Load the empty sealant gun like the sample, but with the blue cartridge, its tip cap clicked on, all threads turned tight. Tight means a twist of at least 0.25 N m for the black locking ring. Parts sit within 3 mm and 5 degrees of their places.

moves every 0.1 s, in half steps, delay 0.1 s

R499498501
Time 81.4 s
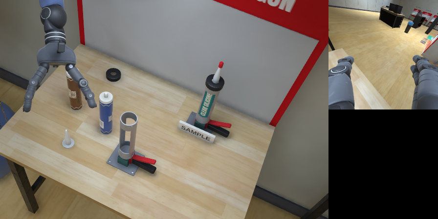C552 R448719419517543411405483474152t500408677i515590678m485590678e370599467

Re506510486
Re509516466
Re509516466
hold
hold
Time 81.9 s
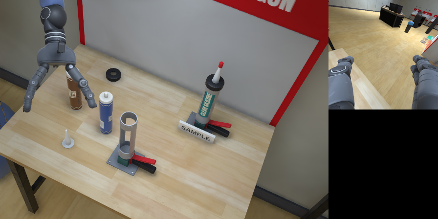C552 R448719418517544412405483474152t500408677i515590678m485590678e370601462

hold
R499496504 B500500502
B503503513
B506506530
B508509544
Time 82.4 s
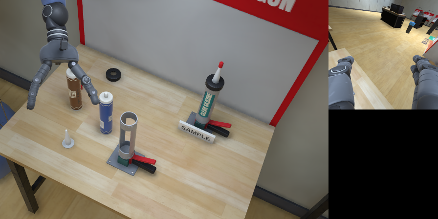C552 R455719426521543412406483469152t500408677i515590678m485590678e375601467

B510511550
B509510545
B506506531
hold
hold
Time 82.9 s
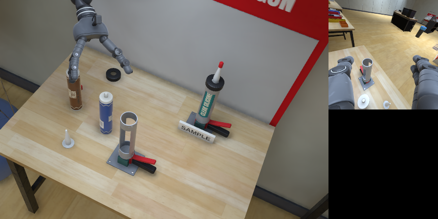C552 R474719453532543415411482458152t500408677i515590678m485590678e389601482

hold
hold
hold
hold
hold
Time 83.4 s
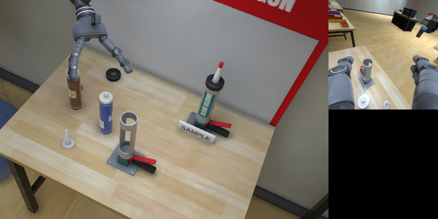C552 R474719452532543416411483458152t500408677i515590678m485590678e389601481

hold
R499502504504506496500t500506500i500494500m500494500e501502518
R499506507510514490500t500512500i500488500m500488500e501502535
R499508513513520484500
R500510514516524482500t500510499i500490499m500490499
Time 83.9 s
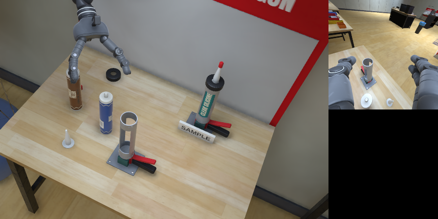C552 R473721453527546415407492465138t500418677i515580679m485580679e389601486

R500514511518526482500t500508500i500489500m500489500
R499514510518528482500t500507500i500489500m500489500e510512507
R499512510517528483500t500506500i500488500m500488500e503504525
R499508516517526483500t500506500i500489500m500489500e506508506
R497510514518526482500t500507500i500489500m500489500e511514480
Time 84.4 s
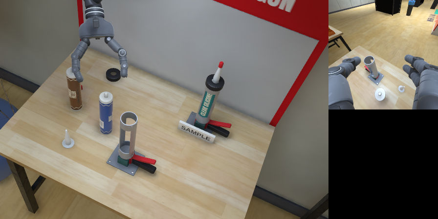C552 R473725456515556418401512491112t500429677i515564678m485564678e391603486

R499512510517526480500t500508500i500488500m500488500
R499512507517526480500t500508500i500488500m500488500
R499512510518526482500t500509500i500488500m500488500
R497512511518526482500t500509500i500488500m500488500
R497512511518526482500t500509500i500495500m500495500e504506482
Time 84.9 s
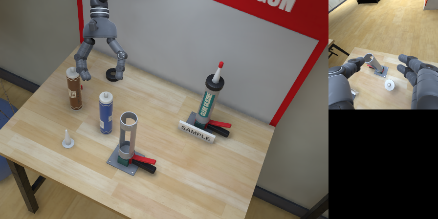C552 R473730458506567426406529519083t500441677i515547678m485547678e393606477

R499512510517526483500t500509500i500495500m500495500e497498497
R497510511517526483500t500509500i500496500m500496500e500502483
R497510511517528480500t500511500
R497514508518526482500t500503499i500496499m500496499
R497514508518526482500t500513498i500489498m500489498
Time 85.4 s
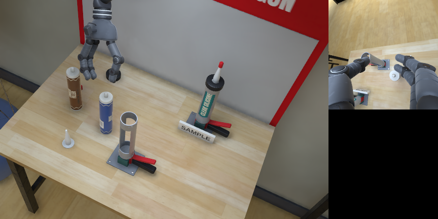C552 R473733461502576435419539544064t500454677i515541678m485541678e392605474

R497512508518526482500t500502500i500498500m500498500
R497512511518526482500t500511498i500494499m500494499
R497512511517526480500t500498501i500506501m500506501
R497512511517526480500
R497512511518526482500
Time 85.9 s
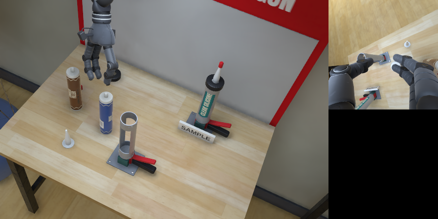C552 R472738464502586450443543570055t500460676i515538678m485538678e391608455

R497512508518526482500e494514443
R497512508518528482500e493514442
R497514508518526482500
R499514507518526482500
R500514506518526482500
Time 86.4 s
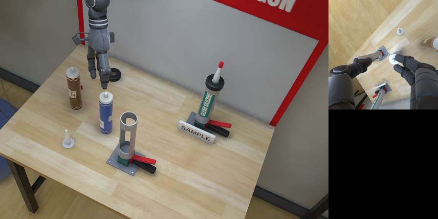C552 R472743466507593463471537588059t500458677i515541678m485541678e389611439

R500512506517526480500
R499514507517526480500
R499514507518526482500e490542425
R500512503518526482500e489542426
R501516501518526482500e486536435
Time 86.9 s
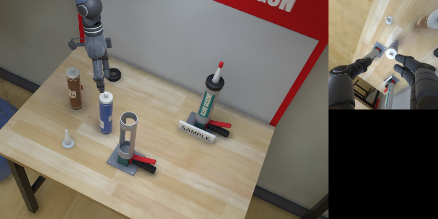C552 R473747467516596476500525597059t500458677i515541678m485541678e385619421

R503514503517526480500e485532439
R500516503517526480500e486534443
R501514501517526480500e485532445
R501514501518526482500e483534446
R503512500516520484500e486530458
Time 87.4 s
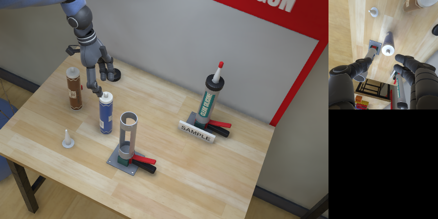C552 R474752467527595485525508596059t500458677i515541678m485541678e382625410

R500508500510514487500
R500502503
R499500504501502499500
hold
hold
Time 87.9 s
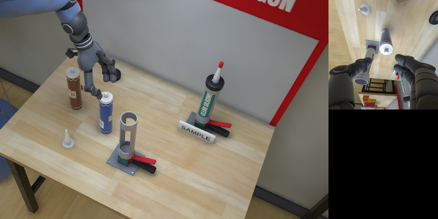C552 R474754467533594488535500594059t500458677i515541678m485541678e380629404

hold
hold
R497494506
hold
R499496504
hold
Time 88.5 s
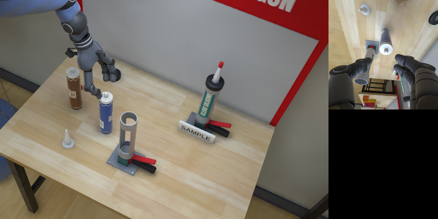C552 R474753467533594488535500594059t500458677i515541678m485541678e380629404

hold
R500520506
R503544508
R503564508
R503568508e527544501
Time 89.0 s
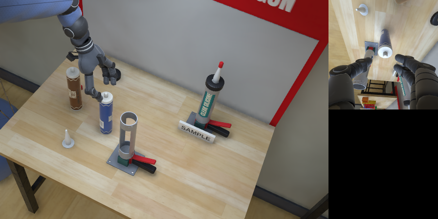C552 R475762468532594488535500594059t500458677i515541678m485541678e383634404

R500558506e521536501
R499538504e513528499
R496520501
hold
hold
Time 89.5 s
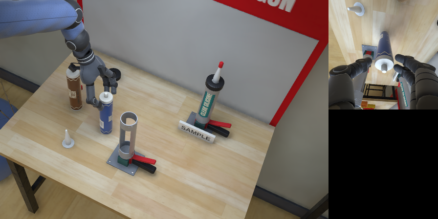C552 R475772468533594488535500594059t500458677i515541678m485541678e387640405

R500496503
hold
hold
hold
R500496503
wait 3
Rt500505500i500495500m500495500
hold
Rt500505500i500495500m500495500
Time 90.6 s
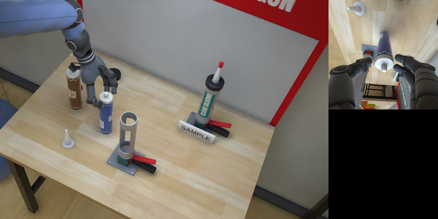C552 R475772468533594488535500594054t500461677i515538678m485538678e387640405

Rt500505500i500495500m500495500
Rt500505500i500495500m500495500
Rt500505500i500495500m500495500
Rt500505500i500495500m500495500
Rt500506498i500496499m500496499
Rt500518494i500487496m500487496
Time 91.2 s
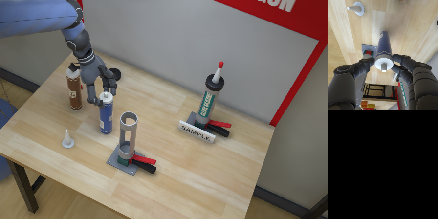C552 R475772468533594488534500594041t500468676i515532678m485532678e387640405

Rt500529488i500478493m500478493
Rt500531487i500476492m500476492
Rt500532487i500475492m500475492
Rt500531488
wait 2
R499470504
R499442504
R499414501e477454500
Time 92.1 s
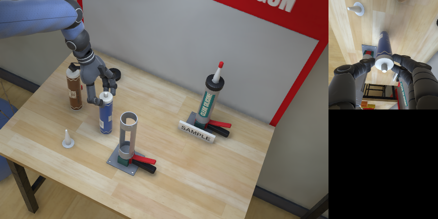C552 R475768468533594488535500594040t500469676i515532678m485532678e385637404

R497396500e470444501
R500388497499500499500e467444501
R501392493497502494500e466448500
R504394490496502493500e465450501
R506394486496504493500e463452500
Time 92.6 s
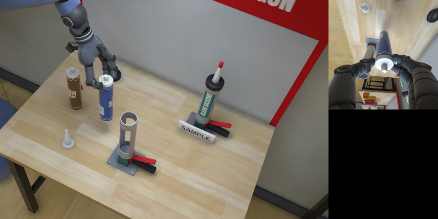C552 R476742467535593487535500594040t500469676i515532678m485532678e375621405

R507396482497504492500e462456498
R509394480496504490500e462456498
R507396476494504489500e463458500
R509398475493504487500e463460500
R513402468494504486500e463466497
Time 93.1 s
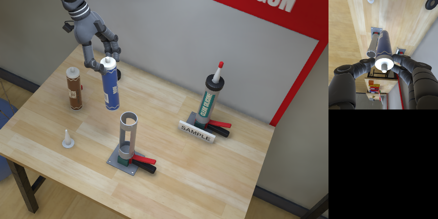C552 R478714460543589482538500592040t500469676i515532678m485532678e364608404

R517410458493504484500e463474491
R523430441493506484500e469486483
R526456429493506484500e476502476
R524482436493504487500e485512473
R518502453496502490500e494518477
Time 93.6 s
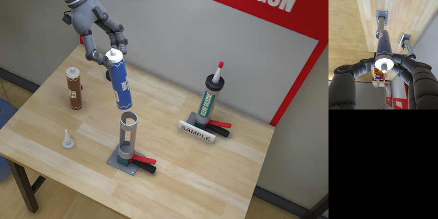C552 R485697444553581475542500591040t500469676i515532678m485532678e356605400

R509504480
R501498499497500497500
R497494506
hold
R496498504500500497500
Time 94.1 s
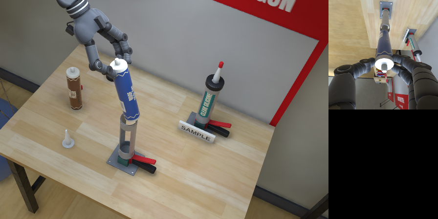C552 R487698440555579474543500590040t500469676i515532678m485532678e355606399

R490510507500500494500
R484520510497500492500
R483518511
R483512511499500496500
R483504511
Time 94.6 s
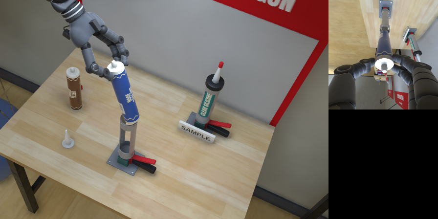C552 R485702441558577473543499590040t500469676i515532678m485532678e355607397

R484502510
R489500508
R494500506500500500500
R510496499504500507500
R524492490507500516500e517508506
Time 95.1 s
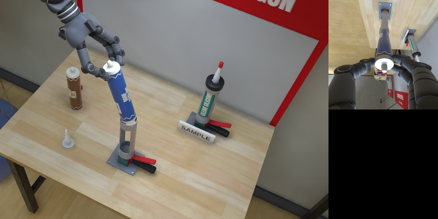C552 R482704442558577474543499590040t500469676i515532678m485532678e355608396

R540490483510500524500e531510517
R550490479513500530500e545516526
R554494477514500531500e556522534
R550498479513500527500e561522541
R530498487507500516500e540516528
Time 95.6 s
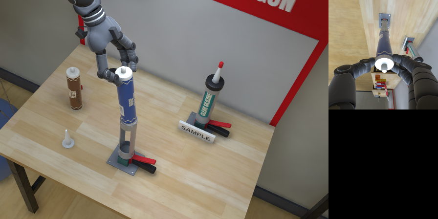C552 R494704436536592484543499590040t500469676i515532678m485532678e367612404

Re517508511
hold
hold
R499494504500500500500
hold
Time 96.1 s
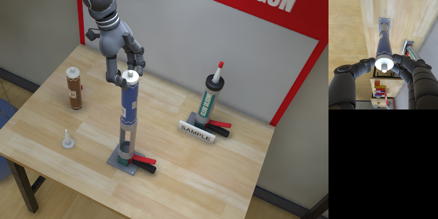C552 R496704435533593486543499590040t500469676i515532678m485532678e368612405

R500510503500500503500
R500534503501500504500
R500562503503500508500
R501584501504500510500e537548497
R503594500506500511500e541552499
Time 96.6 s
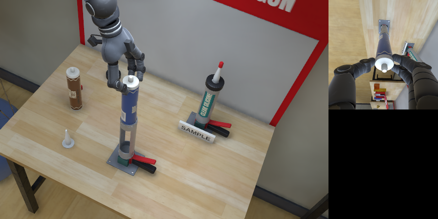C552 R497715435528595487543499590040t500469676i515532678m485532678e373619405

R503594500507500516500e545558503
R501590501508500520500e554560514
R503582500511500525500e562562531
R504568499511500528500e566558544
R504552499511500525500e562552548
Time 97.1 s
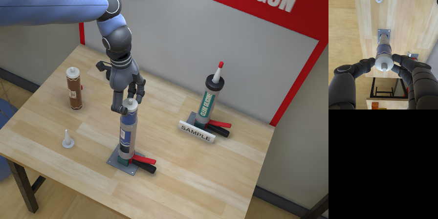C552 R498740435511599496543499590039t500469676i515531678m485531677e386633409

R503534500507492518500e547536541
R500520500501476510500e528520531
R499508499499464504500e516506521
R497506500499462501500e511502517
R497506503499462501500
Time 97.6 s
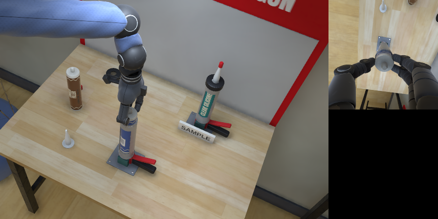C552 R498748434501600500525499597039t500469676i515531678m485532677e391636413

R497508503499462501500
R497504503499470501500
R496498504499486501500
hold
hold
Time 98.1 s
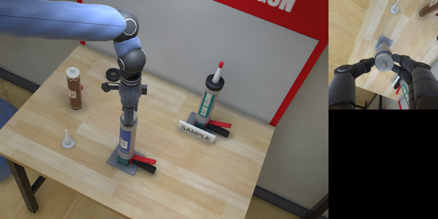C552 R498751435501600501501499600039t500469676i515531678m485531677e391635414

hold
Rt500525491i500479493m500479494
Rt500519494i500484495m500484496
Rt500514497i500488497m500488498
Rt500508499i500493498m500493499
Rt500506499i500495498m500495499
Rt500505499i500496499m500496500
Rt500504499i500497499m500497500
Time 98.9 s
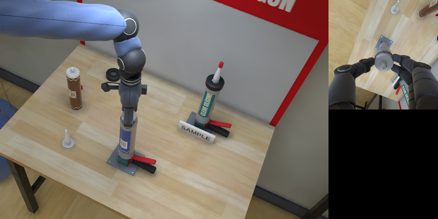C552 R498751435500600500501500600042t500467677i515531678m485532678e391635414

Ri500498500m500497500
Rt500503499i500499499m500497499
Rm500498499
R499496501t500502500i500499500
Rt500498500i500501500m500501500
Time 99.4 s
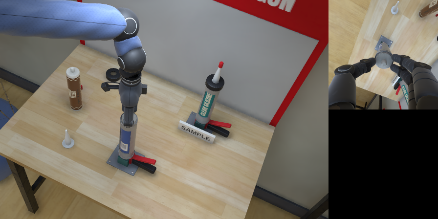C552 R498750435500600500501500600038t500469676i515530677m485530677e391635415

R497496503t500493501i500505501m500506501
R497488503t500493500i500506501
R497482503
R499474504i500503500
R499472504
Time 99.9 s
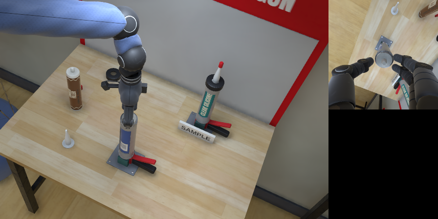C552 R498747435500600500501500600051t500462677i515536678m485536678e390634415

R500480503
hold
R499498501
hold
hold
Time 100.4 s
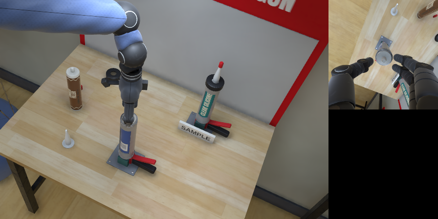C552 R498745435500600500501500600051t500462677i515537678m485536678e390633416

hold
R480488508499502499500e490492490
R458486514500508494500t500505500i500496500m500495500e470484465
R429500520500514492500i500490500e448492431
R407524522501518490500t500505500i500495500m500495500e437508411
R401540525503520489500t500505500i500495500m500495500e437520408
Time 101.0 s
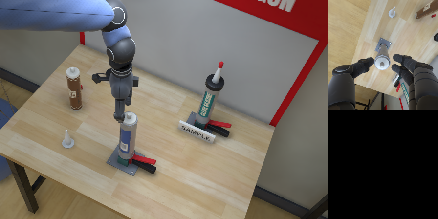C552 R487745437505600499509500600043t500466677i515531678m485532678e379629402

R404548528503522489500t500505500i500496500m500495500e442528416
R408556529503522489500t500507498i500494499m500494499e451534428
R412562528503520489500t500503500i500497500m500497500e458538438
R415566525503520489500t500507498i500495498m500494498e465544445
R418570522503520489500t500499501i500501500m500501500e472546452
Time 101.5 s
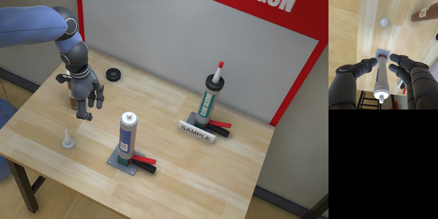C552 R462761444517599498528497596030t500473676i515526678m485526678e366637383

R422578521503522489500m500501500e480550458
R426582520503522489500e487554465
R435586520503522489500e496562470
R446586517501520487500e504564479
R469576511501516490500e511556489
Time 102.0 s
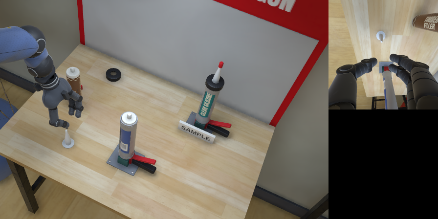C552 R444781448526596496545491589031t500472677i515526678m485526678e363648376

R489560506501514493500
R500528503
R499506501
hold
hold
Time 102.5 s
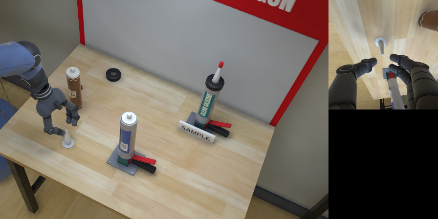C552 R441794449531595494553488584031t500472677i515526678m485526678e365657375

R500518503
R501540501
R501558501e514546497
R503564500e516546501
R499568501499500499500e516548501
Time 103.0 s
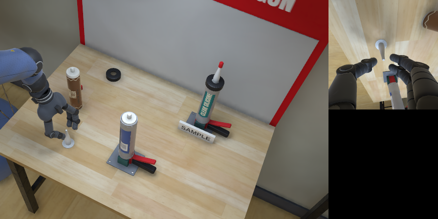C552 R441804449531595494553488584031t500472677i515526678m485526678e369665376

R499562501e510556496
R499548501e497560486
R496536501e489566480
R499516501e486542483
R499502501e492516491
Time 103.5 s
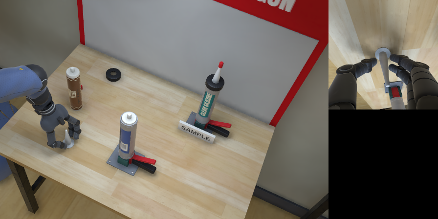C552 R441818449531595493553488584031t500472677i515526678m485526678e370678374

hold
hold
R501496504
R501494504t500504500i500497500m500497500
Rt500505500i500496500m500496500
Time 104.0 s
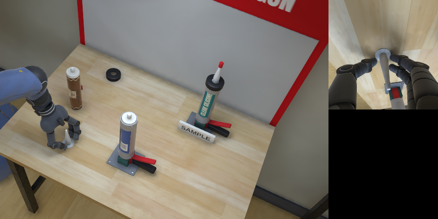C552 R441818449531595493553488584031t500472677i515526678m485526678e370678374

Rt500505500
Rt500505500i500496500m500496500
Rt500505500i500496500m500496500
Rt500505500m500496500
Rt500505500i500496500m500496500
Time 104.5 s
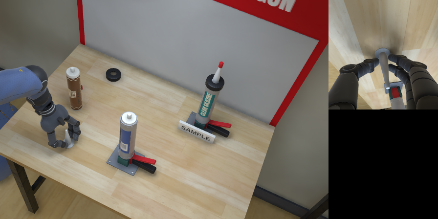C552 R441817449531595493553488584018t500480677i515521678m485520678e370678374

Rt500500499i500501500m500496500
Rm500496500
Rt500499500m500496501
Rm500496500
Rt500499500m500495500
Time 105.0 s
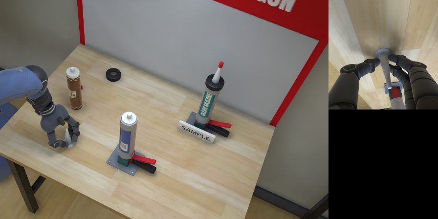C552 R441817449531595493553488584015t500480676i515522678m485515678e370678374

Rm500494500
hold
Rm500495500
Rt500503500i500498500m500499499
Ri500497500m500498500
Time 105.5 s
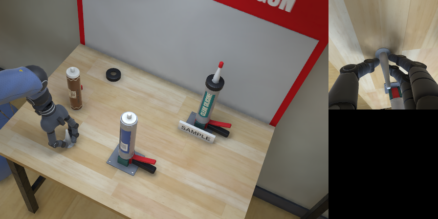C552 R441817449531595493553488584013t500479676i515522678m485508678e370678374

Rt500504500i500496500
Rt500501500i500499500m500499500
Rt500502499i500498499m500498499
Rm500499499
Rt500503499i500496499m500498499
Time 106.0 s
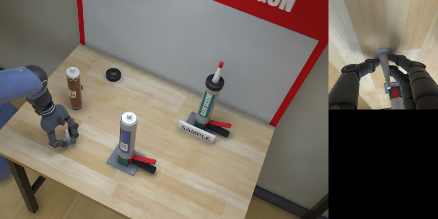C552 R441817449531595493553488584009t500482676i515521678m485507678e370678374

hold
hold
R504472501
R510442499
R521418496e489452497
R537408494e492442503
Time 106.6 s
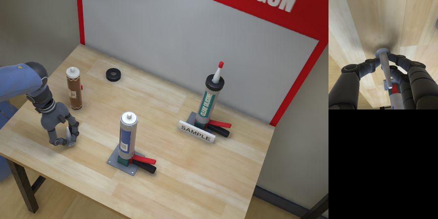C552 R443810449532595493553488584008t500482676i515520678m485505677e368672373

R547402490e492442506
R548404489e490450504
R551402489e493446510
R550404490e494448511
R550404490e496452513
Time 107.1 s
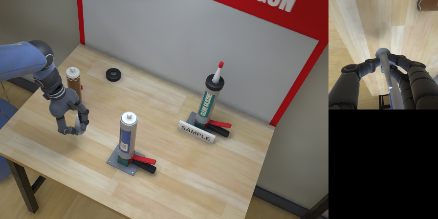C552 R456784445531595494553488584008t500482676i515520678m485505677e366656376

R550404490500502500500e497454514
R551406489e499458516
R552404487e500460517
R555408487e504462521
R558410487e510466524
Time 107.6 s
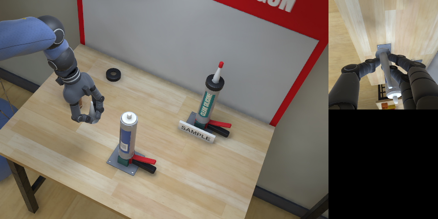C552 R470759442531595494554488583008t500482676i515520678m485505677e366643381

R561412487e514468528
R568416486e518470533
R574426483e527480535
R575436482e532484538
R567460485e532494535
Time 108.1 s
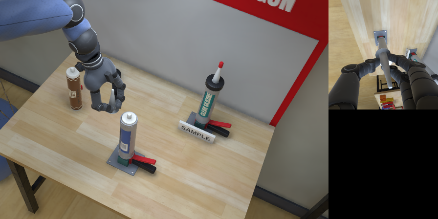C552 R489737437531595494554488583008t500482676i515520678m485505677e371634390

R554482489
R528494494
R507496499
hold
hold
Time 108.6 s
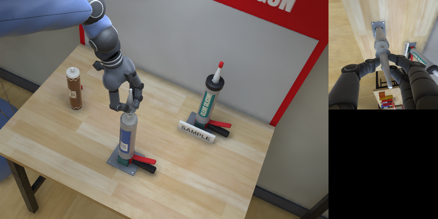C552 R499734434531595494554488583008t500482676i515520678m485505677e374635394

hold
hold
R500500506
hold
hold
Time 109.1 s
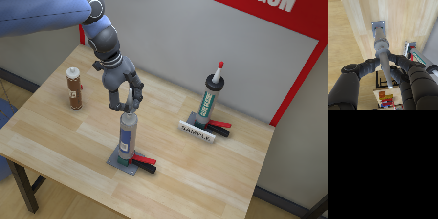C552 R499734435531595493554488583008t500482676i515520678m485505677e375635394

hold
R497516500501500496500
R499536499503500494500
R499544496
R499538499
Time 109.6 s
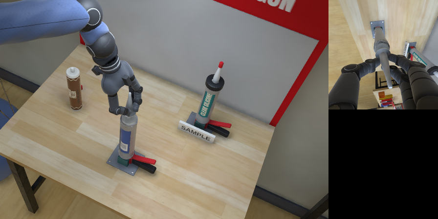C552 R499741434534594495554486583008t500482676i515520678m485505677e374639391

R499530504501500499500e506520494
R499520504
R497508503
hold
hold
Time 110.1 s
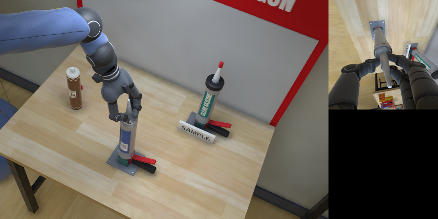C552 R499746434534594495554485583008t500482676i515521678m485505677e375642389

hold
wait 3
R499496501
hold
hold
hold
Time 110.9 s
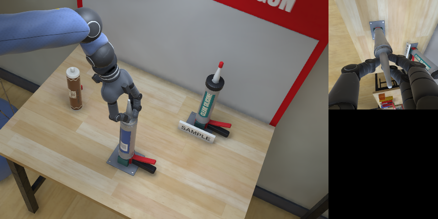C552 R499746434534594495554485583008t500482676i515521678m485505677e374642389

Rt500501500i500498499
Rt500501500i500499500
Rt500498500i500502500m500502500
Rt500497500i500503500m500503500
R499496504t500496500i500504500m500505500
Rt500492500i500507500m500513501
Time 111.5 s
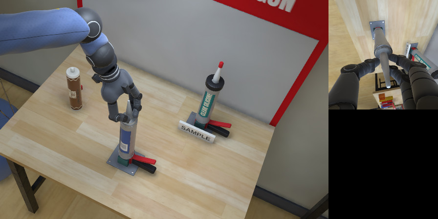C552 R499746434534594495554485583013t500479677i515523678m485508677e374642389

Ri500507500m500518501
Ri500503500m500516501
Ri500499500
Rt500499500
hold
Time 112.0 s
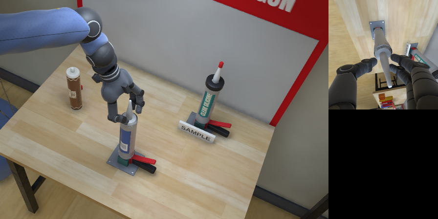C552 R499746434534594495554485583031t500472677i515527679m485526678e374642389

hold
R482480516t500492500i500507500m500508500
R463466531t500484500i500516500m500517500
R455470554497492500500t500478500i500522500m500522500
R453490575497484503500e501484510
R463516590496478504500m500510500
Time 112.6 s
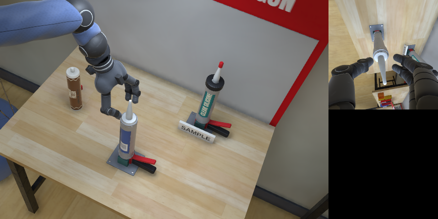C552 R491741442535594496550486585065t500455677i515543679m485543678e372637389

R474534596496474504500
R481546595497472506500
R483550590497470506500e537520528
R484552592497470503500e538520533
R486550590497470503500e540522534
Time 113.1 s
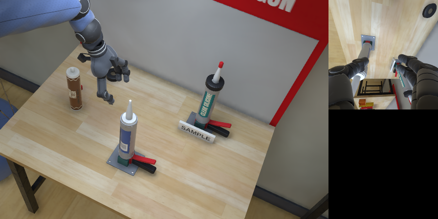C552 R485753467531595501527491596077t500449677i515549679m485549678e381640398

R486554590497470503500
R487556589497470503500
R488558588496470504500
R490556589496470504500e547532550
R490556589497472503500e545528554
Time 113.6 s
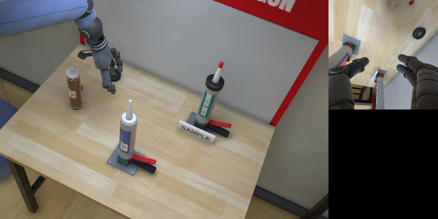C552 R481768491527596505499495600077t500449677i515549679m485549678e394647411

R488556588497472503500e544530555
R487558589497470503500e544536558
R490558589497470503500e542538559
R490560589496470501500e542538565
R490560586496470501500e541538569
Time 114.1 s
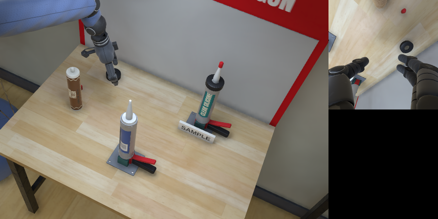C552 R479783512522597509475497597077t500449677i515549679m485549678e403653424

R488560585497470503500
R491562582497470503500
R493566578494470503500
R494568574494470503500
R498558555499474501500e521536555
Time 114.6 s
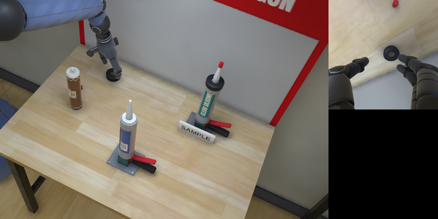C552 R477803537515598510446500584077t500449677i515549679m485549678e415666448

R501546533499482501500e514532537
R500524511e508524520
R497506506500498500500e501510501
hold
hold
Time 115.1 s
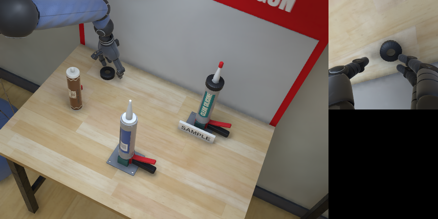C552 R477812543513599511436500577077t500449677i515549679m485549678e417670453

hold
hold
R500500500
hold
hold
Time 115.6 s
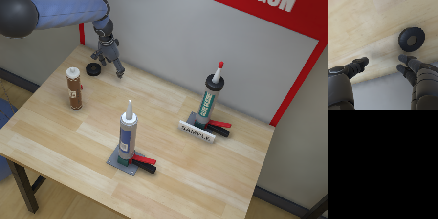C552 R477812543513599511437500577077t500449677i515549679m485549678e417670453

hold
R479484507497498503500
R456470513494496506500
R432474520490494510500
R418492525486494514500e506484545
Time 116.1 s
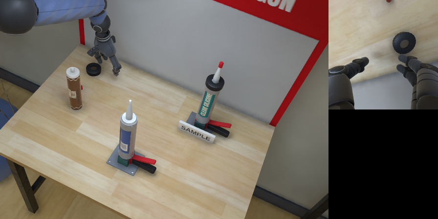C552 R468808545509599508434500576077t500449677i515549679m485549678e417666455

R421524525487494516500e510504552
R436554521490494513500
R463560511493496507500
R486546506
R497524500499500501500
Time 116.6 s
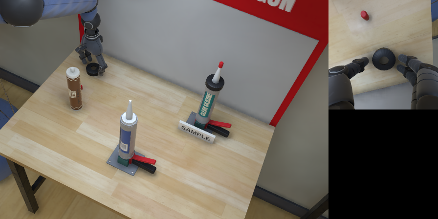C552 R455819548500600500432500573077t500449677i515549679m485549678e419671465

hold
hold
hold
Rt500504500i500496500m500496500
Rt500505500i500495500m500495500
Rt500505500
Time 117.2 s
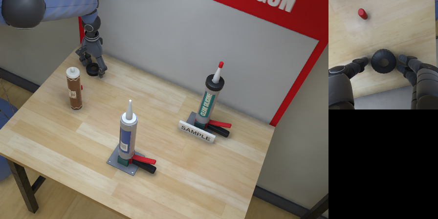C552 R454820548500600500432500573076t500450677i515549679m485549678e419672465

Rt500505500i500495500m500495500
Rt500505500i500495500m500495500
Rt500505500i500495500m500495500
Rt500505500i500494500m500495500
Rt500506499i500495499m500496499
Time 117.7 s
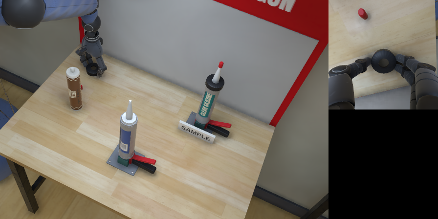C552 R454820548500600500432500573061t500457677i515541679m485541678e419672465

Rt500518496i500486497m500487497
Rt500530491i500477494m500478494
Rt500533489i500475493m500475494
Rt500534489i500474493m500474494
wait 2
R500472497500494500500
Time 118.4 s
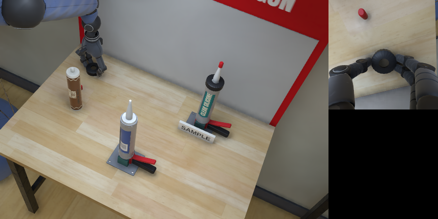C552 R454820548500600500432500573058t500460676i515540678m485540678e419672465

R504444487500486500500
R511424466500478500500e485434473
R516418448500472500500e479424465
R521414439500472500500
R524416436500472500500
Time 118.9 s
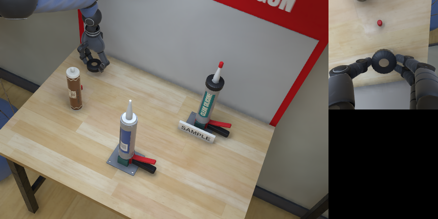C552 R457805542500600500421500561058t500460676i515540678m485540678e416659459

R524418434499472501500
R524418434499472501500
R524420436499472501500e468434467
R526418435499472501500e466434472
R526418435500472500500e463438472
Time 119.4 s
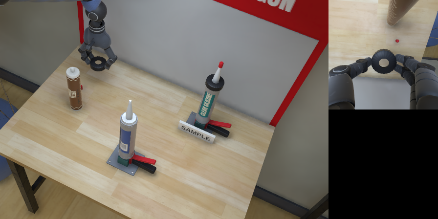C552 R464781522500600500407500536058t500460676i515540678m485540678e405636446

R524420436500472500500
R524418434497474500500
R524418434497474500500
R526418435500472500500
R524420436500472500500
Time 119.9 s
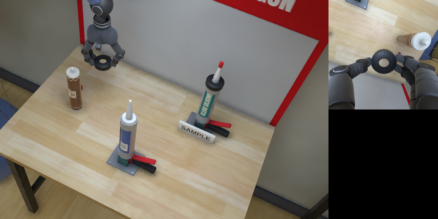C552 R471760503500600500401500510058t500460676i515540678m485540678e394620438

R524420434497472500500e465450496
R524420434497472500500e467452501
R526422432499472501500e473470487
R526426429499472501500e480486477
R528432424499470499500e485496476
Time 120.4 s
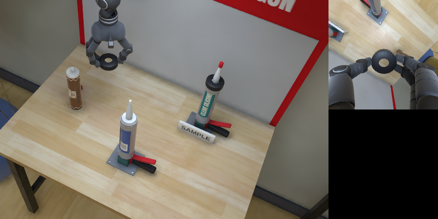C552 R478739484500600500401500483058t500460676i515540678m485540678e385609434

R530436422499470499500e489502477
R530440419497470500500e497512477
R531444418497468500500e504516479
R531456412497468500500e507518484
R534468410497468500500e508514497
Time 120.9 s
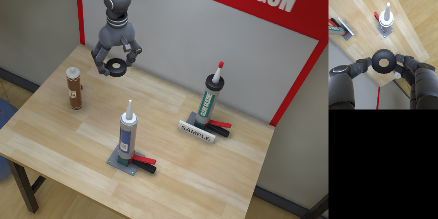C552 R487723461500600501411501455058t500460676i515540678m485540678e382610427

R536480405497468500500e516524496
R534490410497470500500e520528497
R527504425499476499500e521522501
R520508449499484499500e518518507
R510502476e514514506
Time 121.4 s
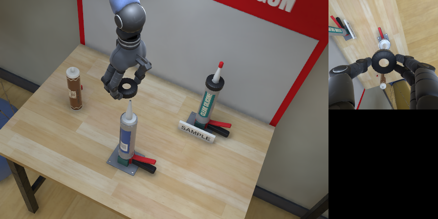C552 R496720439500600501425500434058t500460676i515540678m485540678e384614425

R501498496
hold
hold
hold
hold
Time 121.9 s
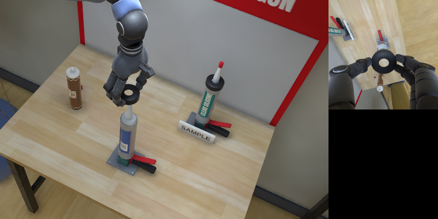C552 R497721435500600500427500432058t500460676i515540678m485540678e384614425

hold
hold
R499496504
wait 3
R501520504500494500500e520530494
R504544504500490500500e525546486
R504566501500486500500e525550483
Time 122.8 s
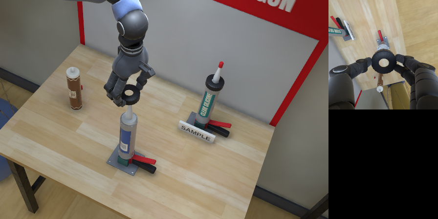C552 R497722436500600500428500431058t500460676i515540678m485540678e385616425

R503574500500484500500e524552482
R500574503499484499500e524562473
R499568504499486499500e521560473
R497556503500490500500
R497542503500492500500
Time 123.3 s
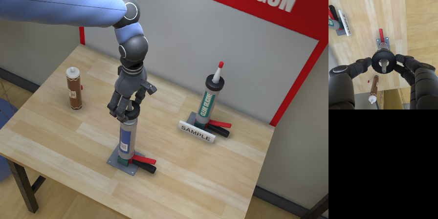C552 R498744435500600500439500421058t500460676i515540678m485540678e391631418

R499530504
R499522504
R497510503
hold
hold
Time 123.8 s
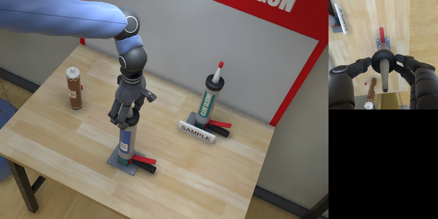C552 R499750436500600500441500419057t500459676i515540678m485540678e392633417

R497500500
R497500497500508500500
R497500497500544500500
R497502497501582499500
R497502497501598499500
R497502497500602500500
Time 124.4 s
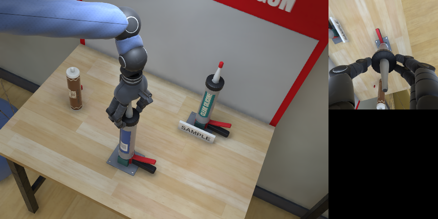C552 R499750436500600500414500449057t500459676i515539678m485539678e392639413

R499502499500604500500
R499502499500604500500e509540489
R496502499501604499500
R496502499501604499500
R497502497500602500500e508534494
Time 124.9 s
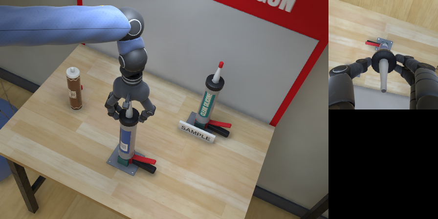C552 R499750435500600500409500541057t500459676i515540678m485540678e393648409

R497502500501604501500
R497502500500602500500
R497502500500598500500
R497502500500598500500e508522500
R497502500500598500500e507510504
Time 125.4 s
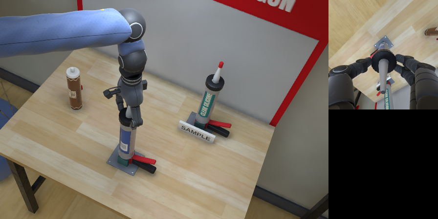C552 R499750435500600500471500596057t500460676i515540678m485540678e394653407

R497502500500598500500e504504504
R497502500501598501500e506508506
R499502501501598501500e506508506
R500502500500598500500e507512504
R500502500500598500500e506510503
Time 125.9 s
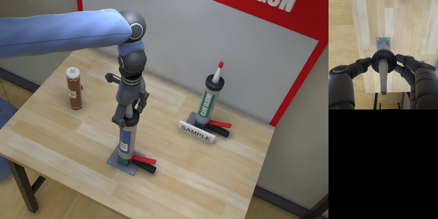C552 R498751435500600500565500576057t500460676i515540678m485540678e394654407

R500502500501598499500e504508501
R500502500501598499500e503508500
R500502500501600499500e506508503
R501502499500598500500t500519496i500485497m500485497e503508503
R501502499500598500500t500502500i500499500m500498500e503508503
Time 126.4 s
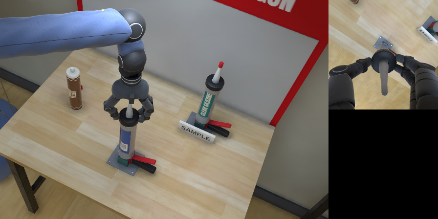C552 R498751435500600500600500503057t500459676i515540678m485540678e394654407

R500502497501582499500t500499500i500501500m500501500
R499502499501546499500t500498500i500503500m500503500e500506497
Rt500498500i500504500m500504500
Rt500495500i500507500m500507500
Rt500495500
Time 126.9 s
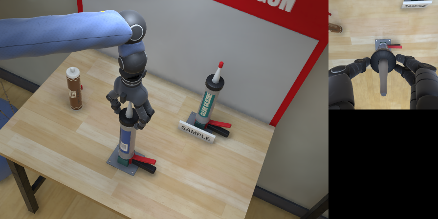C552 R498751435500600501586501449065t500455676i515543678m485542678e394654406

Rt500495500
Rt500498500
R497494503
Rm500501500
hold
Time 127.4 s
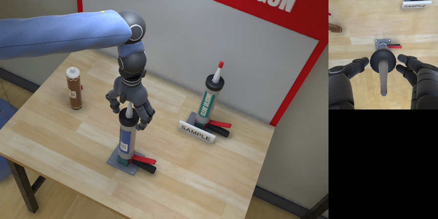C552 R498751435500600500586500449075t500450676i515548678m485547678e393654406

hold
R500496503500460500500e506486514
R499494501497418500500
R497492503497402500500
R497496503500402500500e501480516
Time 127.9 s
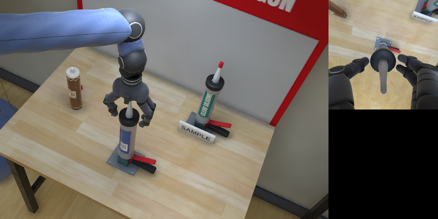C552 R498751435500600500600500495075t500450676i515548678m485548678e393649408

R499496501500402500500
R497496503499402499500
R499496504499402499500e503474520
R500496503499400501500
R500496503499396501500
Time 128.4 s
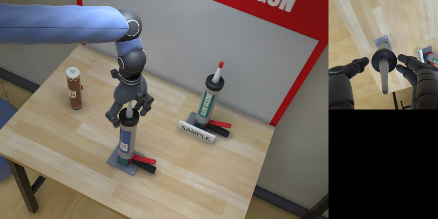C552 R498751435500600500562500578075t500450676i515548678m485548678e392640413

R500498503499398499500
R499498504499398499500e500474523
R497496503500398500500
R499496504500398500500
R500496503499398499500e503470531
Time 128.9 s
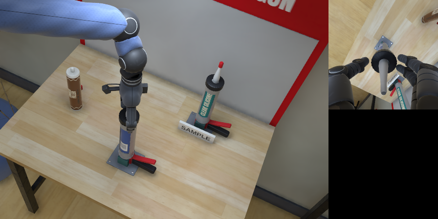C552 R498751435499600500480500598075t500450676i515548678m485548678e392634417

R500496503499398499500
R500494503499398499500
R499498504499398499500
R499498504499398499500e503474537
R499496501499400499500
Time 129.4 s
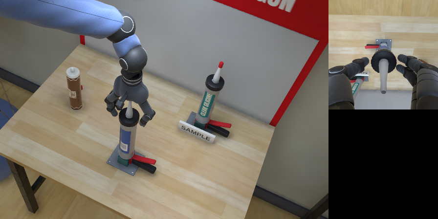C552 R499751435500600500404500529075t500450676i515548678m485548678e391622427

R499494504499404499500e506494517
R497496503500408500500e506508500
R499498501500408500500e507512499
R499498501499408499500e507510501
R499496504499408499500e507510501
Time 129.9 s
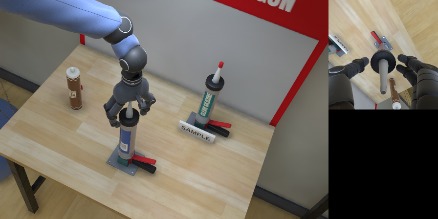C552 R498751435500600500418500443075t500450676i515548678m485548678e390620429

R497496506499406499500t500505500i500495500m500495500e508510500
R499496504499406499500e508510500
R499498501499412501500m500495500e507512501
R499498501499444501500t500505500i500495500m500495500
R499498504500478500500t500505500i500495500m500495500
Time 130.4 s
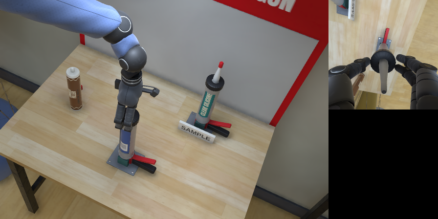C552 R498751435500600500481500402065t500455676i515543678m485543678e391620430

Rt500500501i500495500m500495500
Ri500495500m500500501
R497496503500506500500t500506499m500496499e507516493
R497496503500540500500t500521496i500488498m500487498e509532477
R497498503500580500500t500532491i500479495m500477494
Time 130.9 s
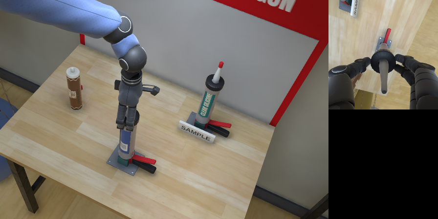C552 R498751435500600500471500404060t500457677i515540678m485540678e390622427

R497498503500600500500t500533490i500476494m500475494
R497498503500604500500t500534489i500474493m500473493
R497498503501602501500
R497496503501602501500
R497496503500602500500
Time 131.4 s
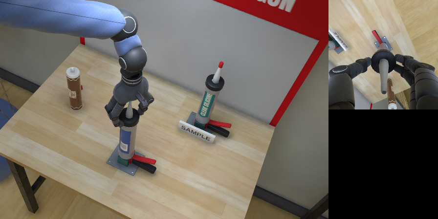C552 R498751435500600500405500468058t500458676i515538678m485539678e391632418

R497496503501604499500
R497498503501602499500e510540482
R497498503500604500500
R497496503500602500500
R499498501501602499500
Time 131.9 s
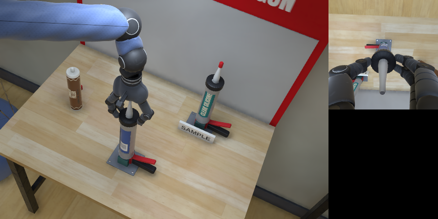C552 R498751435500600500421500561058t500458676i515538678m485539678e392641412

R499498501501600499500
R499498501501600501500e511532497
R499498501501598501500
R497498503500598500500
R497498503500598500500
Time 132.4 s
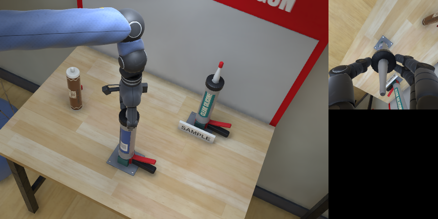C552 R498751435500600500503500600057t500459676i515539678m485540678e393649408

R499498501500598500500
R499498501500596500500e507526499
R497498500500594500500e504514501
R497498500500594500500e504512501
R499498501500594500500e503510503
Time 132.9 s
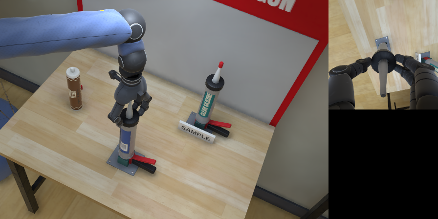C552 R498751435500600500575500566057t500459676i515539678m485540678e394654407

R499498501501594499500e506508503
R497498500501594499500e507506504
R497498500500594500500t500525494i500480496m500479496e504506504
R497498500500592500500t500509499i500493499m500493499e504506504
R497498500501590499500t500499500i500501500m500501500e506506503
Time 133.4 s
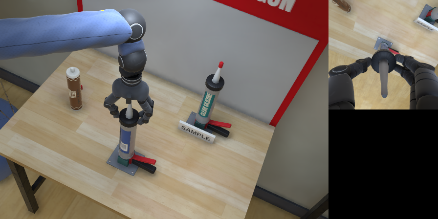C552 R498751436500600500597500475058t500459676i515540678m485540678e394654406

R497498500500562500500t500498500i500502500m500502500
R497498500500524500500t500497500i500503500m500503500
Rt500496500i500503500m500504500
R499498504500500500500t500493500i500507500m500506500
Ri500506500
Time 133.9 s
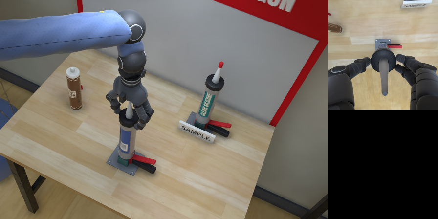C552 R498751435500600500586500449068t500453676i515544678m485545678e394655406

R499496504500488500500t500497500i500504500e503492508
R499496501499450499500e501478513
R499496501499416499500
R497496503500404500500e503482514
R499496501500402500500
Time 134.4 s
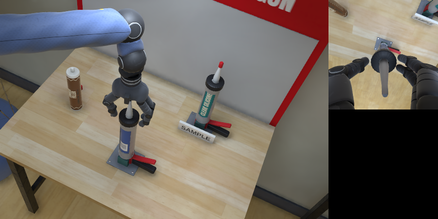C552 R498751435500600500599500490075t500450676i515548678m485548678e393650407

R500496503499402499500e503476517
R499498504499402499500
R499496504499400499500
R499496501497398500500e504476524
R499496501497398500500
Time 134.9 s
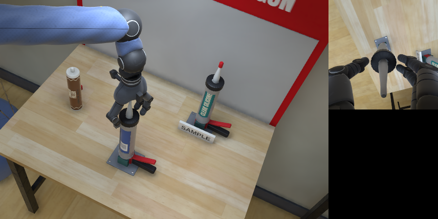C552 R498751435500600500567500575075t500450676i515548678m485548678e392643410

R500494503500398500500e503472525
R500496503500398500500
R500496503499398499500
R497498503499398499500e503474528
R499496504499398499500
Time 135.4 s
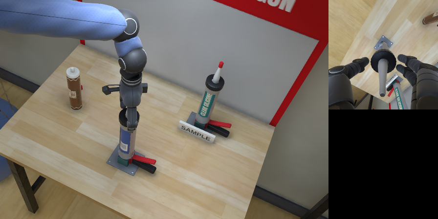C552 R498751435500600500476500597075t500450676i515548678m485548678e392634417

R499496504499398499500
R500496503499398499500
R500496503499398499500e506472540
R499496504499398499500
R499496504499400499500
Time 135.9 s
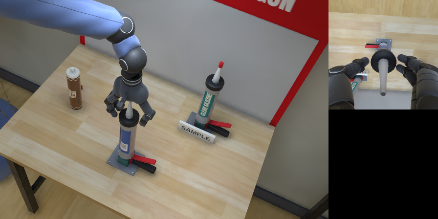C552 R498751435500600500403500525075t500450676i515548678m485548678e391622428

R499496504499406499500e507498516
R499496501499408499500e507508501
R499498501500408500500e507512499
R499496501500408500500e507510501
R499496504499408499500e507510501
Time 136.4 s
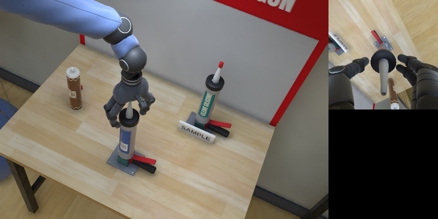C552 R498751435500600501420500440075t500450676i515548678m485548678e390620430

R497496506499406499500t500505500i500495500m500495500e506508500
R496496504497406500500e508510500
R499496501497416500500t500505500i500495500m500495500e508512500
R500498503500452500500t500505500i500495500m500495500
R499498501500484500500t500505500i500495500m500495500
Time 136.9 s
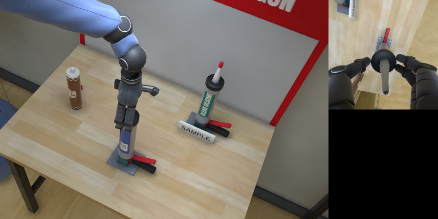C552 R498751436500600500482500402064t500455676i515543678m485543678e390620429

Rt500505500i500495500m500495500
Rt500499500i500495500m500499500
R499498504500512500500t500508499i500494499m500494499
R499498504500548500500t500521495i500485496m500484496e509534475
R499498504500584500500t500533490i500476493m500475493
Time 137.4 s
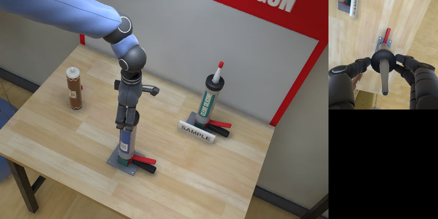C552 R498751436500600500469500405059t500458676i515540678m485540678e391622427

R499498501503602500500t500532490i500475493m500474493
R497496503501604501500t500533489i500474493m500474493
R497496503500604500500t500533490i500474494
R499496504500604500500
R497496503501602501500
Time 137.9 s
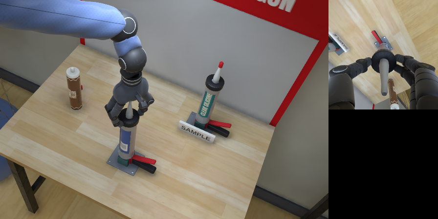C552 R499751436500600500404500473057t500459676i515539678m485539678e391632417

R497496503501602501500e510542484
R497496503500604500500
R497496503500602500500
R496496501501604499500
R496498501501602499500e510536487
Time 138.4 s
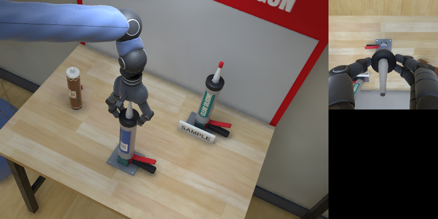C552 R499752435500600500424500564057t500459676i515539678m485539678e392642411

R496496501501600501500
R497496503501600501500
R497498503500598500500
R496498504500598500500e507530496
R497498503501598499500
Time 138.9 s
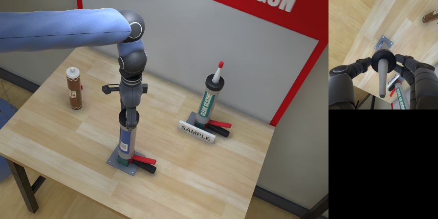C552 R498752435500600500507500600057t500459676i515539678m485539678e393650408

R496498501503598500500
R496498501501596501500
R497498503501594501500e507522501
R496498504501594499500e504506501
R496498504500594500500e503506503
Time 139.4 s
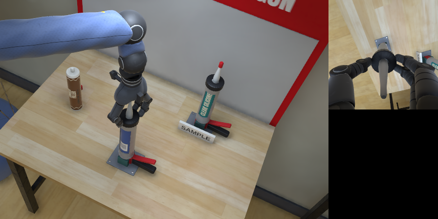C552 R498752435500600500583500556057t500460676i515539678m485540678e394654406

R497498503500594500500e504508504
R499498504501592499500e504508501
R497498503501592499500t500521494i500482496m500482496e504508501
R497498503500594500500t500505499i500496499m500496499e504508504
R497498503500588500500t500499500i500501500m500501500e504508504
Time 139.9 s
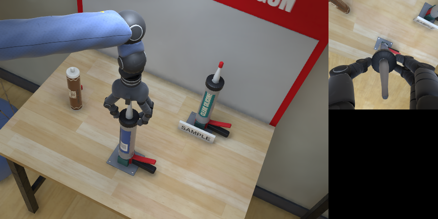C552 R498752436500600500598500480057t500460676i515540678m485540678e394654406

R497498503500554500500t500498500i500502500m500502500
Rt500497500i500503500m500503500
R499498501500502500500t500495500i500505500m500505500
Rt500492500i500507500m500507500
Rt500494500m500505500
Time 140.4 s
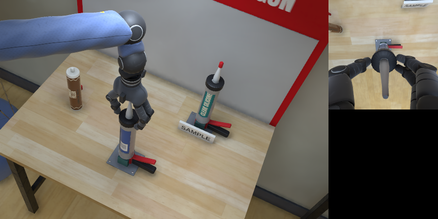C552 R498752435499600500586501449069t500454676i515546678m485546678e394655406

R499496504499482499500i500503500m500502500e503490508
R499496504499442499500e501476513
R499494504499412499500i500499500
R497496503500404500500
R499498501500404500500e503480517
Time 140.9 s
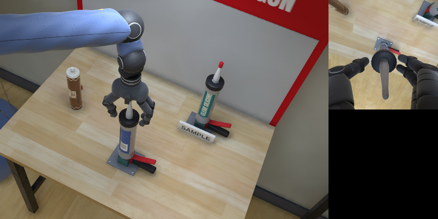C552 R498752436500600500600500494075t500450676i515549678m485548678e393650407

R501496501499402499500
R500494503499402499500
R497496503499400501500e504478521
R499496504499398501500
R500496503499398499500e504472524
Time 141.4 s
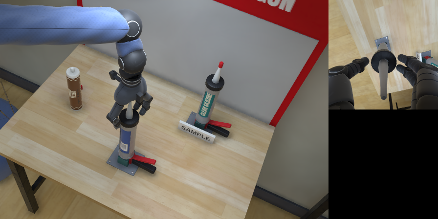C552 R498752435499600500556500583075t500450676i515548678m485548678e393641412

R499496501499398499500
R499496501499396499500
R500496503499398499500e504472530
R500498503500398500500
R499496504499398499500
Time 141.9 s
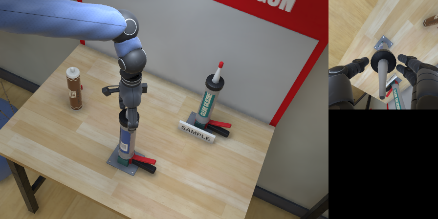C552 R498752435500600500472500596075t500450676i515548678m485548678e392633417

R499496504499398499500
R500496503499398499500e504470538
R499496504499398499500
R499494504499398499500
R499496504499402499500e507488527
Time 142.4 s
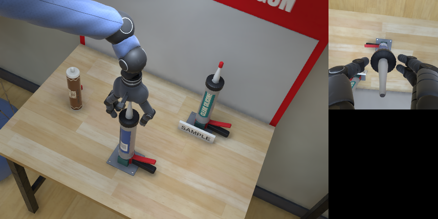C552 R498752435500600500402500521075t500450676i515548678m485548678e391622428

R499498504499406499500e507500513
R499498501499408499500e506506503
R499496501500408500500e507510501
R497496503500406500500e507510501
R499496504499408499500e507510501
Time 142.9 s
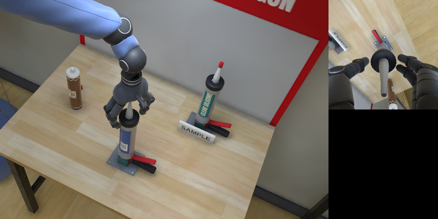C552 R498752436500600501422500437075t500450676i515548678m485548678e391620429

R499496504499408499500t500505501i500495500m500495500e508510500
R497496503497408500500e508512500
R499498501497422500500t500505500i500495500m500495500e508514500
R500498503500458500500t500505500i500495500m500495500
Rt500505500i500495500m500495500
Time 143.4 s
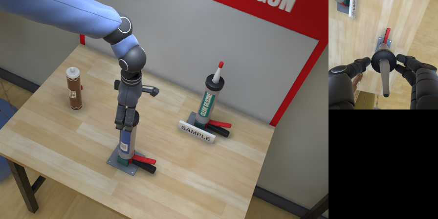C552 R498752436500600500481500402065t500455677i515543678m485543678e391620429

R497496503t500505500i500495500m500495500
Rt500503500i500498500m500498500
R499498504500516500500t500515497i500488498m500489498
R499498504500556500500t500527492i500479495m500479495e509536475
R499498501500590500500t500532489i500474493m500474493
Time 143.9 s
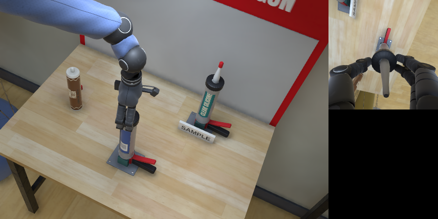C552 R498752436500600500473500404059t500459677i515541678m485541678e391621429

R499498501501602501500i500474493
R499496501501604501500t500533489i500473493m500473493
R497496503500604500500
R496496501500602500500
R496496501501602499500
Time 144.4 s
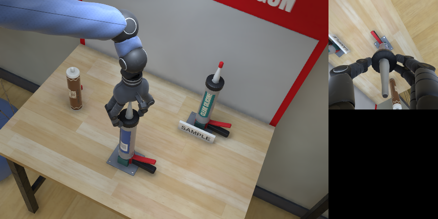C552 R499752436500600500403500476057t500460676i515540678m485539678e392633417

R496496501501604499500e510538482
R496496501501604501500
R496496504501602501500
R494496503500602500500
R494496503500602500500
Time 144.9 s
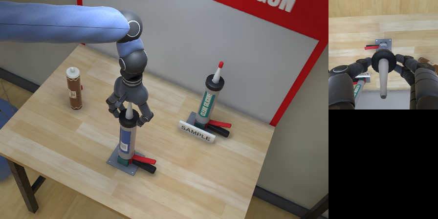C552 R499752435500600500426500567057t500460676i515539678m485539678e392643411

R494496503500600500500e509534492
R494496503500598500500
R496496504500598500500
R496496504503596500500
R496496504503598500500e507528496
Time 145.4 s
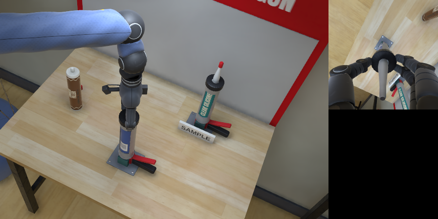C552 R498752435500600500501500600057t500460676i515539678m485539678e393649408

R496496504500598500500
R496496504500596500500
R496496504501594501500e507522501
R497496506501594501500e506512506
R497496506500592500500e506508506
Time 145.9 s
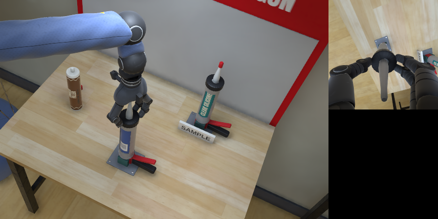C552 R498752435500600500585500553057t500460676i515540678m485540678e394655406

R497496506501592499500e507508504
R499496504501592499500e504504504
R499496504501594499500e504504504
R499496504500594500500e506508506
R499496504500582500500e506508506
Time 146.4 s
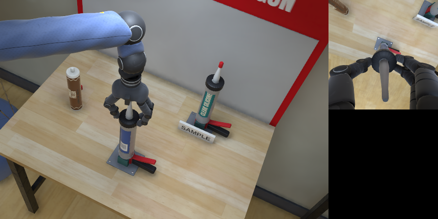C552 R498752436500600500595500468057t500460676i515540678m485540678e394655406

R497496503501548499500
hold
R499496501
hold
R499496501499508501500t500522495i500483497m500482497
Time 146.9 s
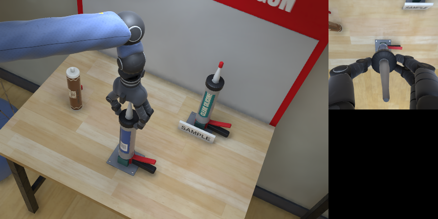C552 R498753436501600500588500452057t500460676i515540678m485540678e393655405

R499496501t500505499i500496499m500496499
Rt500499500i500501500m500501500
Rt500498500i500502500m500502500
Rt500497500i500503500m500503500
Rt500495500i500505500m500505500
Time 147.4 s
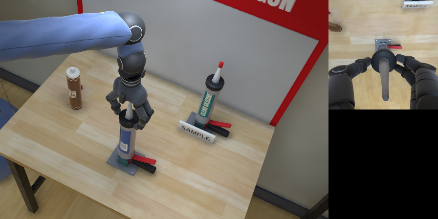C552 R498752435500600500586500450063t500457676i515542678m485542678e394655406

Rt500494500i500506500m500505500
Rm500504500
Ri500502500
Rt500499500
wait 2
R499472507499494499500e499468516
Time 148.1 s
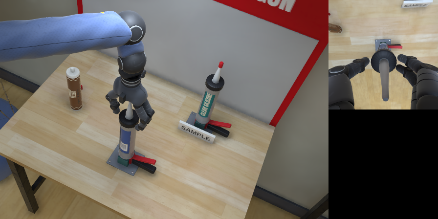C552 R498752435500600500586500449073t500451676i515548678m485547678e394655406

R500452520497486497500e496432530
R503456557496478496500e501422550
R504482589494474494500t500504500i500496500m500496500e513442558
R507504606494474494500t500512500i500488500m500488500e522476557
R510514603496476496500t500512500i500488500e527500550
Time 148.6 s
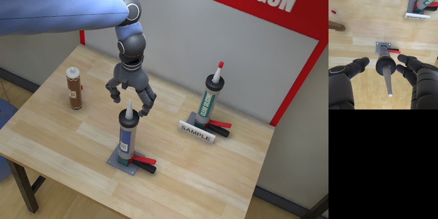C552 R499746449503600497593496465070t500452676i515546678m485546678e395639418

R508522602496478496500t500512500i500488500m500488500e530510547
R507520603496478496500t500512500i500488500m500488500e530510550
R505520605496478496500t500512500i500488500m500488500e530512552
R505522607496478496500t500507500i500493500m500493500e528512557
R507522606496478496500t500508498i500494499m500494499e528516557
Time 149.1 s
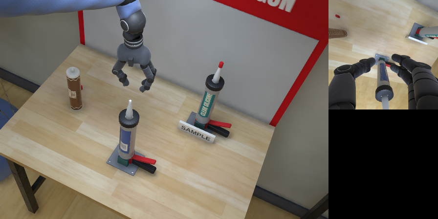C552 R502752476508599494599491485033t500472677i515528678m485527678e402640432

R504522603496476496500t500503500i500497500m500497500e528514559
R500526602496476493500t500507498i500494499m500494499e525512557
R490530600496474493500t500516494i500487496m500487496e523514551
R472538590494474494500t500502500i500498500m500498500e517516537
R457544579494472494500t500507498i500493498m500494498e511514523
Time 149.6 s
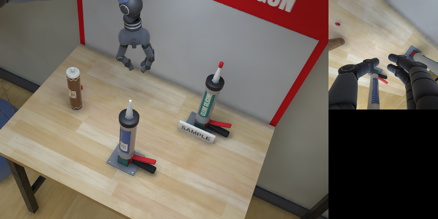C552 R501760504514599491599487509010t500485673i515518676m485517676e408642446

R440552562494472494500t500491504i500506502m500506502e506512506
R428556546496472496500i500504502e501512490
R416556530496474496500i500505502m500505502e499514476
R412556517496476496500e497514472
R411556513497478497500e497516472
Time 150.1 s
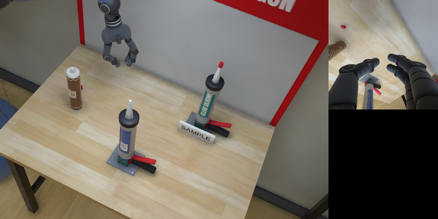C552 R483775517521597491592483535021t500478676i515521678m485521678e408644444

R412554511497478497500e499518476
R411554510496478496500e501518484
R411556510494478497500e504520490
R414558510496478499500e507526496
R417562510496476499500e508530497
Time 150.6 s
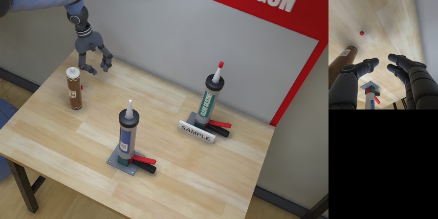C552 R459791519527596492582481554022t500477676i515522678m485522678e408648441

R422566510494476497500e513536501
R434570507496476496500e516546507
R460564506496480496500
R484552501496486499500
R496528501499492499500
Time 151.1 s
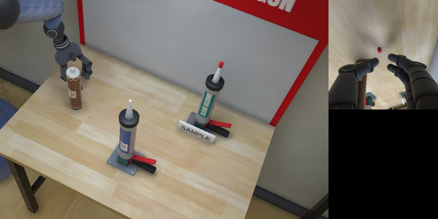C552 R443809520532595494568481571022t500477676i515522678m485522678e412658443

hold
hold
hold
hold
hold
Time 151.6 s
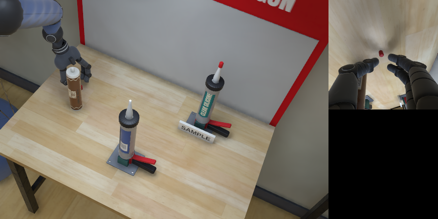C552 R443811520532594495567481572022t500477676i515522678m485522678e412659442

R501500501
hold
hold
R499498501
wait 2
R500514497
R501530496
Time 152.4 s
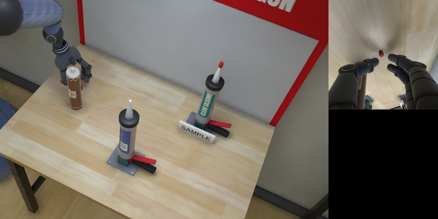C552 R443813520532594495567481572022t500477676i515522678m485522678e412660442

R500536497e507530501
R500528500
R499514501
R497504503
Rt500499501
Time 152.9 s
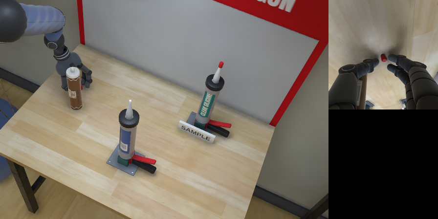C552 R444819519532594495567481572021t500478676i515522678m485522678e414665442

Rt500498501
Rt500502501i500496500m500496500
Rt500504500i500495500
Ri500495500m500495500
Rt500505500i500495500m500495500
Rt500504500i500495500m500495500
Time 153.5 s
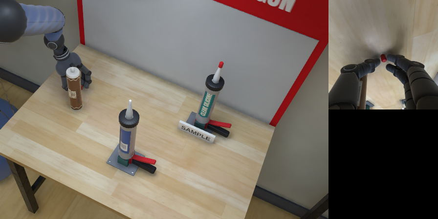C552 R444819519532594495567481572012t500482676i515517678m485517678e414665442

Rt500504500i500495500m500495500
Rt500499500i500499500m500495500
Rm500495500
Ri500500499m500495500
Rm500495500
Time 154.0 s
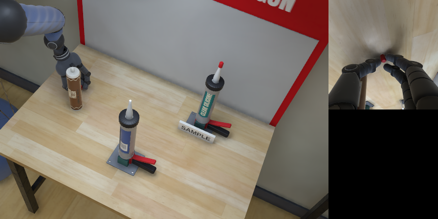C552 R444819519532594495567481572007t500483676i515515678m485510678e414665442

Rt500502499i500496499m500499499
Rt500503499i500495499m500500499
hold
hold
R500470503t500504499m500499500
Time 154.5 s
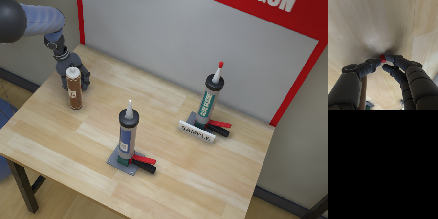C552 R443819519532594495567481572005t500484676i515514678m485508677e414665442

R500438503e487454493
R499410501i500495498m500499499e479430487
R499394501e473422484
R499386501e469418486
R500388503t500505498i500494498m500499500e466418486
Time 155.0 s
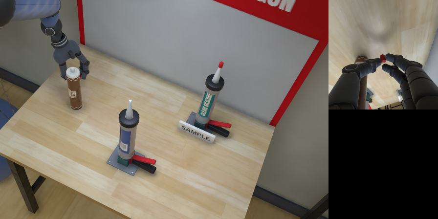C552 R443795519533594495567481572003t500484676i515514678m485507676e407646439

R500388503499502501500t500506498m500498500e463422486
R500386503t500507497i500493497m500497499e460424483
R500388503t500508497i500492497e458426486
R500386503t500508497i500490497m500497499e455426486
R500386503i500490496e453430484
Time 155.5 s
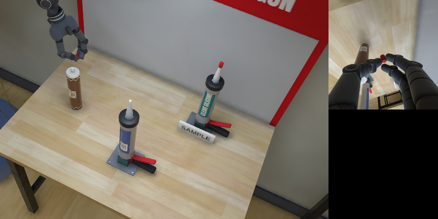C552 R443765519533594494567481572001t500486675i515515678m485504675e396624436

R501386499i500489496e452434483
R507388490500502500500e448440476
R514392480e446448472
R526400463499502501500e448458462
R535412448499502501500e451468459
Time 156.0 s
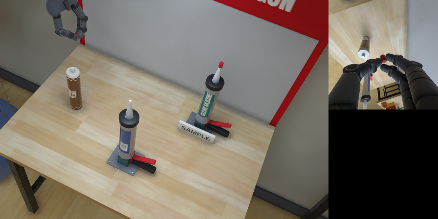C552 R447736514533594494568481571000t500486675i515515679m485503675e381608429

R545426435e456480453
R551438427500502500500t500506498i500490496e461490452
R554454418t500503499i500492497m500503501e469500452
R555468414t500502500i500493498e475508455
R558478411499502499500e482512459
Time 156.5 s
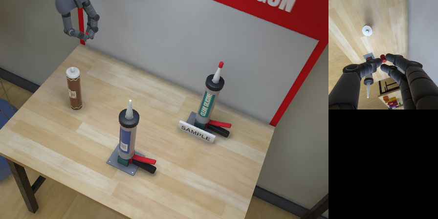C552 R461721492532595494569481570001t500485676i515515678m485504676e370605416

R560486410m500502501e487516462
R561490411t500505498m500501500e492520466
R558496411499502499500t500506497i500493497m500499500e496524467
R557498410t500505498m500499500e499524470
R560498410t500506498e500524475
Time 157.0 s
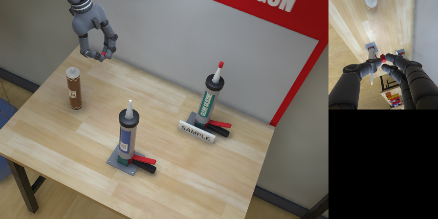C552 R477720467531595494570481569002t500485676i515514679m485505676e368609407

R560498410t500506498i500491497m500499500e503524480
R558496411499502499500t500508497m500498499e506524483
R558496411i500490496m500497499e510524487
R555498414t500509497i500489496e513524490
R547498428t500509496i500488495m500498499
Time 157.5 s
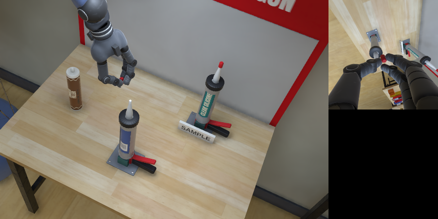C552 R494720442531595494570482569000t500486676i515514679m485503675e369615403

R534496449497502497500
R517498475
hold
Rt500506498i500489496
Rt500503499i500491497m500503501
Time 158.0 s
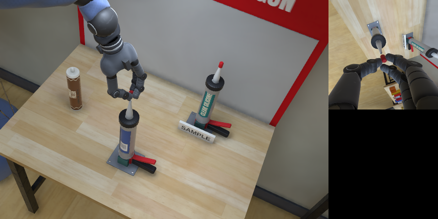C552 R499720434532595493571481568000t500486676i515515679m485502675e370617403

Rt500502499i500492497
Rm500503502
hold
R497496506i500493498
hold
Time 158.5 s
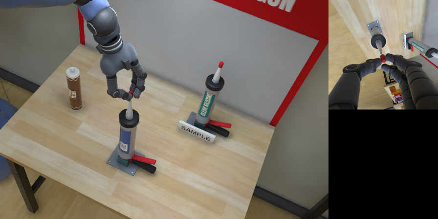C552 R499720434532594493571481568002t500485676i515514678m485505677e370617403

hold
hold
R499512499503500500500t500506498i500492497m500499499
R497526497504500499500
R497530497t500507498
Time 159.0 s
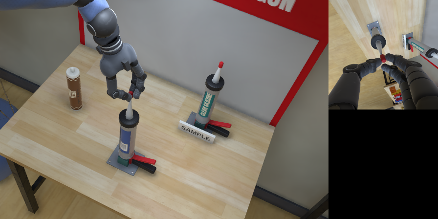C552 R498723434532595494571480568001t500485676i515514679m485505676e370619401

R499520501i500491497m500499500
R500514506
R500512506e507508501
R499510504
R497508503
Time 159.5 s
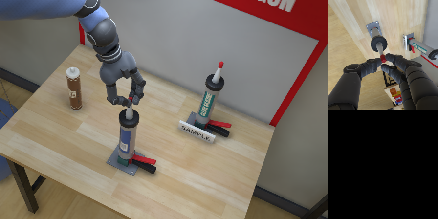C552 R498728434533594494571480568001t500486677i515514679m485504676e371620400

R499510501t500507497i500490496m500499499
Rt500508496i500488495m500498498
R499506504t500510496i500487495m500497498
Rt500511495i500486494m500496498
R499504504t500513494i500484494m500495498
R499500504
R499496504m500497499
R499494504t500512495
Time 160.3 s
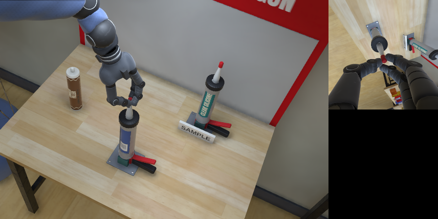C552 R498728434533594495571480568000t500487675i515514678m485500674e371621399

R499492504
hold
Rt500512495i500485494m500499499
Rt500513494i500484494m500498499
hold
R499494504t500510496i500488496
Rt500503499i500496499m500499500
Rt500499500i500501500m500501500
Rt500498500i500502500m500503500
Rt500497499i500504499m500504500
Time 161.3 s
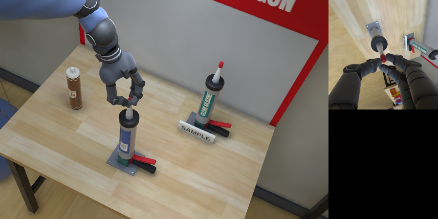C552 R498728434533594494571480568001t500484677i515515679m485500674e370621400

Rt500497499i500504499m500505500
Rt500490499i500509499m500517502
Rt500492500i500507500m500518503
Rt500495501i500505500m500516503
Ri500501500m500509502
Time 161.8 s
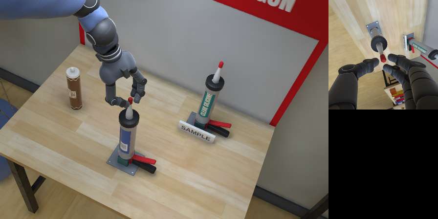C552 R498727434533594494571480568022t500475676i515523678m485517676e370621400

hold
hold
R490480507t500496500i500504500m500506501
R477462511t500488500i500512500m500513501
R460450517
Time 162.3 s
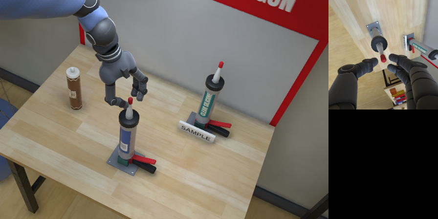C552 R497725434533594494571480568029t500473677i515525678m485525678e368619399

R448448521m500509500e466470491
R441448522e460466491
R439452524
R450462521
R466472517
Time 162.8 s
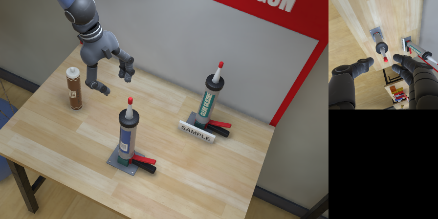C552 R483712439533594494571479568049t500463677i515536678m485536678e357610396

R482486510
hold
hold
hold
hold
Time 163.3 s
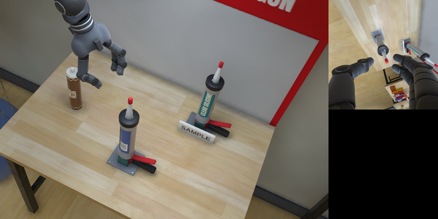C552 R480710441533594494571480568050t500463677i515536678m485536678e356609396

hold
hold
hold
hold
hold
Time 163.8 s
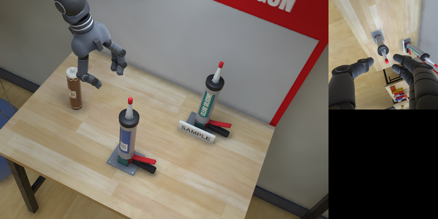C552 R480710441533594494571480568050t500463677i515536678m485536678e356609396

hold
hold
hold
hold
hold
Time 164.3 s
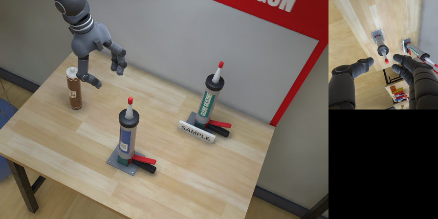C552 R480710441532594494571480568050t500463677i515536678m485536678e356609396

done
